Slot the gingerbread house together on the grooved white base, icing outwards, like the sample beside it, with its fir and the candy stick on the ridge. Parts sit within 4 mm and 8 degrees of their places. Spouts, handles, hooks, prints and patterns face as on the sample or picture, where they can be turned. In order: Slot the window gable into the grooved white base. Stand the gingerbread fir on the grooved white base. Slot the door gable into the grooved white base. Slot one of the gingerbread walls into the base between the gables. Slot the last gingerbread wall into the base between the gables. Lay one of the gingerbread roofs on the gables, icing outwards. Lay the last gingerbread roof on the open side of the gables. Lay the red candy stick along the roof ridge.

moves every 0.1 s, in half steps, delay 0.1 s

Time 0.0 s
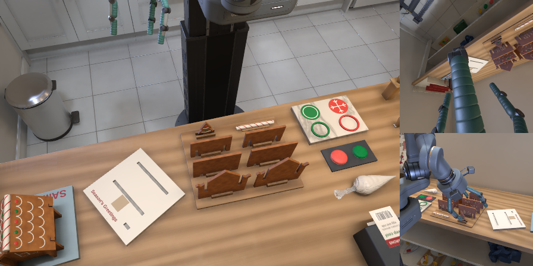C557 R462641419485583447593530522128e511538443

hold
B500495500
B500484500
B500468500
B500454500
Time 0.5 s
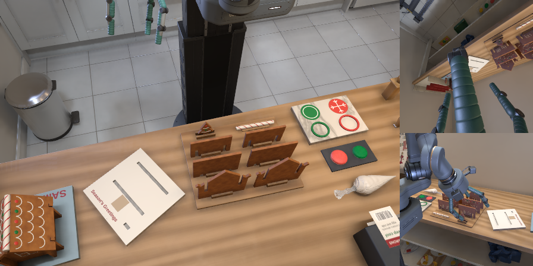C557 R459641419485583447593531522128e509538442

B500446499
B500444499
B500448500
B500457500
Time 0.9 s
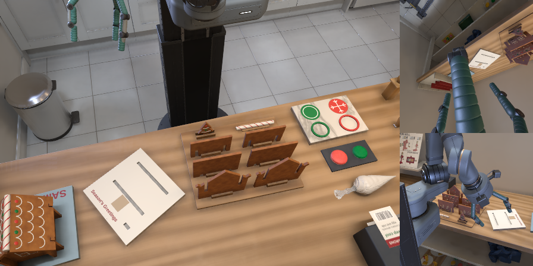C557 R432641412486584447593530521128e482538436

B500471500
B500486500
hold
hold
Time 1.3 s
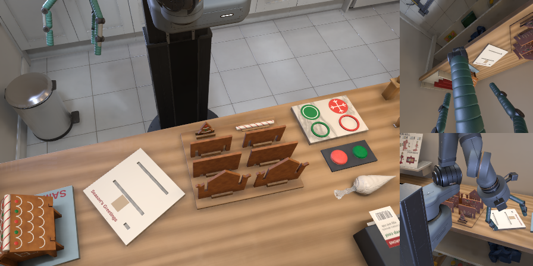C557 R424641410486584447593529522128e474538434

hold
hold
hold
hold
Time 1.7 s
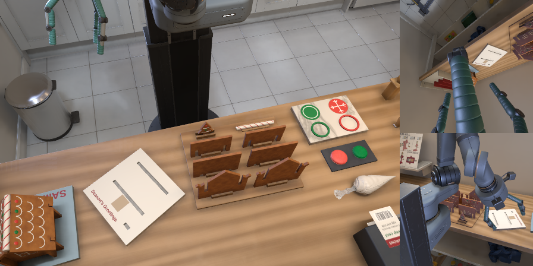C557 R425641410485583447593530521128e475538434

hold
R509496493502496502460
R519490479506490501460
R541484460514480500460
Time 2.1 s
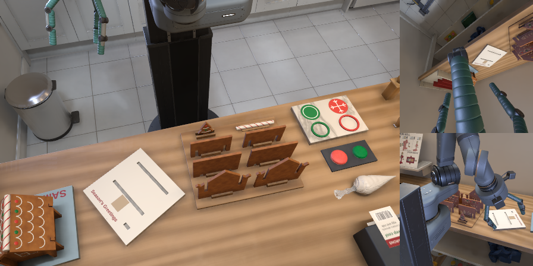C557 R427640408487584448592530525122e477538432

R559480443518470501460
R573478429520464501460
R582476422522458501460
R584476420522456499460
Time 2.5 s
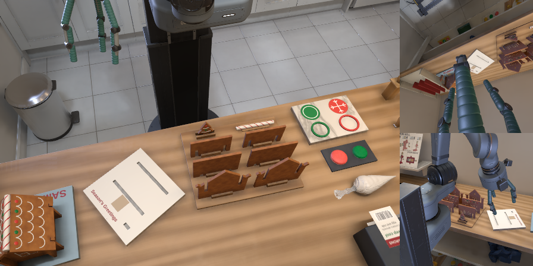C557 R440636396496591458584526548092e489536428

R586478419520456497460
R585480417515456494460
R585480417513456492463
R586482419511454490500
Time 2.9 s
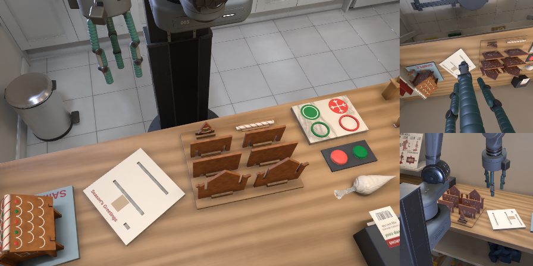C557 R458632379510596474563514576056e497536427

R586482419511454490500
R585482417509454489500
R587482417506456485500
R585486417504456483500
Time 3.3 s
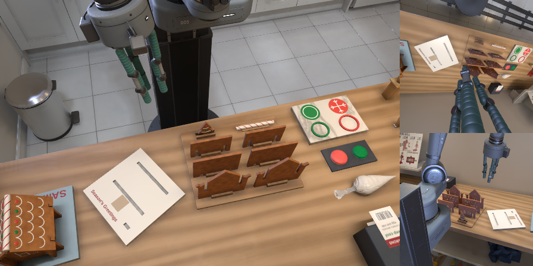C557 R477627362522597489533503594033e494538418

R583486418502456484500
R585488417500456482500
R586492421499458480500
R577500431497462480500
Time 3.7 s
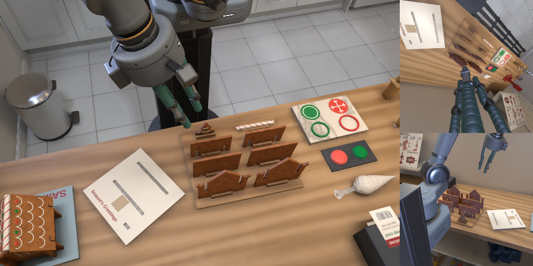C557 R498624343536593503497497600033e490546396

R563506445498470482500
R542512466496480486500
R520516485497488490500
R508514497
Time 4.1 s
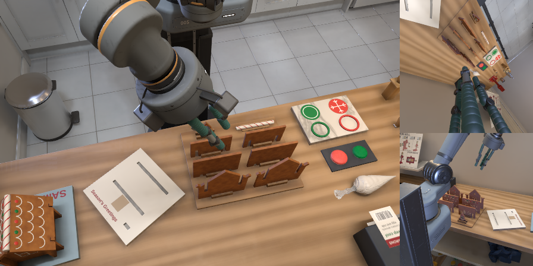C557 R509627336543590510479499598033e490552385

R502510500
R500504500498500498500
R500502498
hold
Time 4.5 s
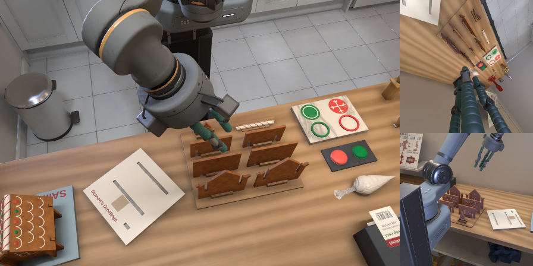C557 R509628335544589509479500598033e490552385

hold
hold
R500506500e504508501
R500520500e504522501
R500534500e502534500
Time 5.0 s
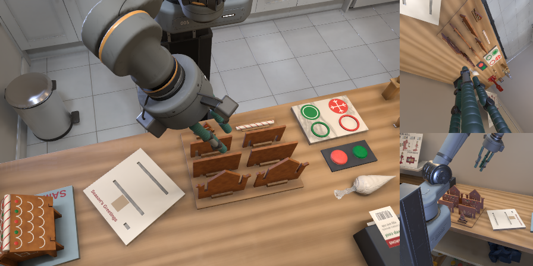C557 R509629335544589509479500598033e490553385

R500546500e500540500
R500552500e500542500
R500546500e500542500
R500540500e500540500
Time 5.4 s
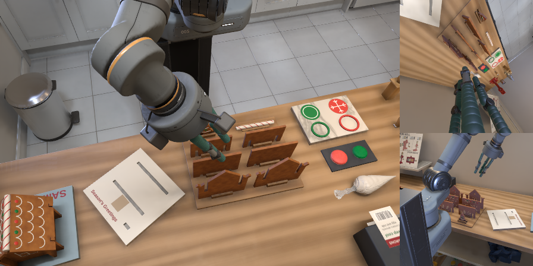C557 R509639335544589509479500598033e490561385

R500540500e500540500
R500540500e500540500
R500540500e500540502
R500538500e500540502
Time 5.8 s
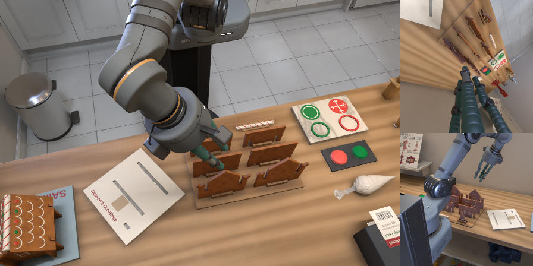C557 R509649335544589509479500598033e490572385

R500538500e500540502
R500540500e500540500
R500540500e500540500
R500536500e500540502
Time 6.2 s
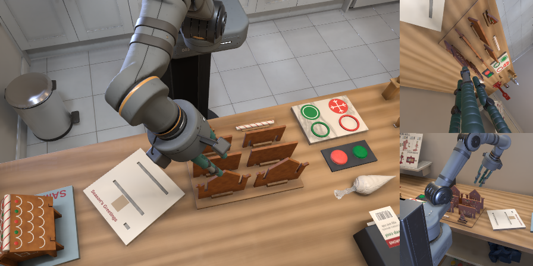C557 R509658335544589509479500598033e490581385

R500526500e500538502
R500514500e500522502
hold
hold
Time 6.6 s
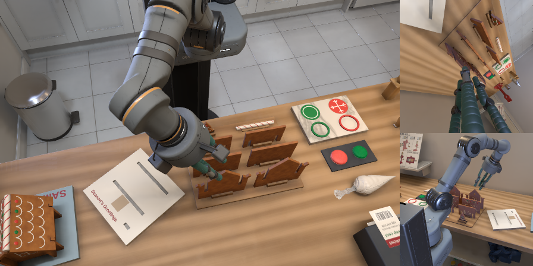C557 R509661335544589509479500598033e490586385

hold
hold
R502512502
R507522505
R513534506500500502500
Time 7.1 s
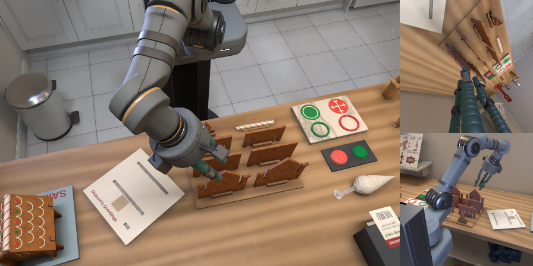C557 R509662336544589509479500598033e490586385

R519542505
R519544505
R519542503
R517536504
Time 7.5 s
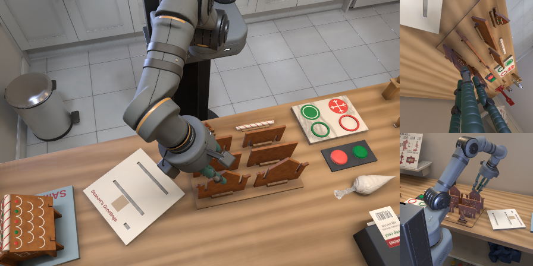C557 R513671337543590510479500598033e494587384

R513528504500500500488
R508518503
R504510499
hold
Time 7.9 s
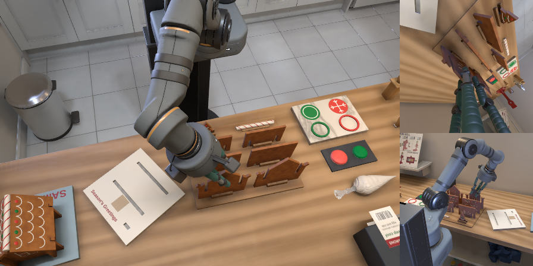C557 R516676338544589510479500598027e495588384

hold
R500500500500500500489
hold
hold
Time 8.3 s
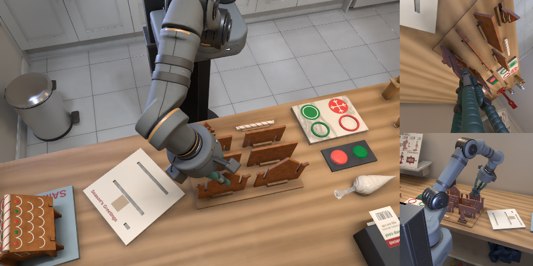C557 R516677337543590510479500598017e495589384

hold
hold
hold
R500488500
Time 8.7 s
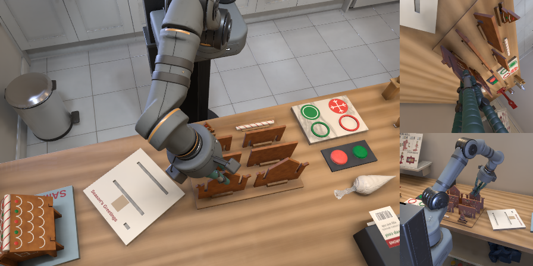C557 R516677337543590510479500598013e495589384

R498474500500502500500
R490458501500512502500
R475448506502526502500
R437454513504542499500
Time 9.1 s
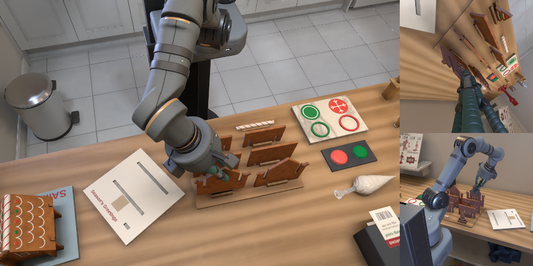C557 R513669338543590506488499599013e495585388

R402470520508556497500
R384484522509562495500
R380492523509562495500
R382500522507562493500
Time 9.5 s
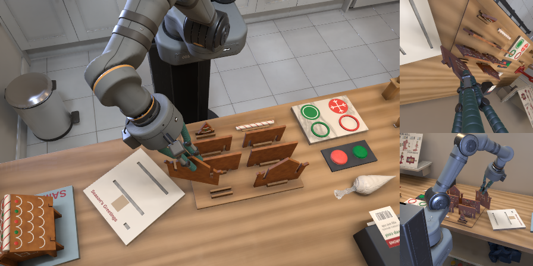C557 R490664342546589491532493595013e484580397

R384508524507560491500
R398518520507554489500
R419526515507546489500
R453530509505532493500
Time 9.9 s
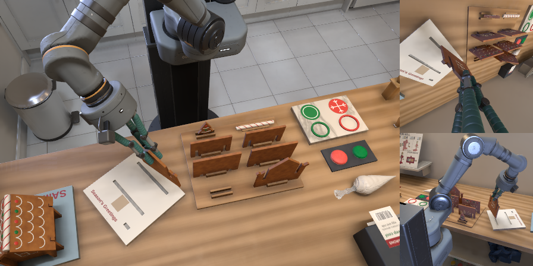C557 R469668346546585476566485574013e472581402

R482528504503520495500
R498518500
R502508500
hold
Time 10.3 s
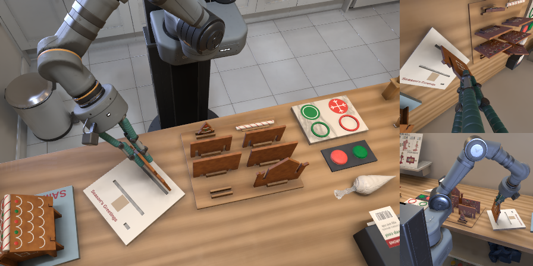C557 R466672346546585473572482567013e470582402

R500500500
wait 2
R498502500
R498506500
R496510501
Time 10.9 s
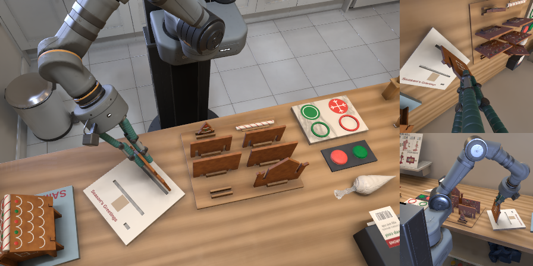C557 R466672346546585474572482568013e470582402

R494512501
R492508499
R492506497
R494504497
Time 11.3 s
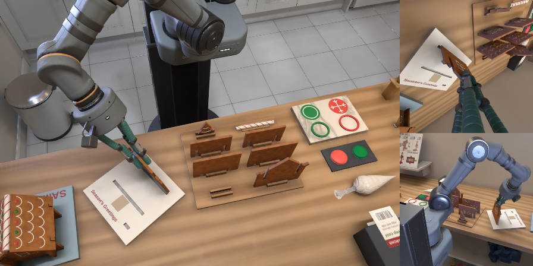C557 R464675346546585474572482568013e468583401

R494502499498500502500
R496502503495500505500
R503502506493500507500
R505502507493500509500
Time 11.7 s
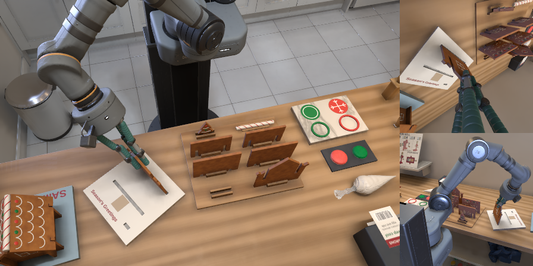C557 R464675346544585472572486568012e468583401

R507502507493500509500
R507504505495500509500
R507504505495500509500
R507504505497498508500
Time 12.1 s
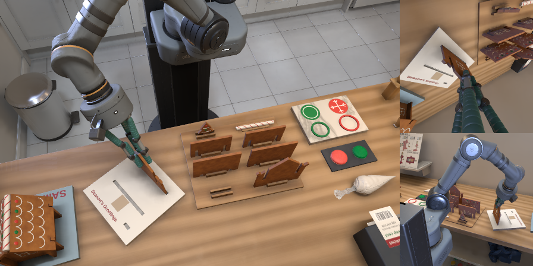C557 R466676348538587467573494568012e475580405

R506504503499498508500
R506506501501500508500
R508508501499500508500
R506506501501500508500
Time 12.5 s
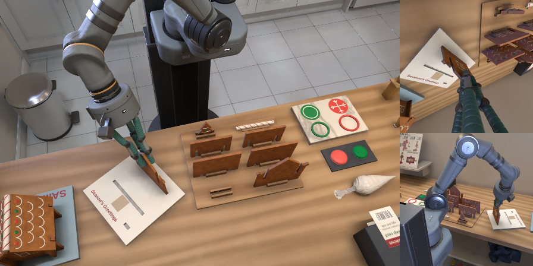C557 R467677348533588467573498568012e478579406

R506506499503500506500
hold
hold
R500500500
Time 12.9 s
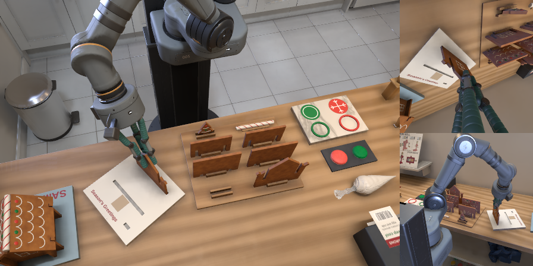C557 R468678348530590467573500568012e480579407

hold
hold
hold
R500500500500500500505
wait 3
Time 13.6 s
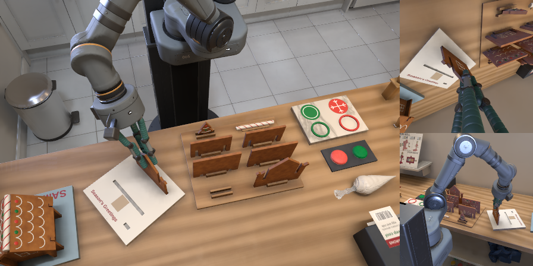C557 R468678348530590467573500568018e480579407

hold
hold
R497488505
R493474509
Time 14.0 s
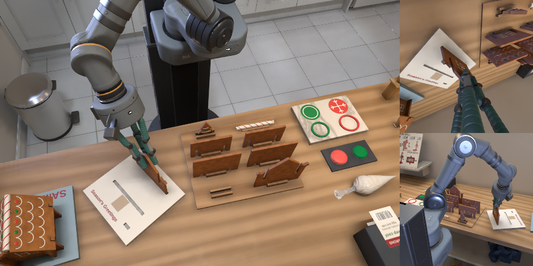C557 R468677348530590467573500569018e481579407

R486456516
R483444523500498502500
R490440530503492510500
R507446535504484518515
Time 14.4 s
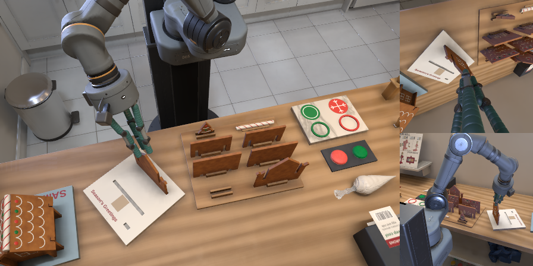C557 R465666353528591468571502570018e484575412

R547472548508470531500
R581500559512458541500
R600518563515452546500
R600526563517452546500
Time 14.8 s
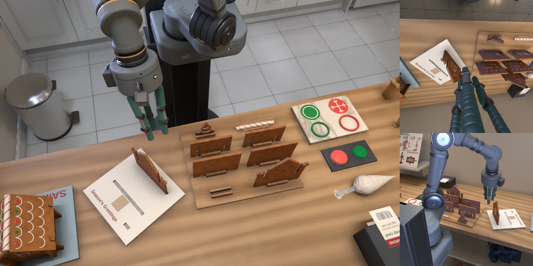C557 R476663363512597478552513585033e498571421

R597530561516452544500
R595532560516452542500
R595534558518452542500
R590538554518452540500
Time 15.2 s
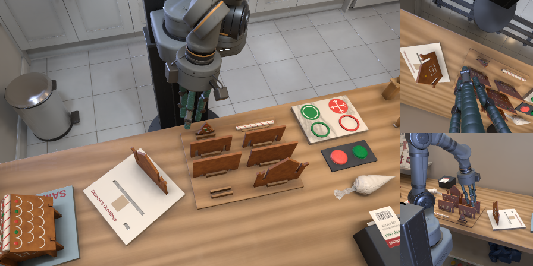C557 R497670377485598489514514598033e517570435

R575542546515458536500
R556542537512466529500
R529536520511478519500
R505530507508486511500
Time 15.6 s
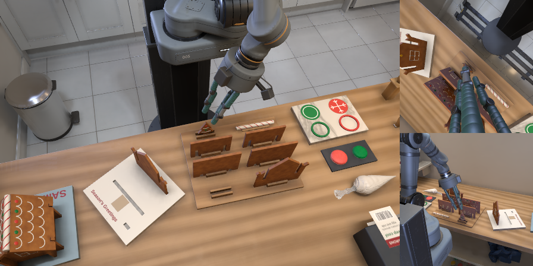C557 R511678386463593491483503598033e528571437

R494520501
R496512501
R498504500500500500500
hold
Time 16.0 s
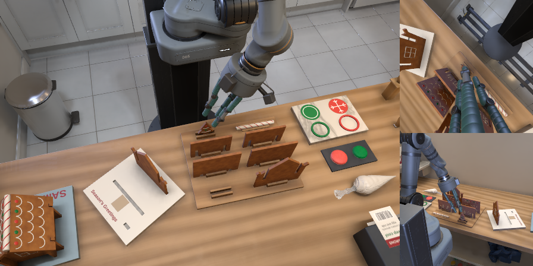C557 R511682387461592492479500598033e531573433

hold
hold
R496512501
R492526499
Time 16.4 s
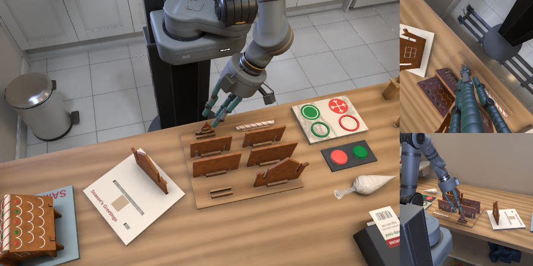C557 R510682387460591492479500598033e531573433

R485538496
R483542494
R484540498
R486532500500500500488
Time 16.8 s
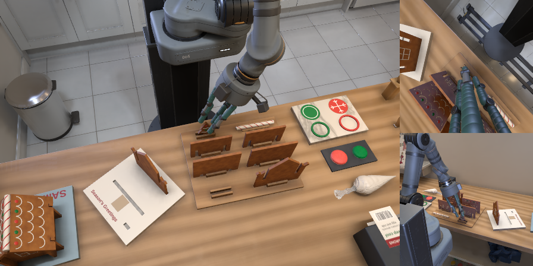C557 R507692386460591492479499598033e531576425

R492520499
R496512499
hold
hold
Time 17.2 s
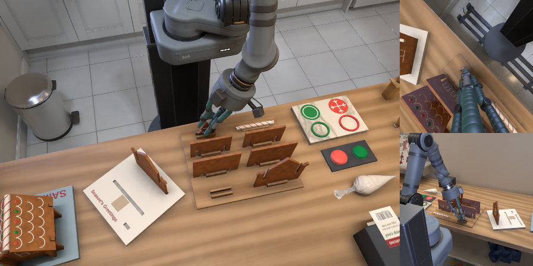C557 R506695386460591492479499598021e531577422

hold
R500500498500500500489
R498502498
hold
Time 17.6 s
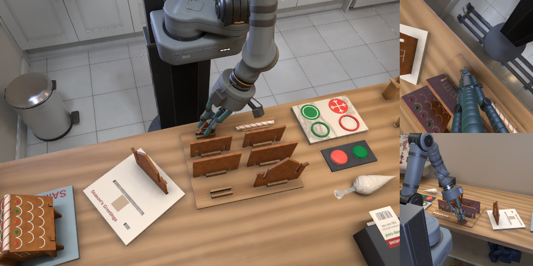C557 R506695386460591492479499598017e531577422

hold
R500500500
hold
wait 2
R500488500
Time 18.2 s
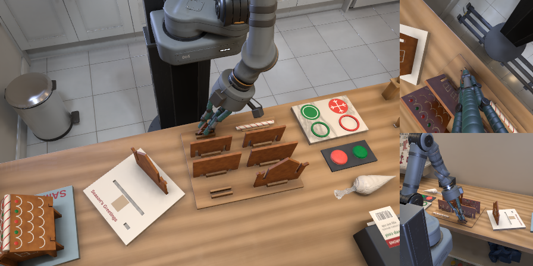C557 R505695386460591492479499598013e530577422

R500474500500498500500
R500456498500490498500
R497440490499478496500
R480424472499462494500
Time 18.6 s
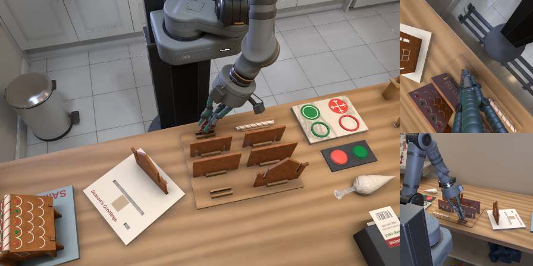C557 R506688385462592489473500596013e528573431

R465418452501448494500
R450424432499442496500
R440436419500440498500
R435448412500440498500
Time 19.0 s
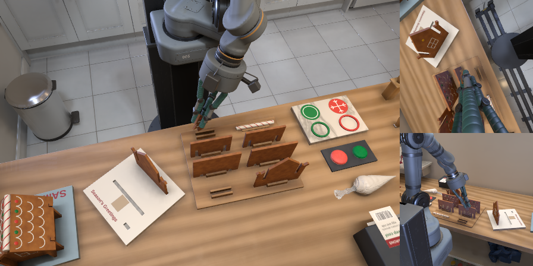C557 R498672374473593476440503580013e520569439

R431458407500438500500
R428466405500438500500
R428474405502438500500
R428484405504438499500
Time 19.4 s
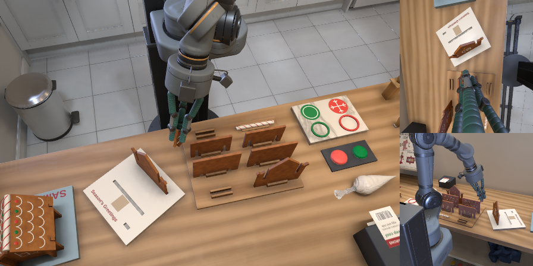C557 R483663354486594468411503546013e506569427

R428494405506438499500
R428506405508438499500
R428518405508438497500
R433534408509438495500
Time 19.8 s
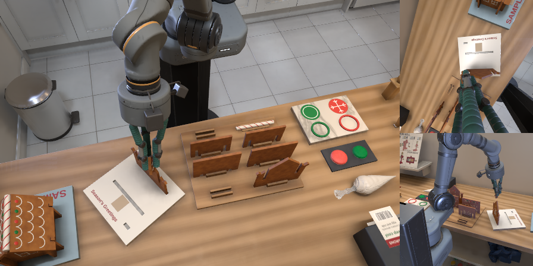C557 R468662333501596471400502502013e484574404

R436550416511438492500
R446572429511438490500
R458590443511438488500
R475594465508446487500
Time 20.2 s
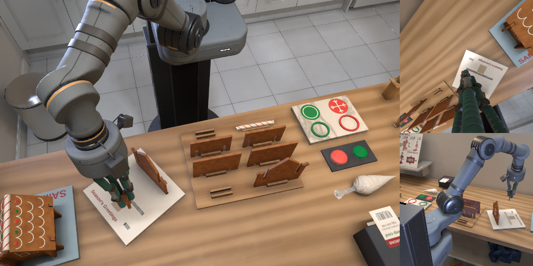C557 R456673317518597485410510458013e461593379

R488588484506456487500
R497564494503468492500
R502542500501480496500
R502522502500490498500
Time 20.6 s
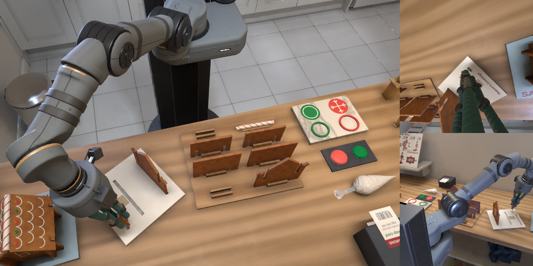C557 R453688313529596495426519436013e453607371

R500510502
hold
hold
hold
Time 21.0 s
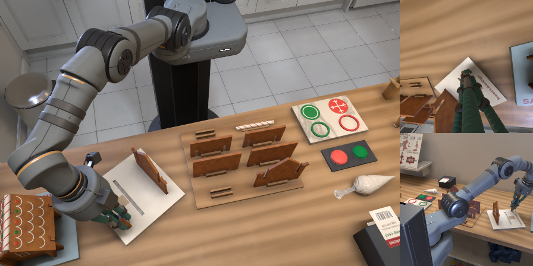C557 R453691313530595496429520433013e452609370

hold
R500506498
R499510496502500500500
R499512496
R499508494
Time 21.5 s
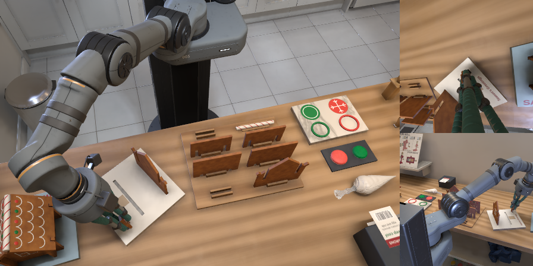C557 R453692313530595497429520433013e452611369

R499506492
R499504490
R498504488498500500500
R501502492494500503500
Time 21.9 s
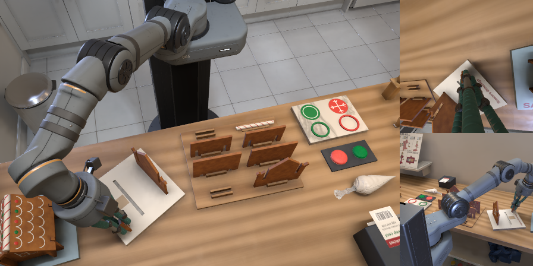C557 R453693311530595497429520433013e452614367

R501502496489500508500
R504502501485502508500
R503502504480502505500
R501504504480500501500
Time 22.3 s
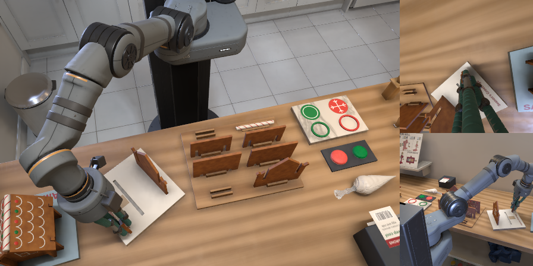C557 R453694311526596488427511432013e455606370

R501506506484500498500e510470525
R499506506486500498500
R499506506486500498500
R497504506490500497500
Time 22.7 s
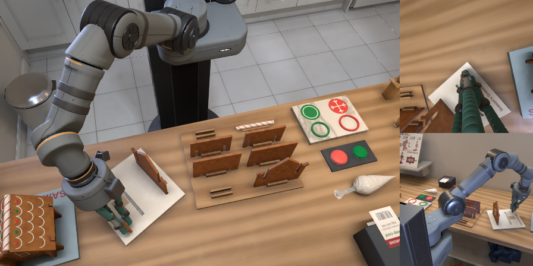C557 R453695312527593475427502431013e457599376

R497502506494500497500
hold
hold
hold
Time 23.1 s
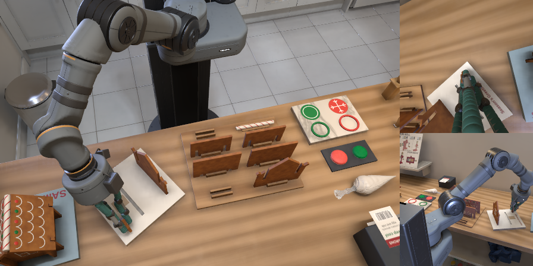C557 R453695313528591470427500432013e456597379

R498500502502500500510
R498500502502500500505
hold
hold
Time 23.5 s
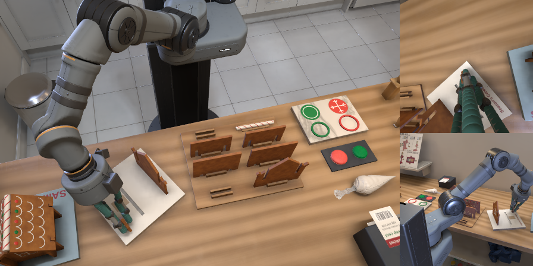C557 R453695313528591471427501432018e455597379

hold
hold
hold
R497488505
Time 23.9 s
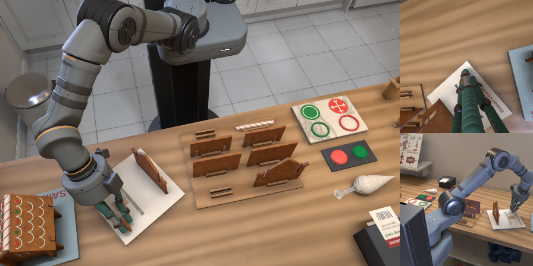C557 R453695313528591471427501432018e455597378

R491472509
R486452516
R485438520500502500500
R497430523502512500500
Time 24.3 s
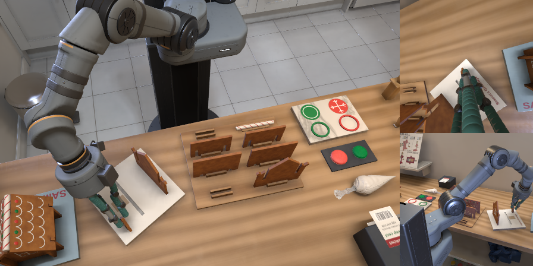C557 R450686316528591471427501432018e456592383

R517430524504526499515
R558438524504542499500
R593450528504554499500
R615460528504558497500
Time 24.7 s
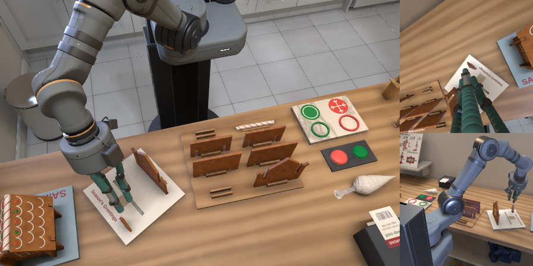C557 R458674321521592466413502451025e464583391

R619468528504558497500
R617474528504558497500
R617476528504558497500
R619478528503560495500
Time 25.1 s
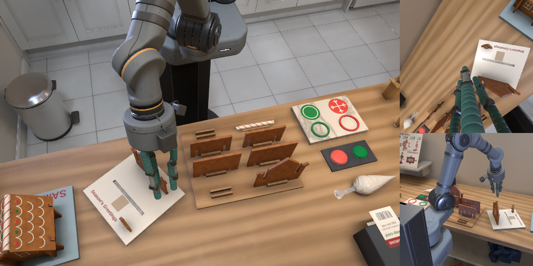C557 R483667327507592462400504492033e490574404

R619482528503560495500
R617484528504560497500
R617486528504560499500
R619486528504560499500
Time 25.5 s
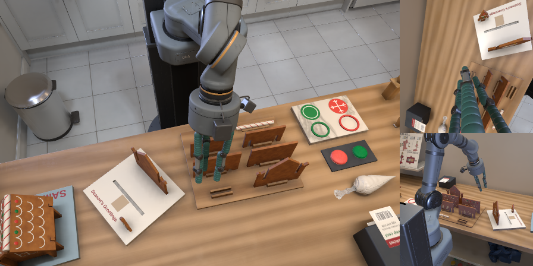C557 R511663335491593465409506540033e516573415

R619488528502562502500
R617492528503562504500
R619494530503562504500
R619496530501560506500
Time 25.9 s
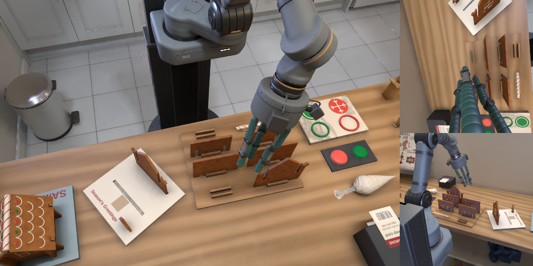C557 R536660341474594475436503576033e534578413

R615498528499558508500
R603506526499554508500
R586514522499546508500
R550520513499532506500
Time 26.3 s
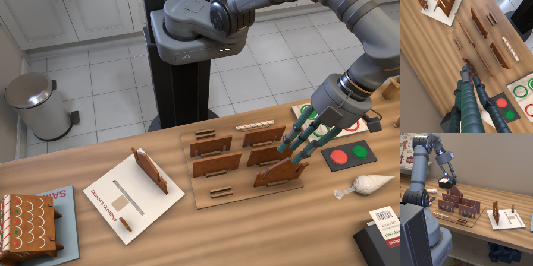C557 R559661347460591487470500595033e553592404

R519524505501520504500
R498518500
R494512497500502500500
hold
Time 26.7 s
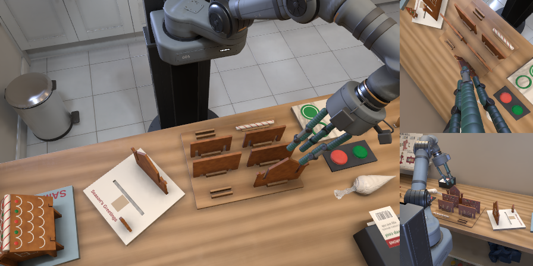C557 R561665348457590491479500598033e556596401

hold
hold
hold
hold
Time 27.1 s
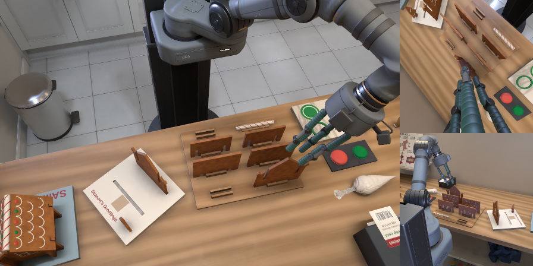C557 R561665348458590491479500598033e556596401

R494512499
R488524498
R481536497
R479542495
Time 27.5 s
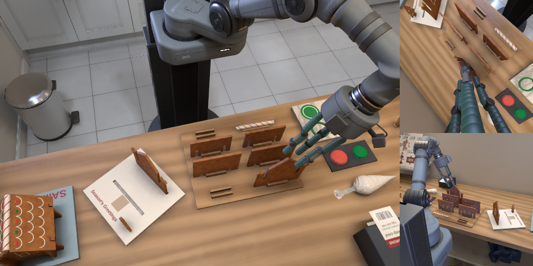C557 R558669347457590491479500598033e555596401

R481540495
R485532496500500500487
R490520499
R496512501
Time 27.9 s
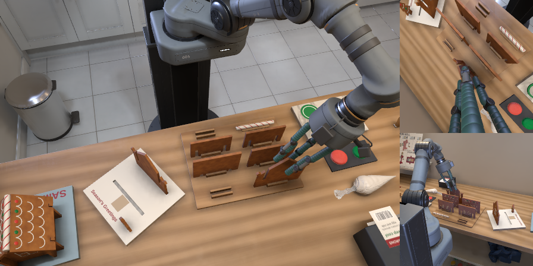C557 R555677347457590491479499598030e554597400

R498504498
hold
R500500498500500500490
R500500500
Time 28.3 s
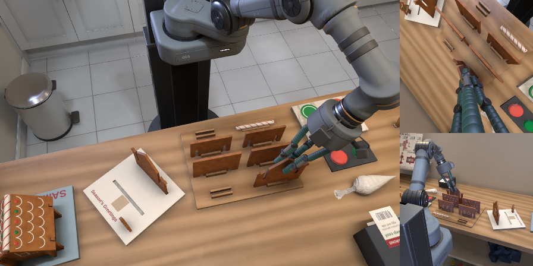C557 R555677346457590491479500598017e554597400

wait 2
R500500500
R500500500500500500497
R500500500500500500497
R500500500500500500497
R500500500500500500497
R500498500500500500497
R500488500500500500497
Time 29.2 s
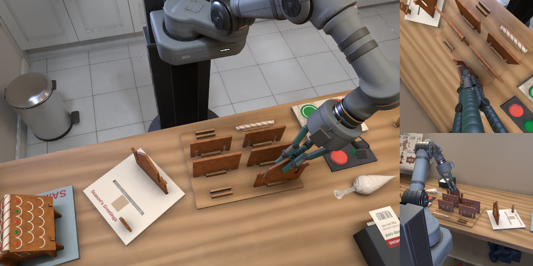C557 R555677346457590491479499598013e554597400

R500472500500498498497
R496456499499490496497
R486440498501480494497
R459428494501468490497
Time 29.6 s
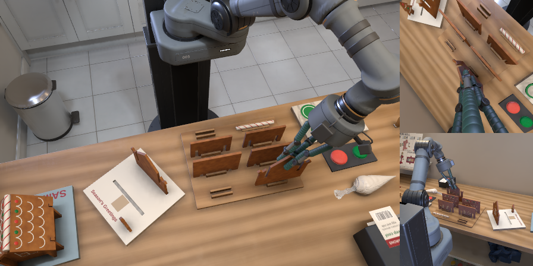C557 R555672346459591490476500597013e553594402

R432420489500458488497
R412422488500454488497
R403430487498452488497
R399438486497450490497e421456553
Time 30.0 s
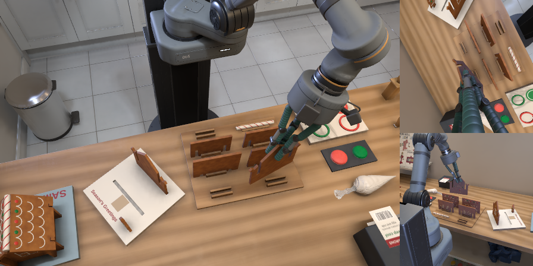C557 R539654344474594478445504584013e533577415

R397442484497450492497
R395448484497450494500
R391454483495450495500
R387460483495450497500
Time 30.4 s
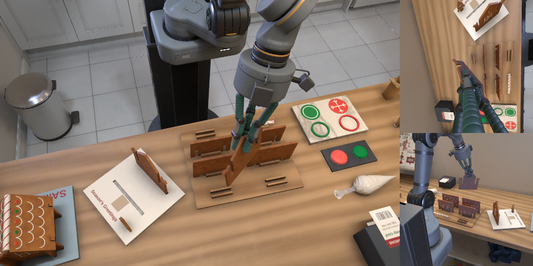C557 R517642340490594468419511558013e517571423

R387462485495450497500
R387470485495450497500
R383478484494450499500
R381490484494450499500
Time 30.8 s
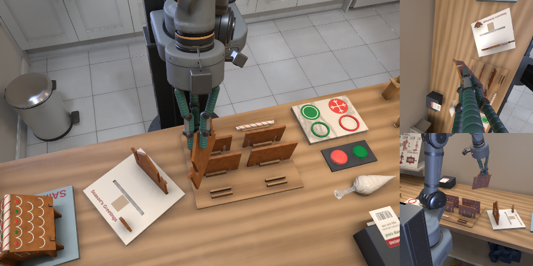C557 R493635336507593463404516524013e500570419

R381502486494452499500
R385518486494452499500
R389536485494450499500
R399558488494450497500
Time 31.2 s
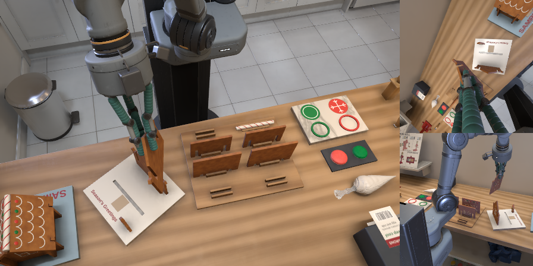C557 R468636333521591464402518488013e478573409

R414580490492452497500
R438598492490452497500
R461606497490454497500
R480600499492458497500
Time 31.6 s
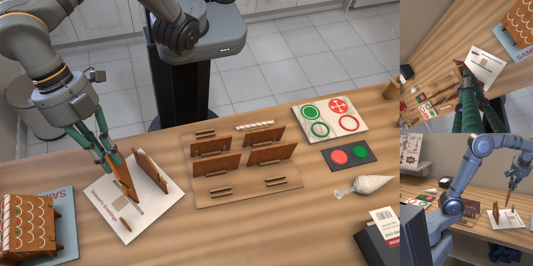C557 R452651331535588468412519457013e462578401

R492588501492466497500
R498562502494476499500
R500536502496486499500
R502516500498494500500
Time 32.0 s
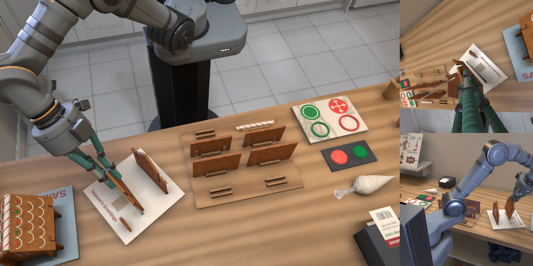C557 R449671331545585474427519434013e450587393

R500508500
hold
hold
hold
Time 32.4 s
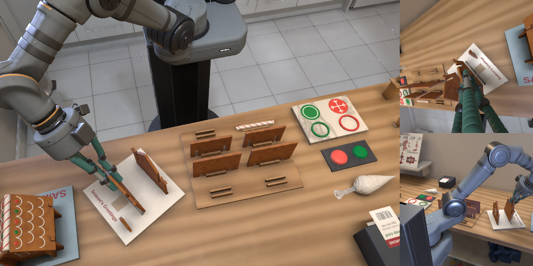C557 R449672331546585474428518433013e450587392

R500502500500498500500
R498508500
R496510501
R496510501
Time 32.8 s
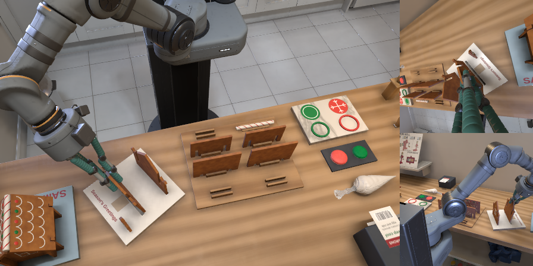C557 R449674331546585475429518432013e449588392

R496508499
R494506497
R492504497
R492502499498500500500
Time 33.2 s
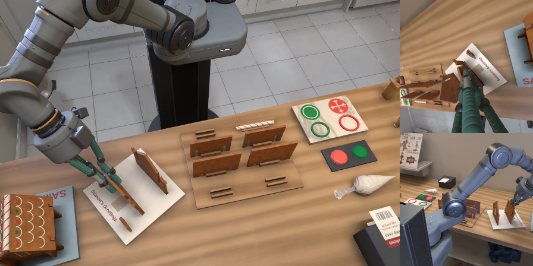C557 R448675330546585475429518432013e448589391

R498500502495500505500e513496504
R503500508493500507500
R507500509493500509500
R505502507495500511500
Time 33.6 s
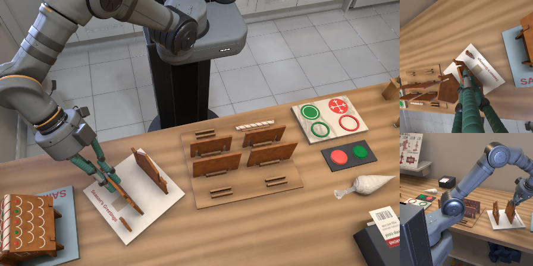C557 R448675332542586471428512432013e451587393

R507502505495500509500
R509504507497500508500
R509504505497500508500
R508506503499498508500
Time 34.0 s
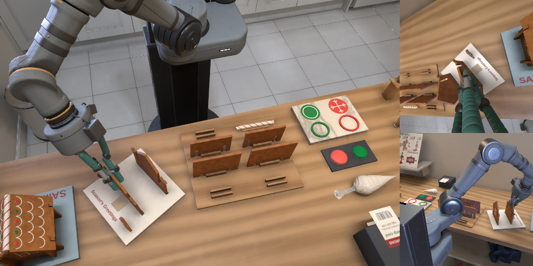C557 R449676333537587468427506432013e455584395

R508506503501498508500
R508506501501500508500
R506504499501500506500
R504504497503500504500
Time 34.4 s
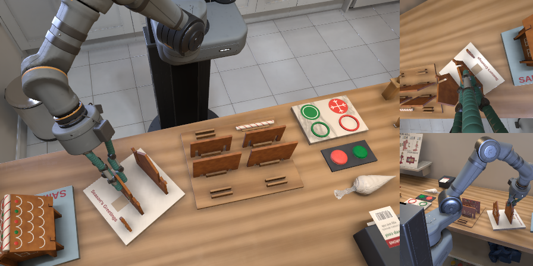C557 R451677333532589468428501431013e460582396

hold
hold
hold
R500502500500500500505
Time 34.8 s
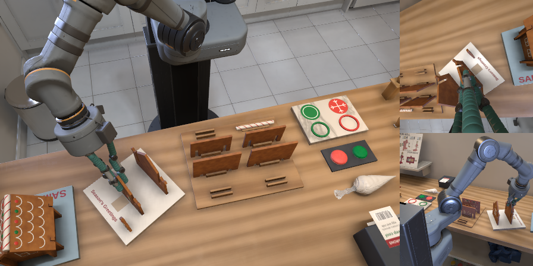C557 R452678333531590469427502431013e461583395

hold
hold
hold
hold
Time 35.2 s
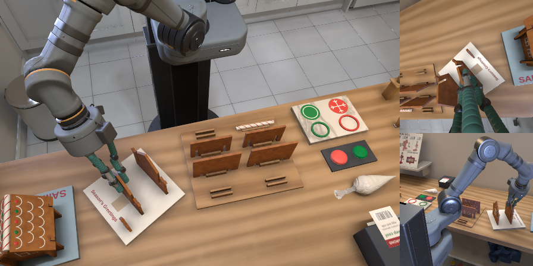C557 R451678333531590469427502431018e460583395

hold
hold
R497486505
R491472509
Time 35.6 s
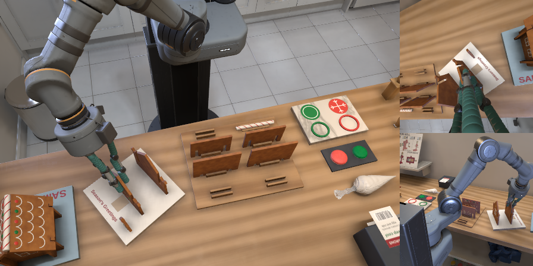C557 R452678333531590469428502431018e461583395

R484454516
R481440523500498500500
R496432527500492502500
R521436531499486504515
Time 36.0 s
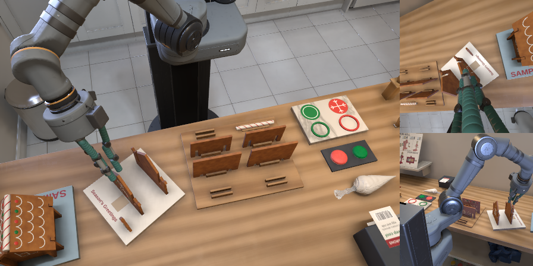C557 R448667337531590469428501430018e461579400

R563454536497478508500
R601476541497472510500
R619494544498470512500
R621502544500470512500
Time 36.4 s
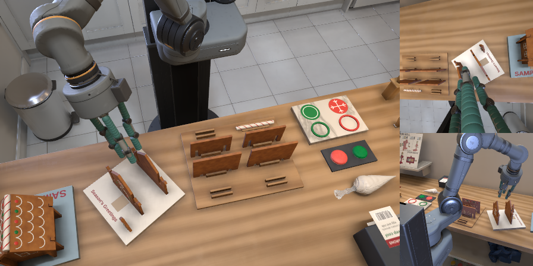C557 R463658345530591472441494420033e472573409

R619506544501468510500
R619510542501468510500
R617514542501468510500
R619516542503468508500
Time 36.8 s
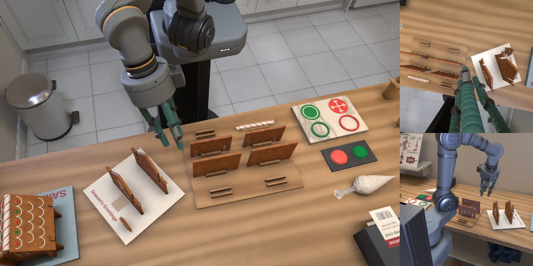C557 R492660356527594478464489407033e493570422

R617518542505468507500e558498522
R615520541507468507500
R617522540507468507500
R617524540509466507500
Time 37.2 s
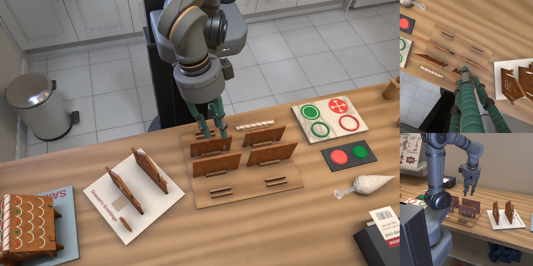C557 R514664364525596487485491402033e502569426

R615526543509466505500
R611530541508468503500
R600534535508472501500
R581534527508476501500
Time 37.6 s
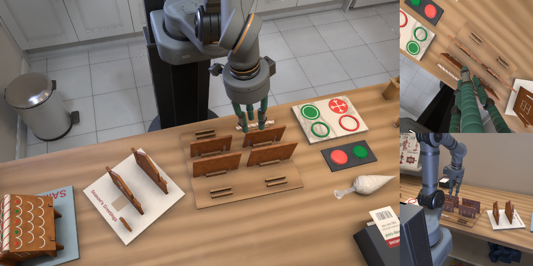C557 R540671374522597501512498401033e514570423

R551532517506482499500
R523526509504490499500
R508518503
R502510500500498498500
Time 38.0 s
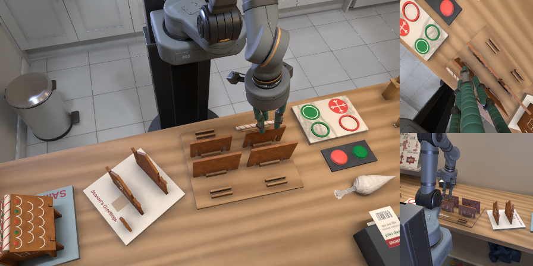C557 R548677377521598506521502402033e518571419

hold
hold
R500500500
hold
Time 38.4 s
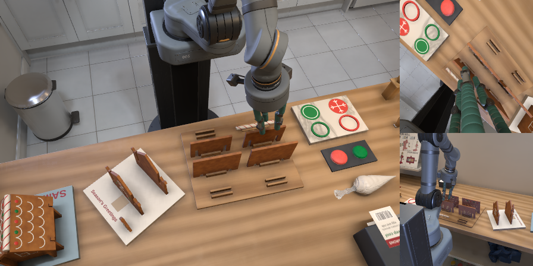C557 R548678376522597506522501402033e518571418

R500502500
R500510500
R502518502
R506528501
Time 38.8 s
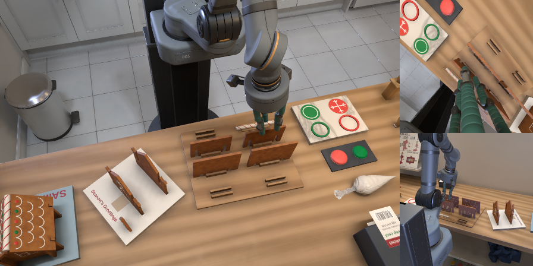C557 R548680377522597506521501402033e518572417

R508534501
R506532501
R504524501500500500488
R504516501
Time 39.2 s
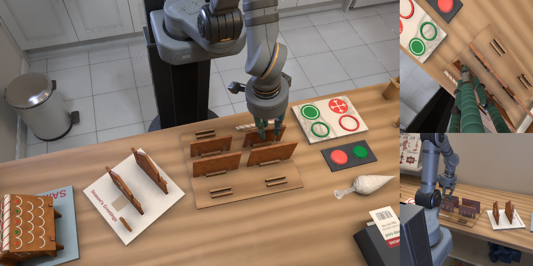C557 R549686377522597506521502402032e520573413

R502508500
hold
R500500500
R500500500500500500489
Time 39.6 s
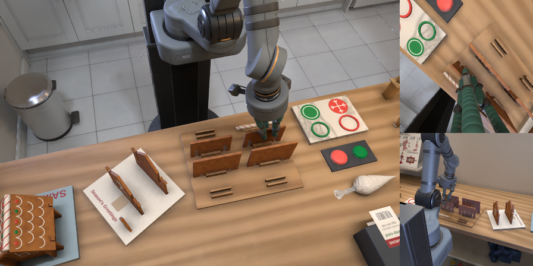C557 R550687377522597506521501402021e521574412

hold
R500502500
hold
hold
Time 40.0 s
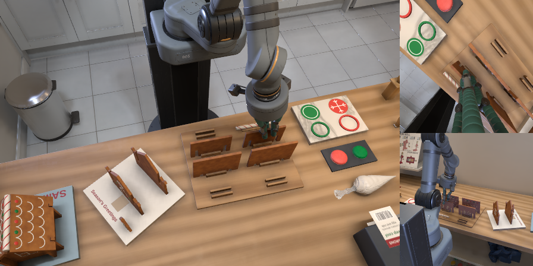C557 R550687377522597506521501402013e521574412

hold
R500488500
R500472500500502500500
R500450498498518502500
R495432497497534505500
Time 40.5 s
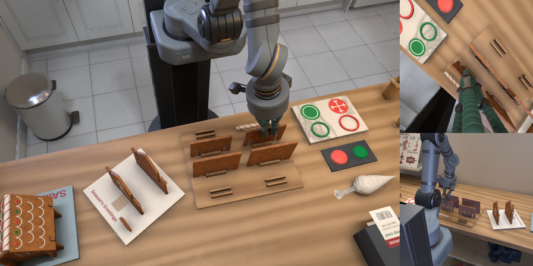C557 R549683377522597506519501402013e520572417

R485416492497552506500
R470406484497564506500e496490573
R449412471497570506500
R434424463495572505500
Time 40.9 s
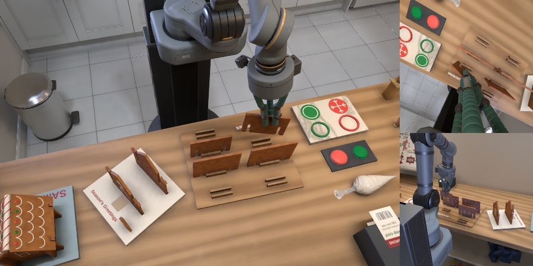C557 R545665374518598494479498402013e518570432

R419440455496574501500
R408452450496574499500
R404464447496572499500
R402474447496572499500
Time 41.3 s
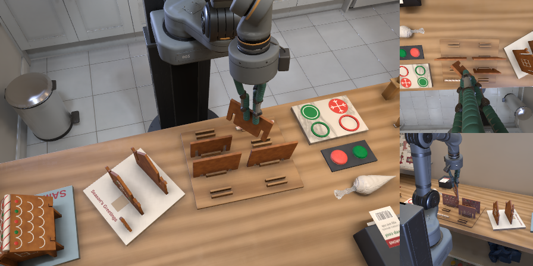C557 R528652364512598483431496427013e515569434

R402484449498572498500
R400488447497572496500
R398494446497572496500
R400500447497572496500
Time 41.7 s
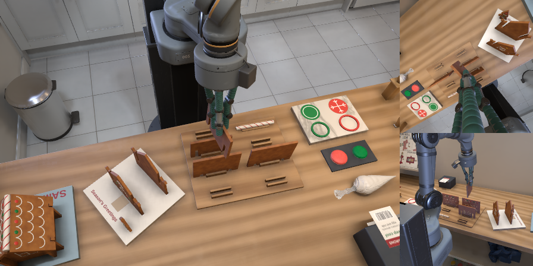C557 R509649354504598479406497467013e512570428

R400506449499570496500
R400510449499572496500
R400514447500572498500
R402520449498570500500
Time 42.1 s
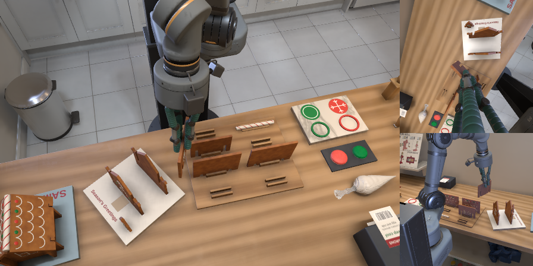C557 R485651341495598480404501527013e502573410

R413528456498566500500
R428534462496558501500
R454534476496542503500
R483528490498526502500
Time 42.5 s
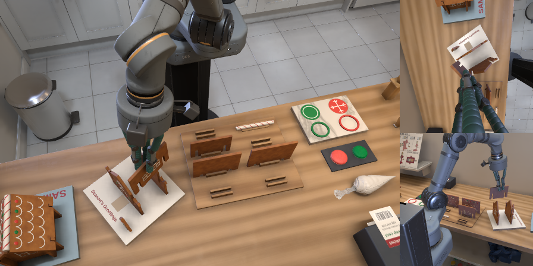C557 R469656333488598484423501564013e496578400

R500516498
R502508500
R500504500500500500500
hold
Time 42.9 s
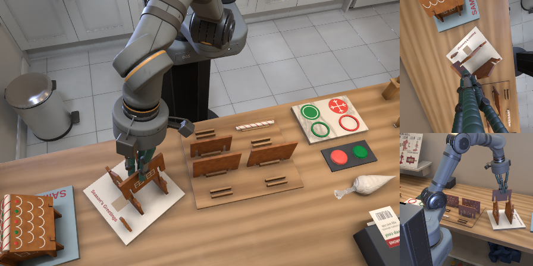C557 R466660331485598485431500572013e496579398

hold
hold
R502508500
R500520500498500500500
R500532500
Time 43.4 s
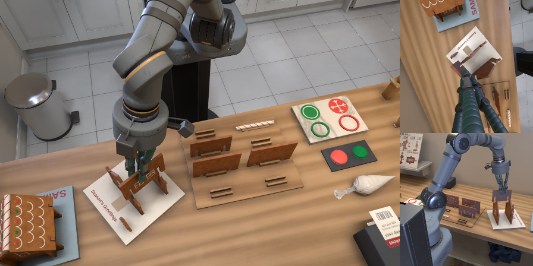C557 R466661331485598485431501573013e496579397

R500538500
R502540500
R500538500
R500528500
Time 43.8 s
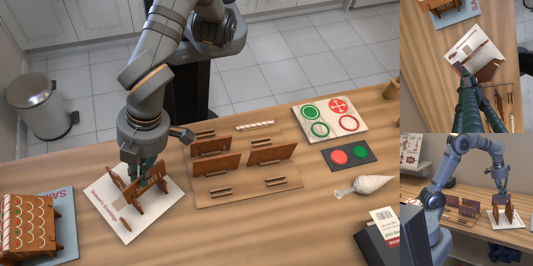C557 R466670331485598484431501573013e496581396

R500518502
R498510502
R498510502
R498512502
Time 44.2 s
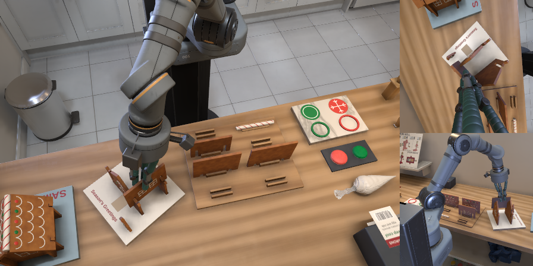C557 R466674332485597484431501573013e496582395

R500514500
R500524500
R500534500
R502540500
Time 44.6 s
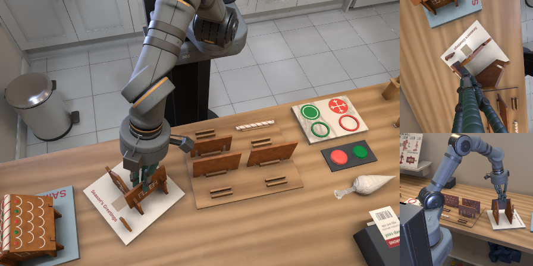C557 R466677332485598484431501573013e496583395

R502538500
R502528500
R500520500
hold
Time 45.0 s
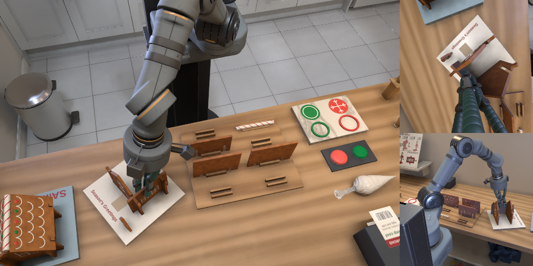C557 R466685332485598484432501573013e495585392

R500502500
hold
hold
R500502500500500500510
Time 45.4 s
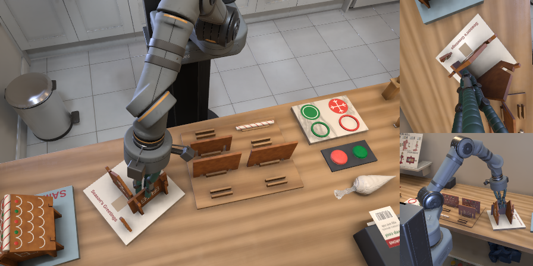C557 R466686332485598484431501573013e495586392

R500502500500500500508
hold
hold
hold
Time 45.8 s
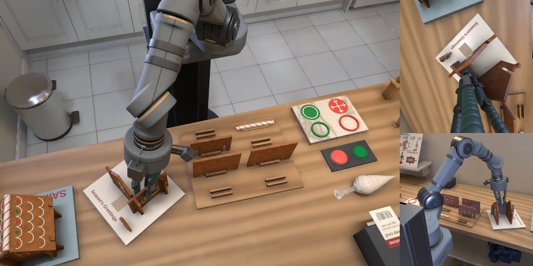C557 R466686332485598484431501573021e495586392

hold
R502486502
R505472505
R510450511500504500500
R518436516500508502512
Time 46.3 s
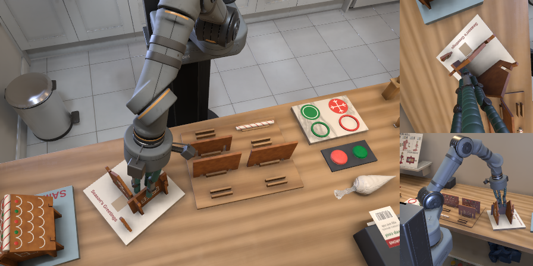C557 R467682333484597484432501573021e497583395

R541434531497514505500
R566444551497522506500
R584460567497528508500
R593478572497530508500
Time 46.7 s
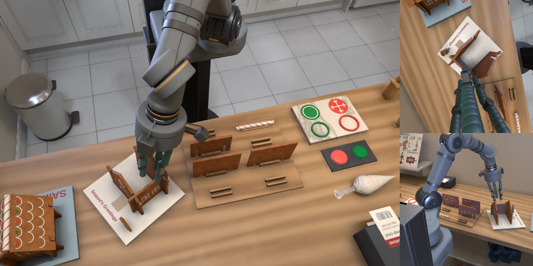C557 R477669341479596484441501581033e508576408

R595496574497528508500
R595504576497528508500
R593512576497530510500
R591518572499528510500e561506544
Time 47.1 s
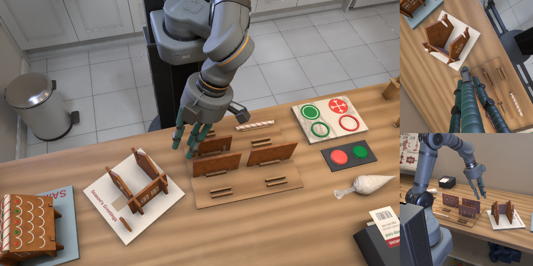C557 R495668355471595485457501590033e520574419

R577526562499524508500
R559532550499520506500
R530534530499516504500
R508528511500510502500
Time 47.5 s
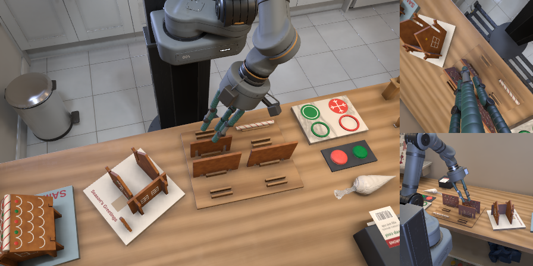C557 R512674370462592490476500597033e532576426

R496520503
R496512499
hold
hold
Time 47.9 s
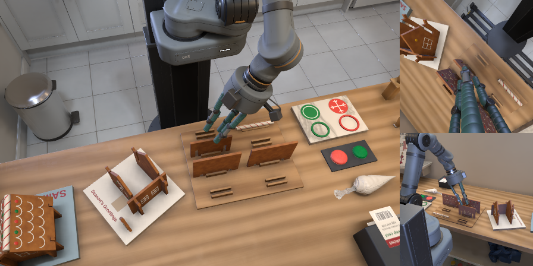C557 R511677370461592492479500598033e532577424

R500500500
hold
R498502500
R496508499
R492518499
R488528498
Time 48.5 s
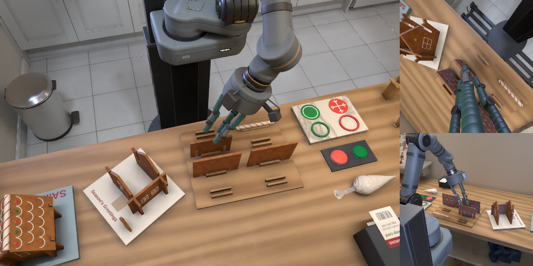C557 R511678370461592492479500598033e532577424

R486534498
R485532496
R490526497500500500487
R492518499
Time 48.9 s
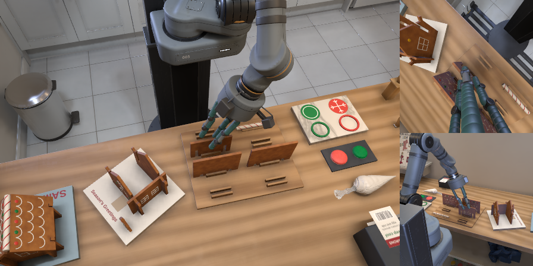C557 R508686369461592492479500598033e531580419

R496510499
hold
R500500500
R500498500498500500490
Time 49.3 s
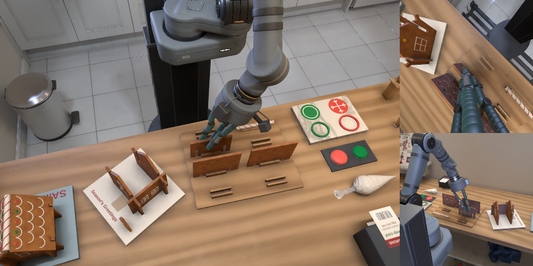C557 R507688369461592492479499598020e531580418

R500500500
hold
hold
hold
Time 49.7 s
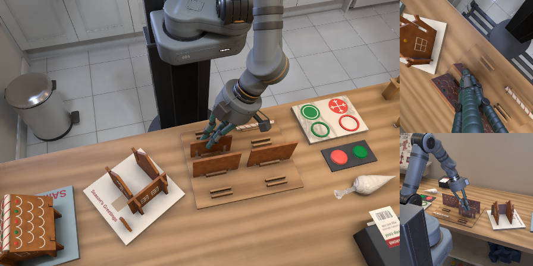C557 R507687369461592491479500598013e531580419

R500502500500500500496
hold
hold
R500486500
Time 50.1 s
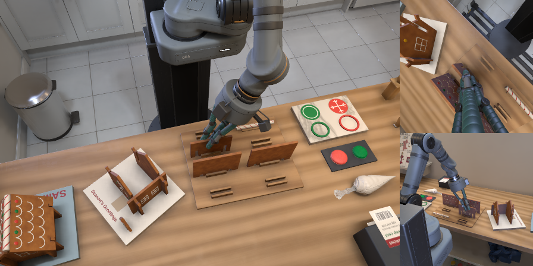C557 R507687369461592491479500598013e531580419

R500470500
R498448500500496500500
R494428499500490500500
R479406491502484500500
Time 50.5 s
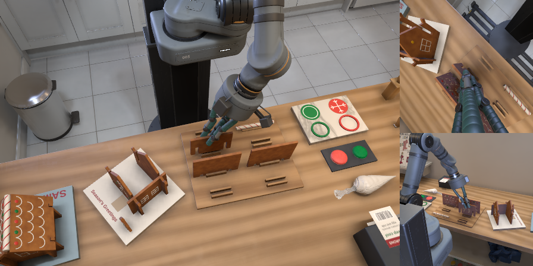C557 R507681369461592490478501597013e530577422

R457394484502480498500
R434398477502480498500
R415410471502478500500
R402426465500478502500
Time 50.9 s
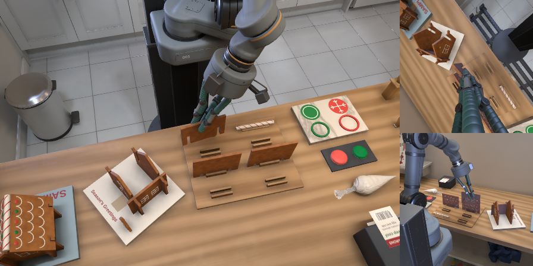C557 R497658365465592485462501593013e523571432

R392440463500478502500
R383456460500478502500
R381472458500478500500
R381496458498478502500
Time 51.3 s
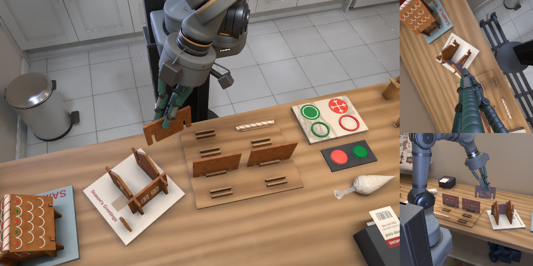C557 R477647358467592480449501586013e515571429

R386520461498478502500
R411548470498480502500
R443566480496482503500
R475560491497486505500
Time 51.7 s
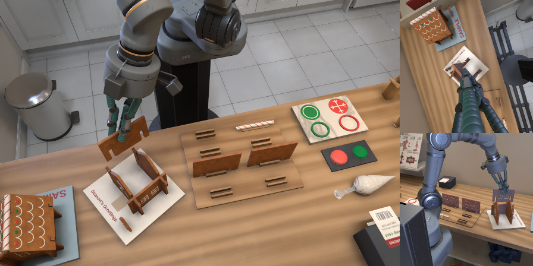C557 R453651349471592475436501577013e503572418

R496540499498492502500
R504522501
R502510500
hold
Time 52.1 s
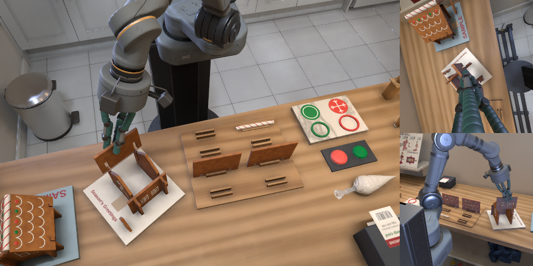C557 R450660348471592472432501573013e500573416

hold
R502500502
hold
R500502500
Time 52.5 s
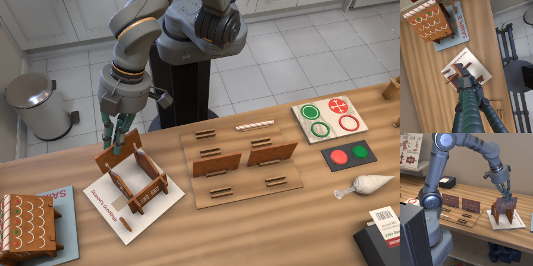C557 R450660348472592472432501573013e500573416

R500510500
R500520500
R500530500
R500538500
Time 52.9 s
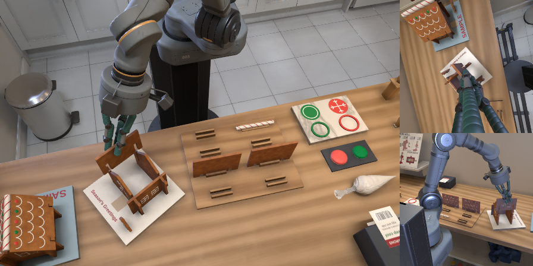C557 R450663348471592472432501573013e499573415

R498540502
R500538502
R502528500
R502520500
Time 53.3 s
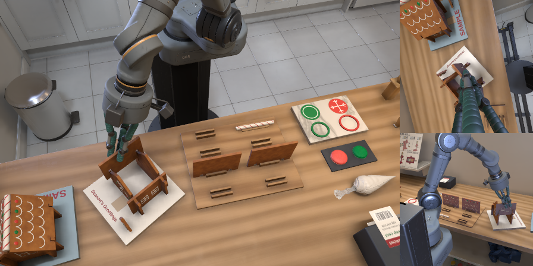C557 R450671349471592472432501573013e498575413

R502512498
R502508498e504508497
R502510498
R502514502
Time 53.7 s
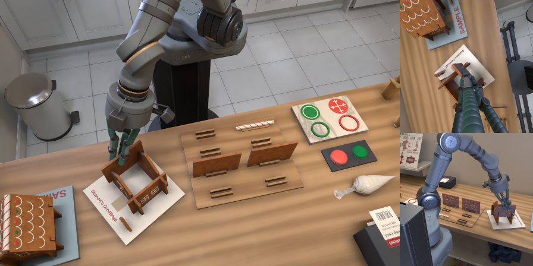C557 R450674348472592472432501573013e498576411

R500524500
R498536500
R498540502
R500538502
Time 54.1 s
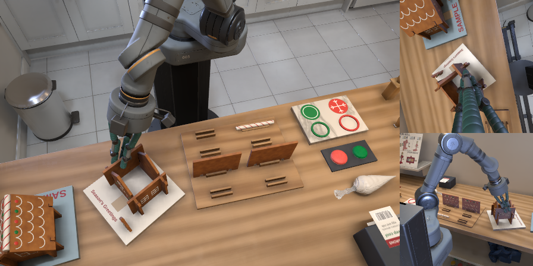C557 R450679348471592472432501573013e497578409

R500530500
R500520500
hold
R500502502
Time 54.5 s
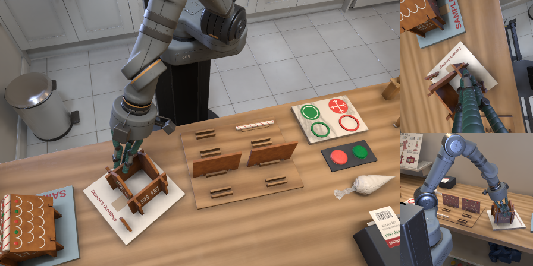C557 R450686348471592472432501573013e495580407

hold
hold
R500502500500500500510
R500502500500500500508
hold
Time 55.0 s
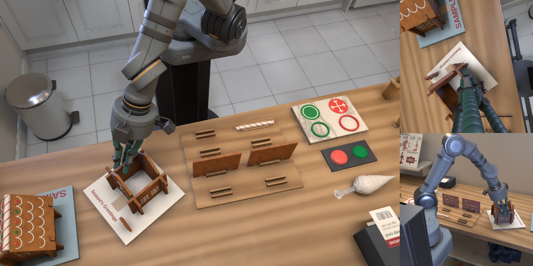C557 R450686348471592472432501573014e495580407

hold
hold
hold
R505486503
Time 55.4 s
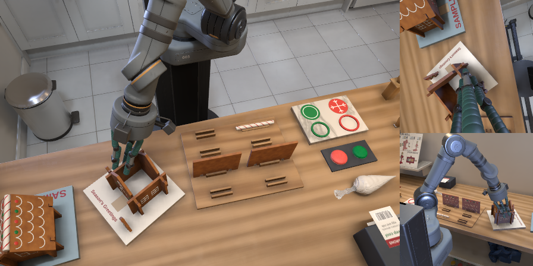C557 R450686348471592472432501573021e495580407

R511470509500498500500
R516448514500490500500
R521428517502480500512
R530412514506460501500
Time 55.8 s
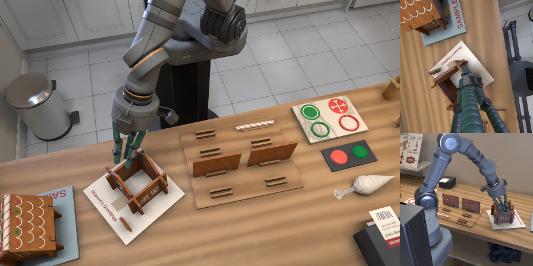C557 R453676351473592470426501568023e499575414

R544404508508438503500
R563408505507426505500
R581418503505424505500
R598438505507426507500
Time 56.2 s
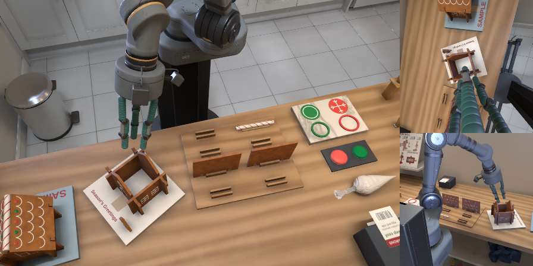C557 R464658353484592464405496531033e504571424

R610456505507426507500
R616476506507424507500
R618490506507424507500e525498521
R620504508507424507500
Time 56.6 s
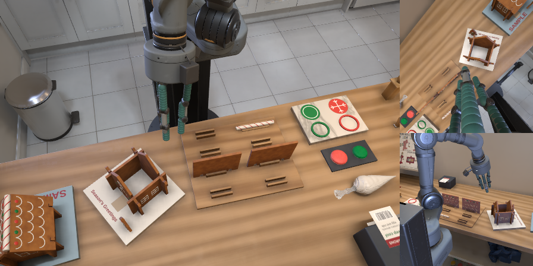C557 R487650354499593464403490477033e511569433

R620512508507426507500
R614520506509426505500
R612528507510426503500
R610534507512426498500
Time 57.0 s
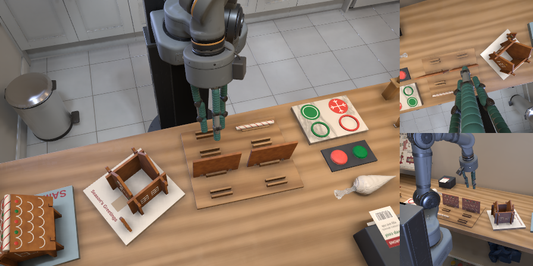C557 R515654356513596474436488424033e514570432

R608538509512426496500
R604542508509426493500
R598548507509428491500
R588552506509432489500
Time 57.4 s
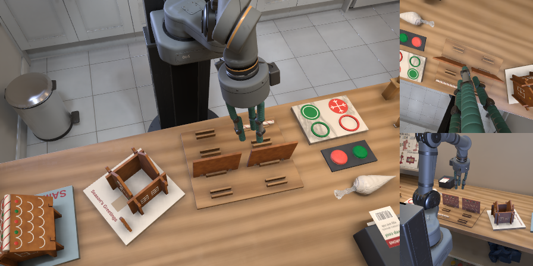C557 R537663359526596493485497401033e516572419

R575552506508440487500
R551544505504456487500
R525532503503472490500
R508518501
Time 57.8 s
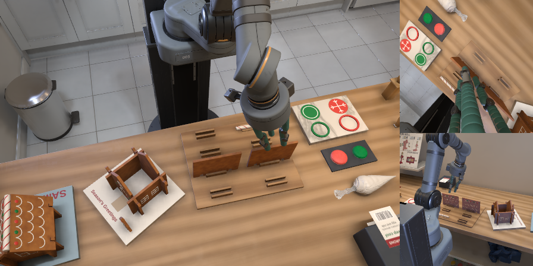C557 R549672360533594508520501402033e517576406

R504512499500498498500
hold
hold
hold
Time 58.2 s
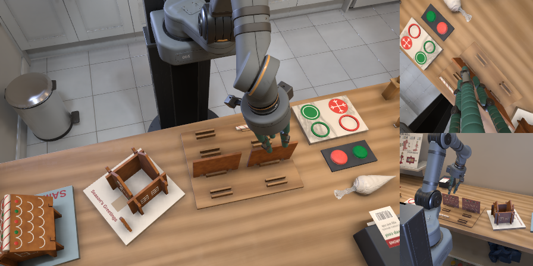C557 R550674360533594508521501402033e517576405

R502510502
R506522503
R512532502
R514536502
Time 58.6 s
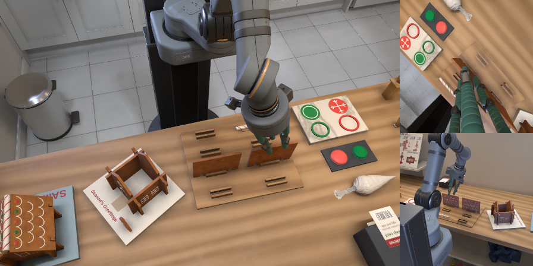C557 R550677361534594508521501402033e518577404

R512534502
R508528503500500500487
R506518501
R504510501
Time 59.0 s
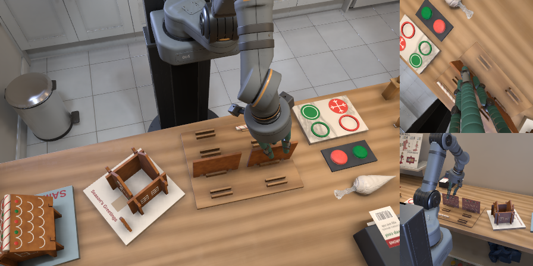C557 R553684361533594509521502402029e520579401

hold
hold
hold
R500500500500500500490
hold
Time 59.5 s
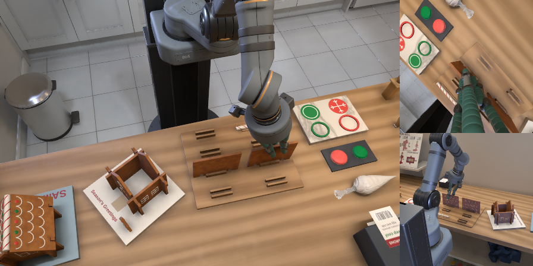C557 R553684361533594508521501402020e520579401

hold
hold
hold
R500500500500500500496
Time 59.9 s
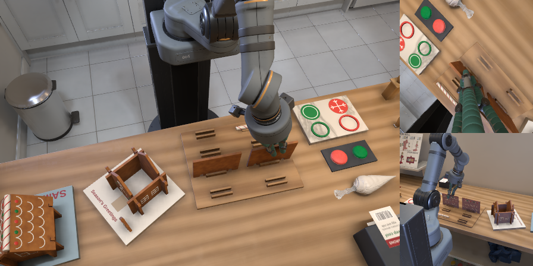C557 R553684361533594508521501402013e520579401

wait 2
R500488500
R500474500500502500500
R500454498500514502500e503486534
R496440499500530502500e503480548
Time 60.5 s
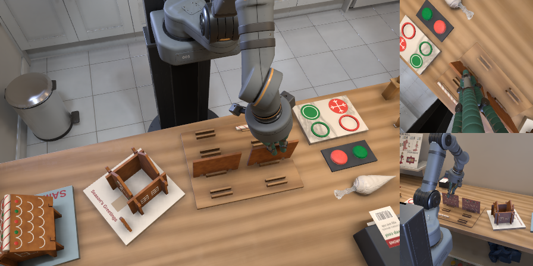C557 R553682361533594508521501402013e520578402

R481426495500548502500
R462418489502562502500
R441424484502568500500
R426436478502568498500
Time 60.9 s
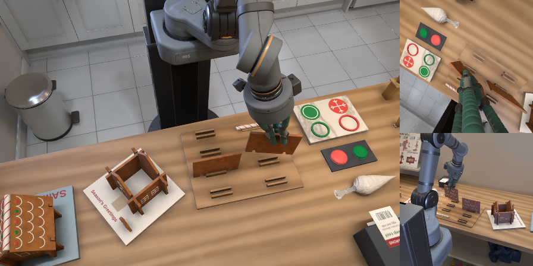C557 R548664359533594495481502402013e518572418

R416450475501568494500
R410462474501568492500
R406470475501568490500
R404476475498568488500
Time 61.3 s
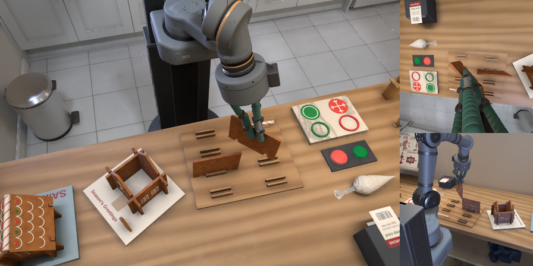C557 R532655355532593481440504420013e514570425

R403484473498566484500
R403488473497566480500
R401492473497564478500
R399498474497564476500
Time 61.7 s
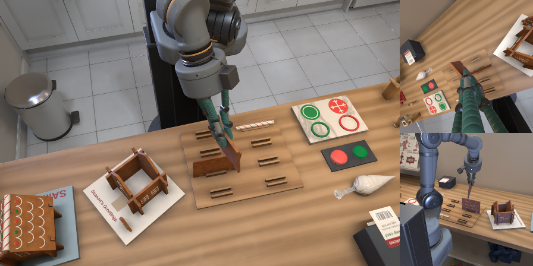C557 R511651349529589465410513458013e509570427

R400504476496562474500
R402508475496562470500
R402514475496560468500
R404520475495558466500
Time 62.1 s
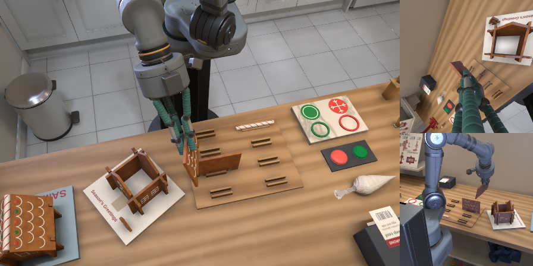C557 R487652342527581448407535508013e499570423

R406528477495558462500
R411536482493556461500
R422546489493550463500
R439550494493542467500e442528476
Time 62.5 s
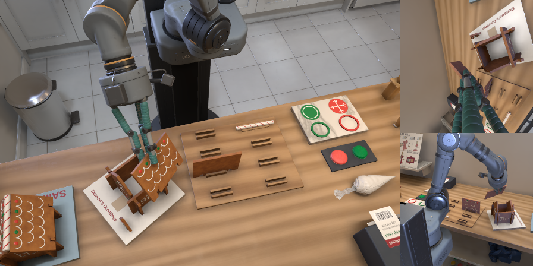C557 R467659337524572434431560541013e485573416

R464542501497530476500e462522485
R485528506498520486500
R495514505499510494500
R499506504
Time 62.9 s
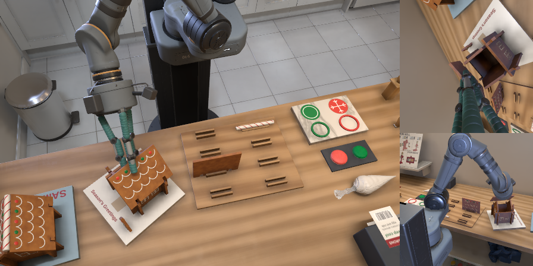C557 R460667337521566428452571551013e479576414

hold
hold
hold
R500502500
R498504502500500498500
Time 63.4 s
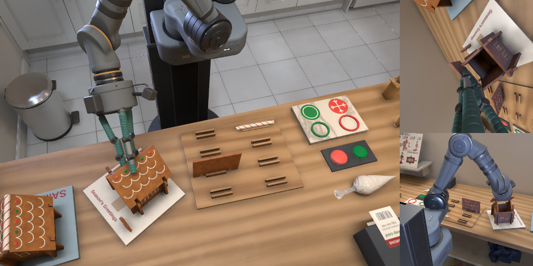C557 R460667338521566428452571551013e479576414

R496508503
R497510505
R498508502
R500508500
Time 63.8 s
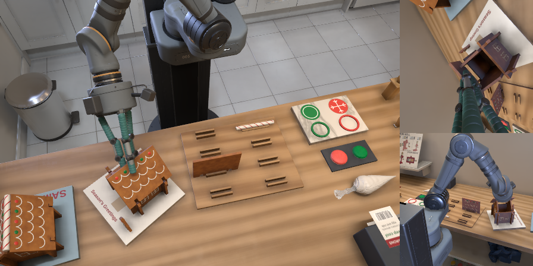C557 R459668338521566428453572551013e477577413

R502508498
R502506498
R504506497
R505508495
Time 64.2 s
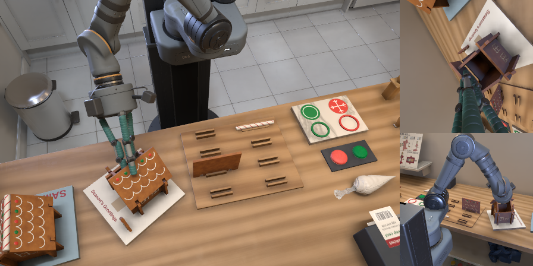C557 R460670338521566428453571551013e476578413

R503508495
R503508495
hold
R502502500
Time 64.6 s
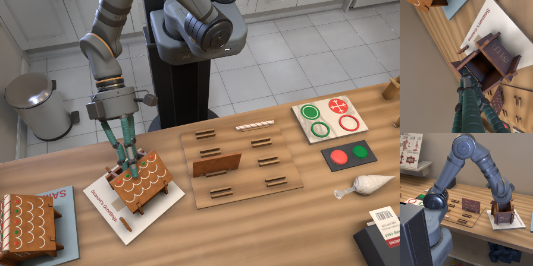C557 R460672337521566428453572551013e476578412

hold
hold
R500502500500500500511
hold
hold
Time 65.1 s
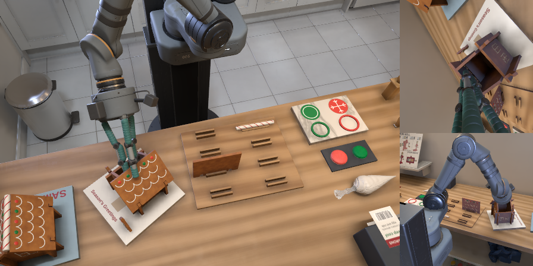C557 R460672337521566428453572551015e476579412

hold
hold
hold
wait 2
R497490510
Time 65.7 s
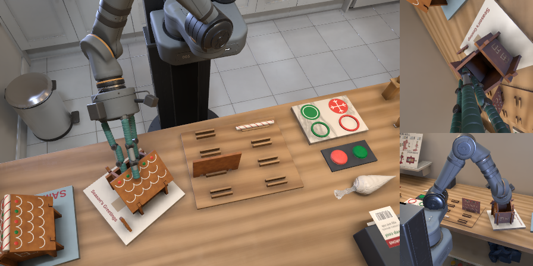C557 R460672337521566428453572551024e476579412

R495478523
R491464540502502502500
R496452547507504505509
R528448543518510512500
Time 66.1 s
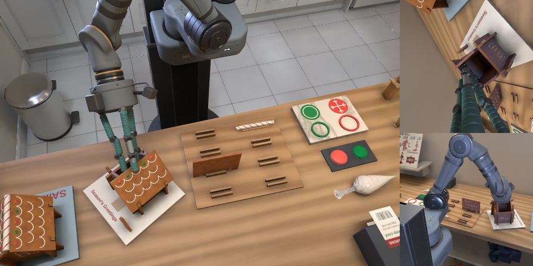C557 R459666343519567428452570553024e482574418

R565452533529514520500
R580466521527516522500
R573484514521516521500
R564496511519516518500
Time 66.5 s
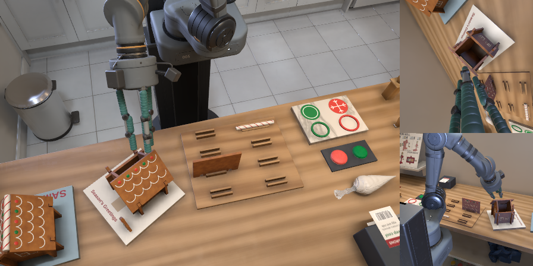C557 R470658349505579439450555567033e503570428

R564498509519514518500
R566500507514514516500
R566506507512514516500
R562510510512514516500
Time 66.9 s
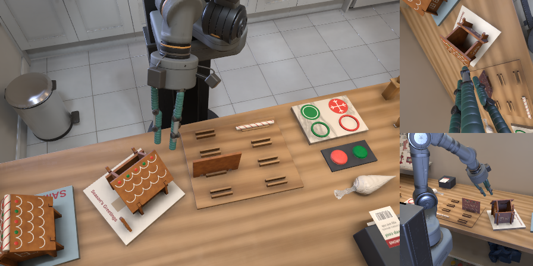C557 R484658352488586450451539578033e516569436

R566512511515516518500
R581518513515520522500e548518485
R592522511514522528500
R603528514511522535500
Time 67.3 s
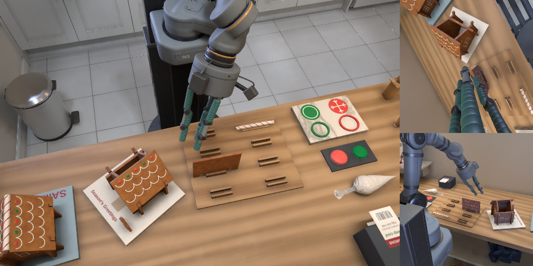C557 R499661354471588461456524586033e525571436

R609534511509522537500
R611544511505524538500
R609552511503522536500
R592558511503518534500
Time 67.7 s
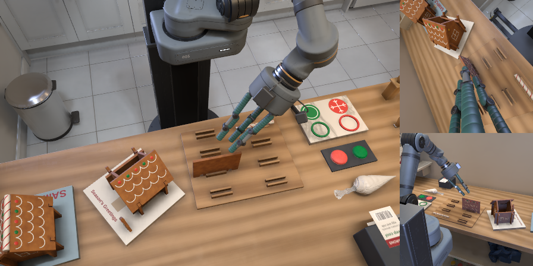C557 R525670358440576476469506595033e550587419

R568560509500516528500
R533550504499510520500
R504536501500506512500
R488520500
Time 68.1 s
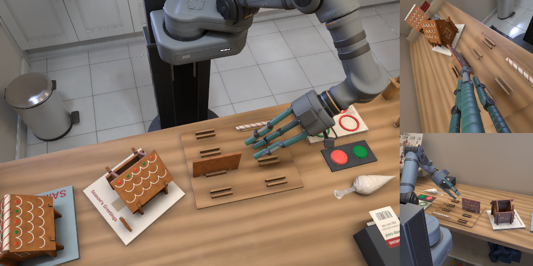C557 R538681359424563482478500597033e564602410

R490510499
hold
R500500500500500500500
hold
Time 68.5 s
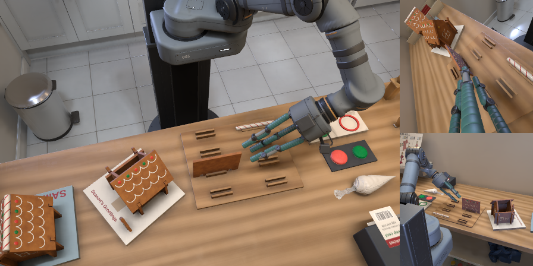C557 R536683359423562483478500598033e564603410

hold
R492506499
R483512496
R475520495
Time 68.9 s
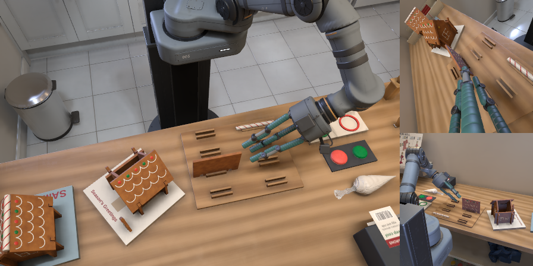C557 R535683359423562483479500598033e563603409

R469524494
R471522494
R477518495500500500487
R487512496
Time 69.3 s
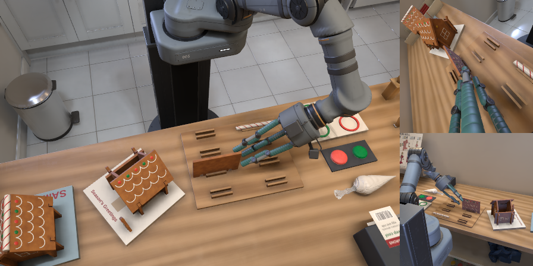C557 R529688358423562483479500598033e561605407

R492506499
hold
hold
hold
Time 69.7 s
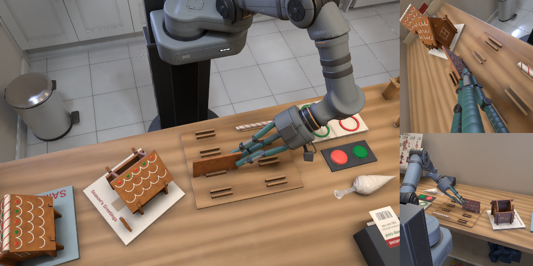C557 R527689357423562483479500598020e560605407

R500500498500500500490
hold
hold
R500502500
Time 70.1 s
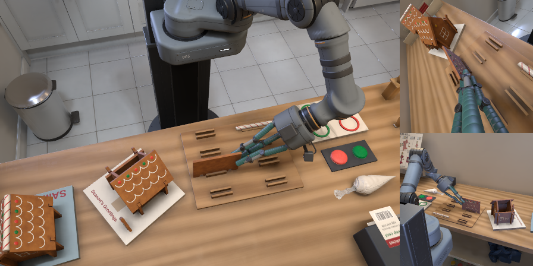C557 R527689357423562483479500598014e560605406

hold
hold
R500502500502500500496
hold
hold
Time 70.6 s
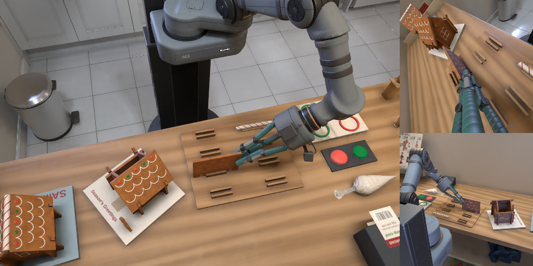C557 R527689357423562483479499598013e560605406

hold
hold
R500488500
R500474500
R500454500504496501500
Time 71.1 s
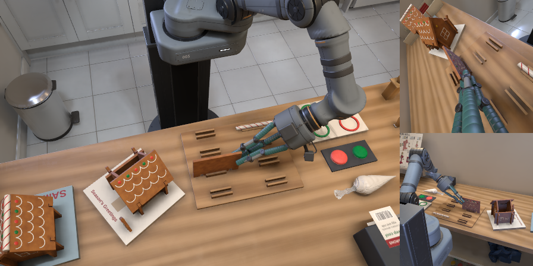C557 R527687357423562484479499598013e560603407

R498438500509492507500
R490416501516486510500
R478400501520482511500
R454396502522482513500
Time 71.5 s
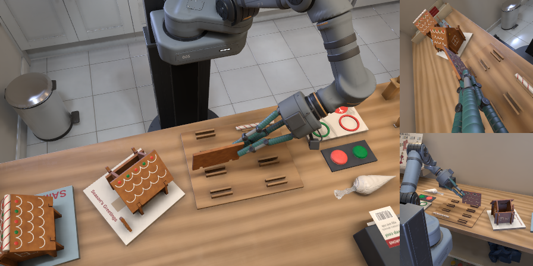C557 R525670357422560482469488594013e556593412

R434404503524480515500
R414422504525482517500
R402440504525482517500
R390460505527482517500e448472521
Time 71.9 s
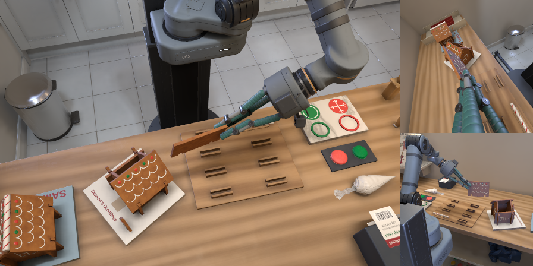C557 R508652358419555480458468585013e545583417

R384480506526482515500
R384500506524482515500
R385518504525482517500
R391538501527484517500
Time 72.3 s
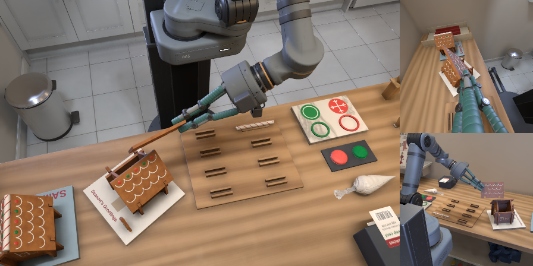C557 R483651359416550479452448570013e534579419

R401556500526484515500
R427566498524486511500
R455568494519488509500
R483554492513492506500
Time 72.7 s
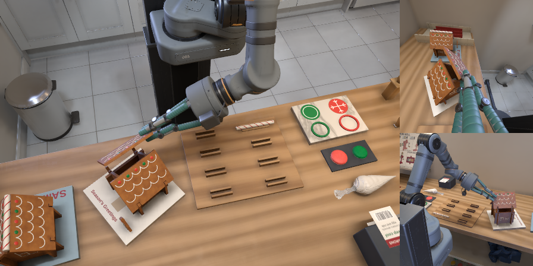C557 R466664358413545478451432555013e528584409

R501536492506494503500
R505518493502498502500
R503506495
hold
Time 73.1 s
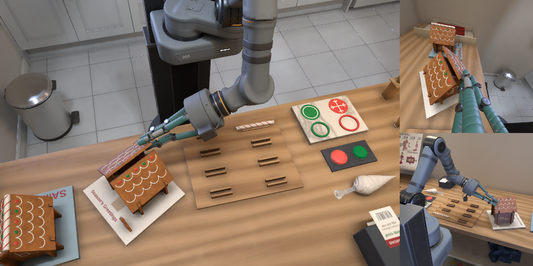C557 R466669357413544478451429551013e528587405

hold
R500500502
hold
hold
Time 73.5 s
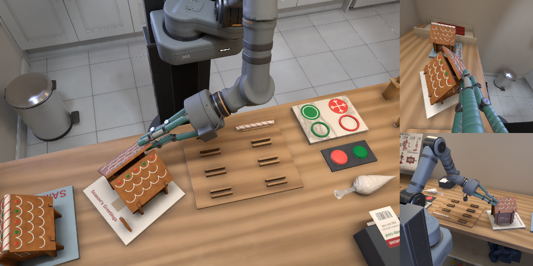C557 R467669357413544478451429551013e528587405

R504504497
R505506495
R505508493
R503510495
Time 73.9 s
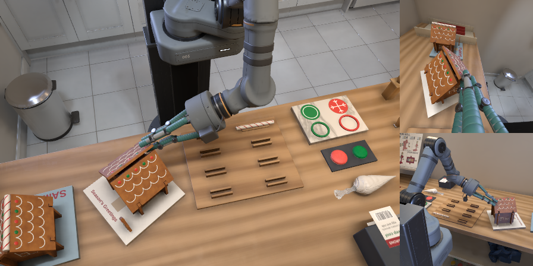C557 R467670356413544478451429551013e529588404

R502508498
R500506500
R498508502
R497508505
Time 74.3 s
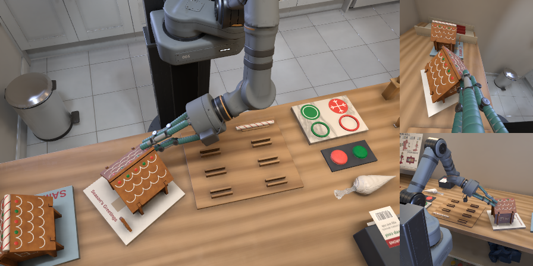C557 R468672355413544478451429551013e529589402

R495508505
R497508505
R497508505
R499506504
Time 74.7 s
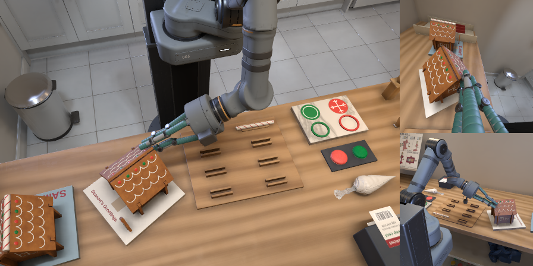C557 R467674356413544478451429551013e528590401

R498504502
hold
hold
R500502500502500500511
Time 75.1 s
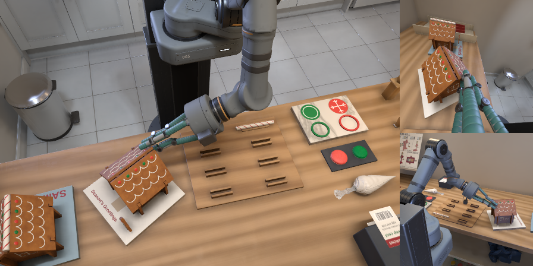C557 R466674357413544478451429551013e528590401

hold
hold
hold
hold
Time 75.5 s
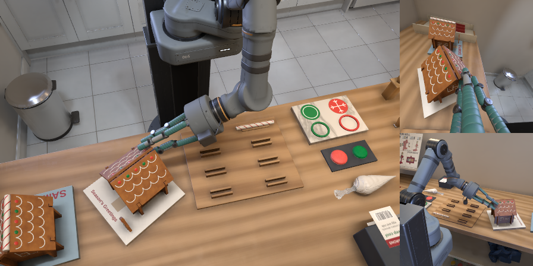C557 R466674357413544478451429551024e528590401

hold
R512494502
R527486506
R546478512506498499500
R557474516514494496510
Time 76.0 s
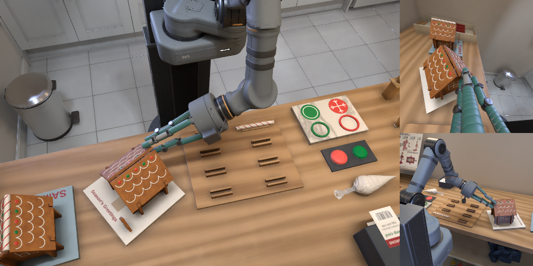C557 R470672358413544478451429550024e530589403

R568482521533484489500
R571494529550474485500
R573506532558466482500
R573514534558462482500
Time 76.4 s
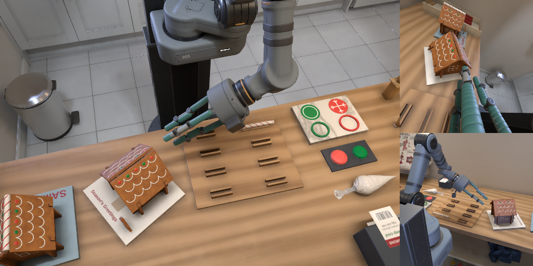C557 R487670364422559480438423515034e535581415

R573518534556460480500
R573520534554458478500
R573522534552454479500
R574522536549452477500
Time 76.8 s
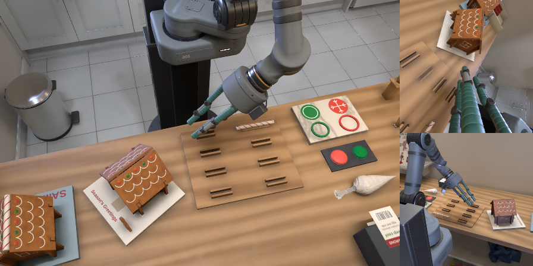C557 R503674372437576484431436465034e535576422

R572524536545450476500
R571524535541446476500
R571526535539444474500
R573526534537444475500
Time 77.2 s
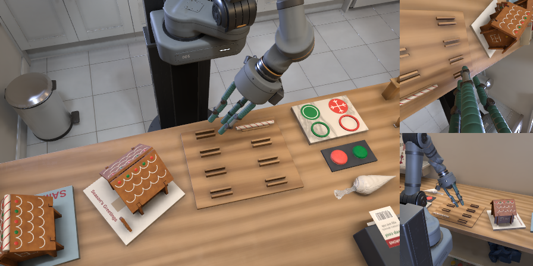C557 R517678379454588489442460429034e534574427

R573528534533442473500
R571528535528440472500e493496511
R569530535524438470500e495498507
R569534533522438471500
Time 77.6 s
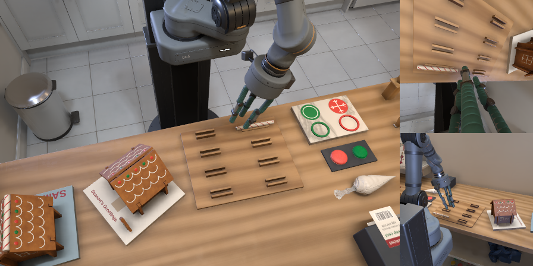C557 R534685387478598495480491402034e532572430

R560538528516442471500
R547540522513448474500
R526534513509462481500
R511526505504478487500
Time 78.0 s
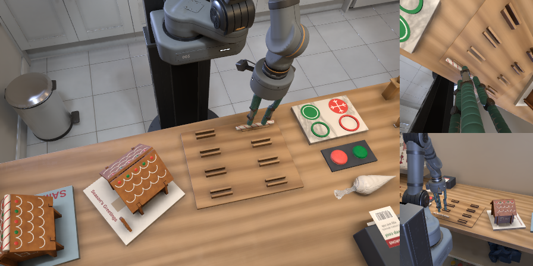C557 R544692392495600500514500401034e532572427

R502518500501490492500
R500512502501496496500
R500506500
hold
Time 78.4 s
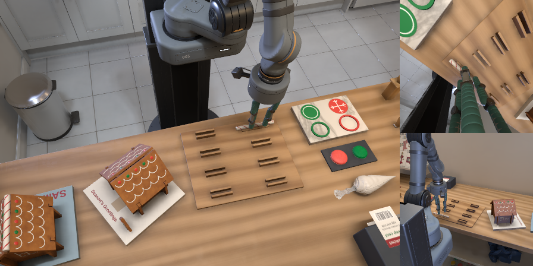C557 R544695392500600501521501402034e531573423

hold
hold
R500508500
R500516500
R500520500
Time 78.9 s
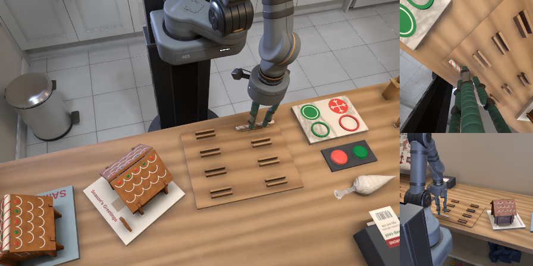C557 R544697392500600501521501402034e532574421

R500518502500500500492
R500514502
R500508500
hold
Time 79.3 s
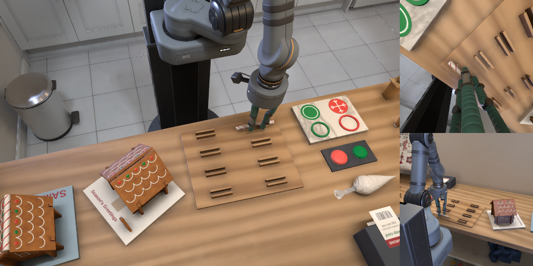C557 R544700392500600501521501402026e533575419

hold
R500500500500500500490
hold
R500502500
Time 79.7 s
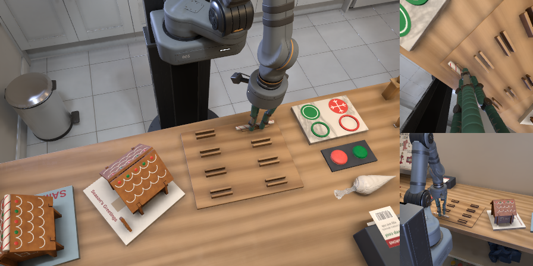C557 R544700392500600501521501402020e533575419

hold
hold
hold
R500488500500504500500
R498472498500510500500
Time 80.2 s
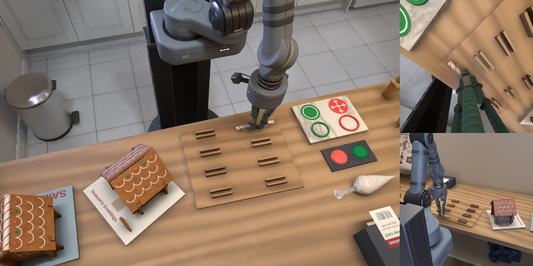C557 R544700392500600501521501402019e532575419

R483450490500530500500
R465434481500550500500
R443434468500562500500
R428442460500568502500
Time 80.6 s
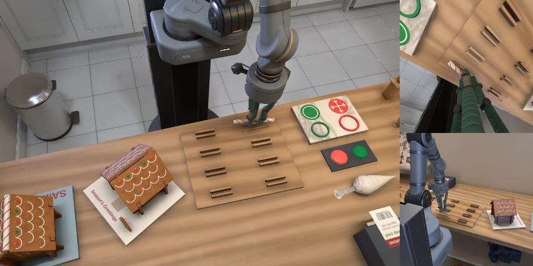C557 R540688389500600501495501400019e525571427

R421450452500570502500
R418454451500570500500
R414458451502570500500
R413460452500570500500
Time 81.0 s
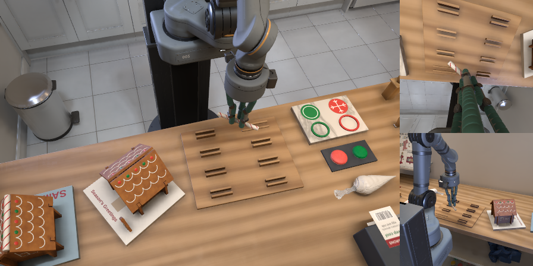C557 R523677379501600501446501416019e517570426

R414464449500570502500
R414464449500568502500
R414466449500568502500
R412468450500568500500
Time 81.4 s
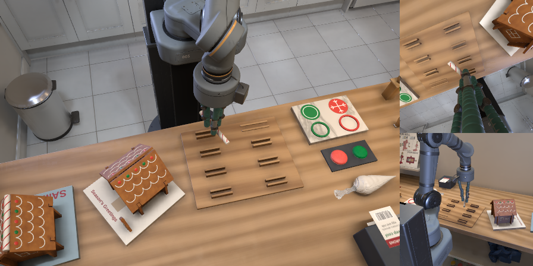C557 R507670370501600501415501448019e512571421

R412470450500568500500
R412470450498570502500
R412472450498570502500
R414474449498568500500
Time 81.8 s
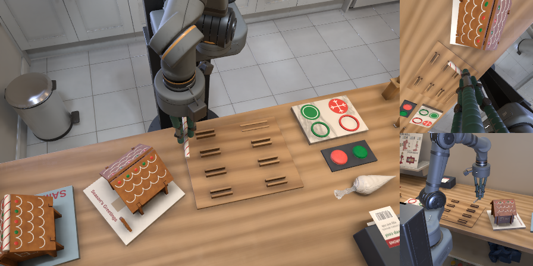C557 R486662357501600501400501504019e500573409

R412478448500566500500
R412480448500566500500
R419490453498562500500
R430500461498554502500
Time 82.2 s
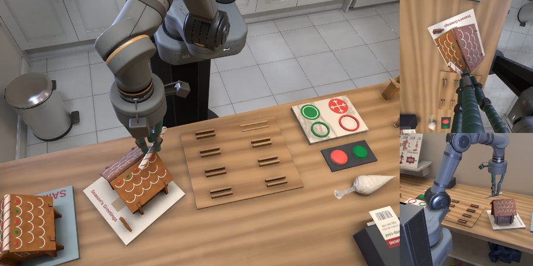C557 R467658346502600501415501552019e488578398

R458512474498540502500e476524471
R482518486498524500500e494518487
R497516496498510500500
R500508500
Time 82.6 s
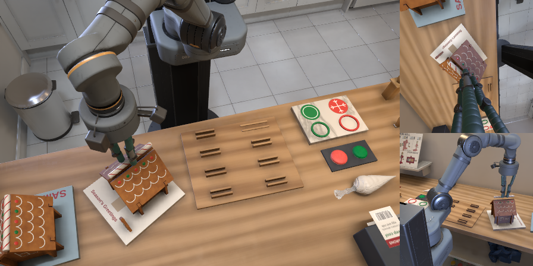C557 R459660341502600501431501572019e484582393

hold
hold
hold
hold
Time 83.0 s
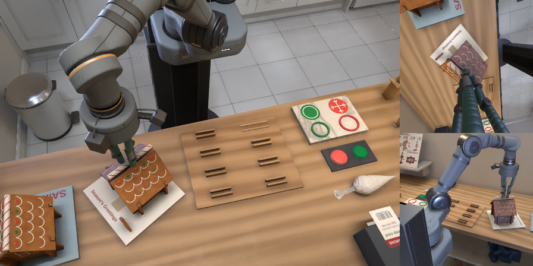C557 R459661341501600500431501573019e484582393

hold
hold
R500504500
R500508500
R500512500
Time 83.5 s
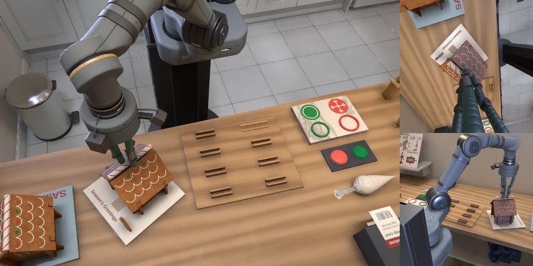C557 R459661341501600500431501572019e484582393

R500510500
R500508500
R500508500
hold
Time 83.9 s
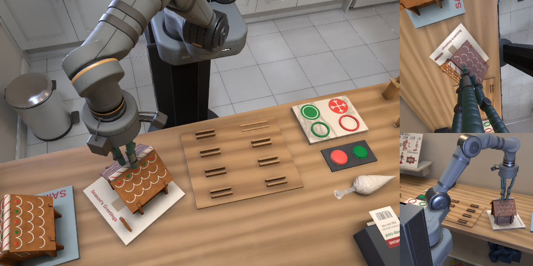C557 R459664341501600500431501572019e484583393

hold
hold
R500500500500500500511
hold
hold
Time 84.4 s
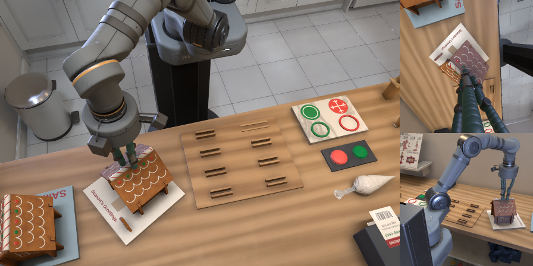C557 R459664341501600500431501573020e484583393

hold
hold
hold
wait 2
R500488500
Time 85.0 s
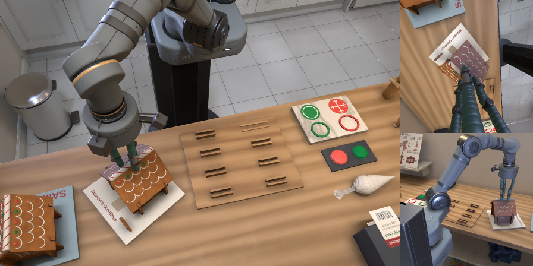C557 R459664341501600500431501573030e484583393

R500472502498500500540
R501450506490500503540
R504434514482500504540
R510432531479500507540
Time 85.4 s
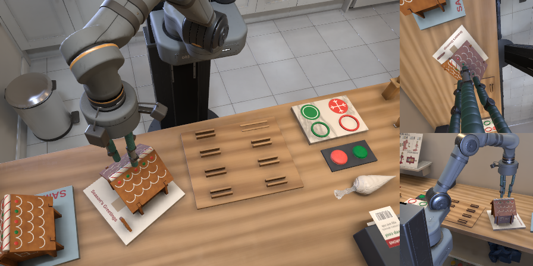C557 R459657342500600495431504572038e486580396

R515442546477500507540
R517458548479500507539
R514468544483500506500
R511478537486500504500
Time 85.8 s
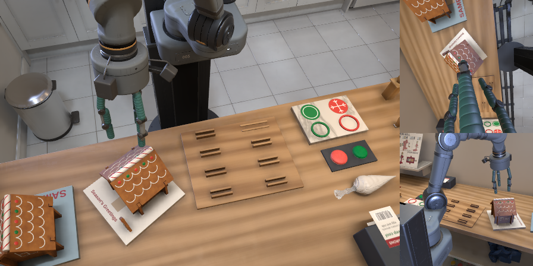C557 R463644352494597476431513571077e499571418

R508484529490500503500
R507490519494500503500
R504494512496500501500
hold
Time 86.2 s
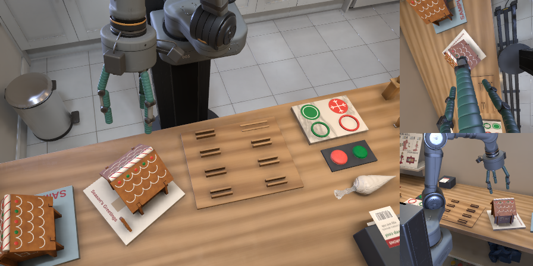C557 R464642357493595470430517570089e504570426

hold
R500500500
hold
hold
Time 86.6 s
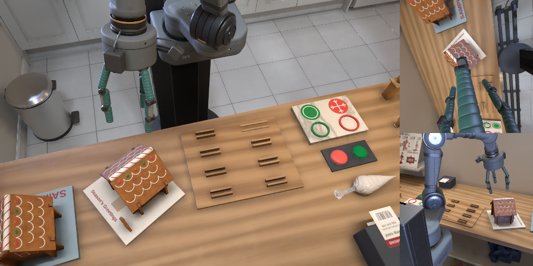C557 R464642357493595470431517570089e504570426

hold
hold
hold
hold
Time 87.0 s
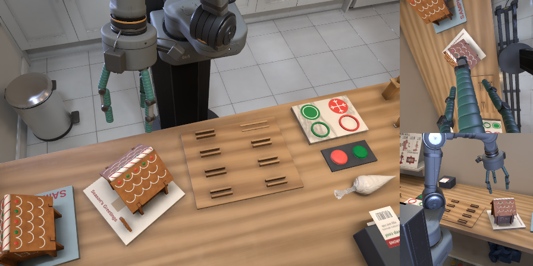C557 R464642357493595470431517570089e504570426

hold
hold
hold
hold
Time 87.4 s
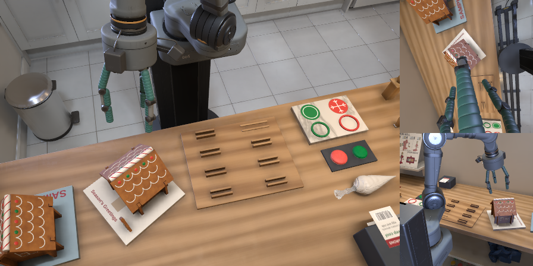C557 R464642357493595470431517570089e504570426

done
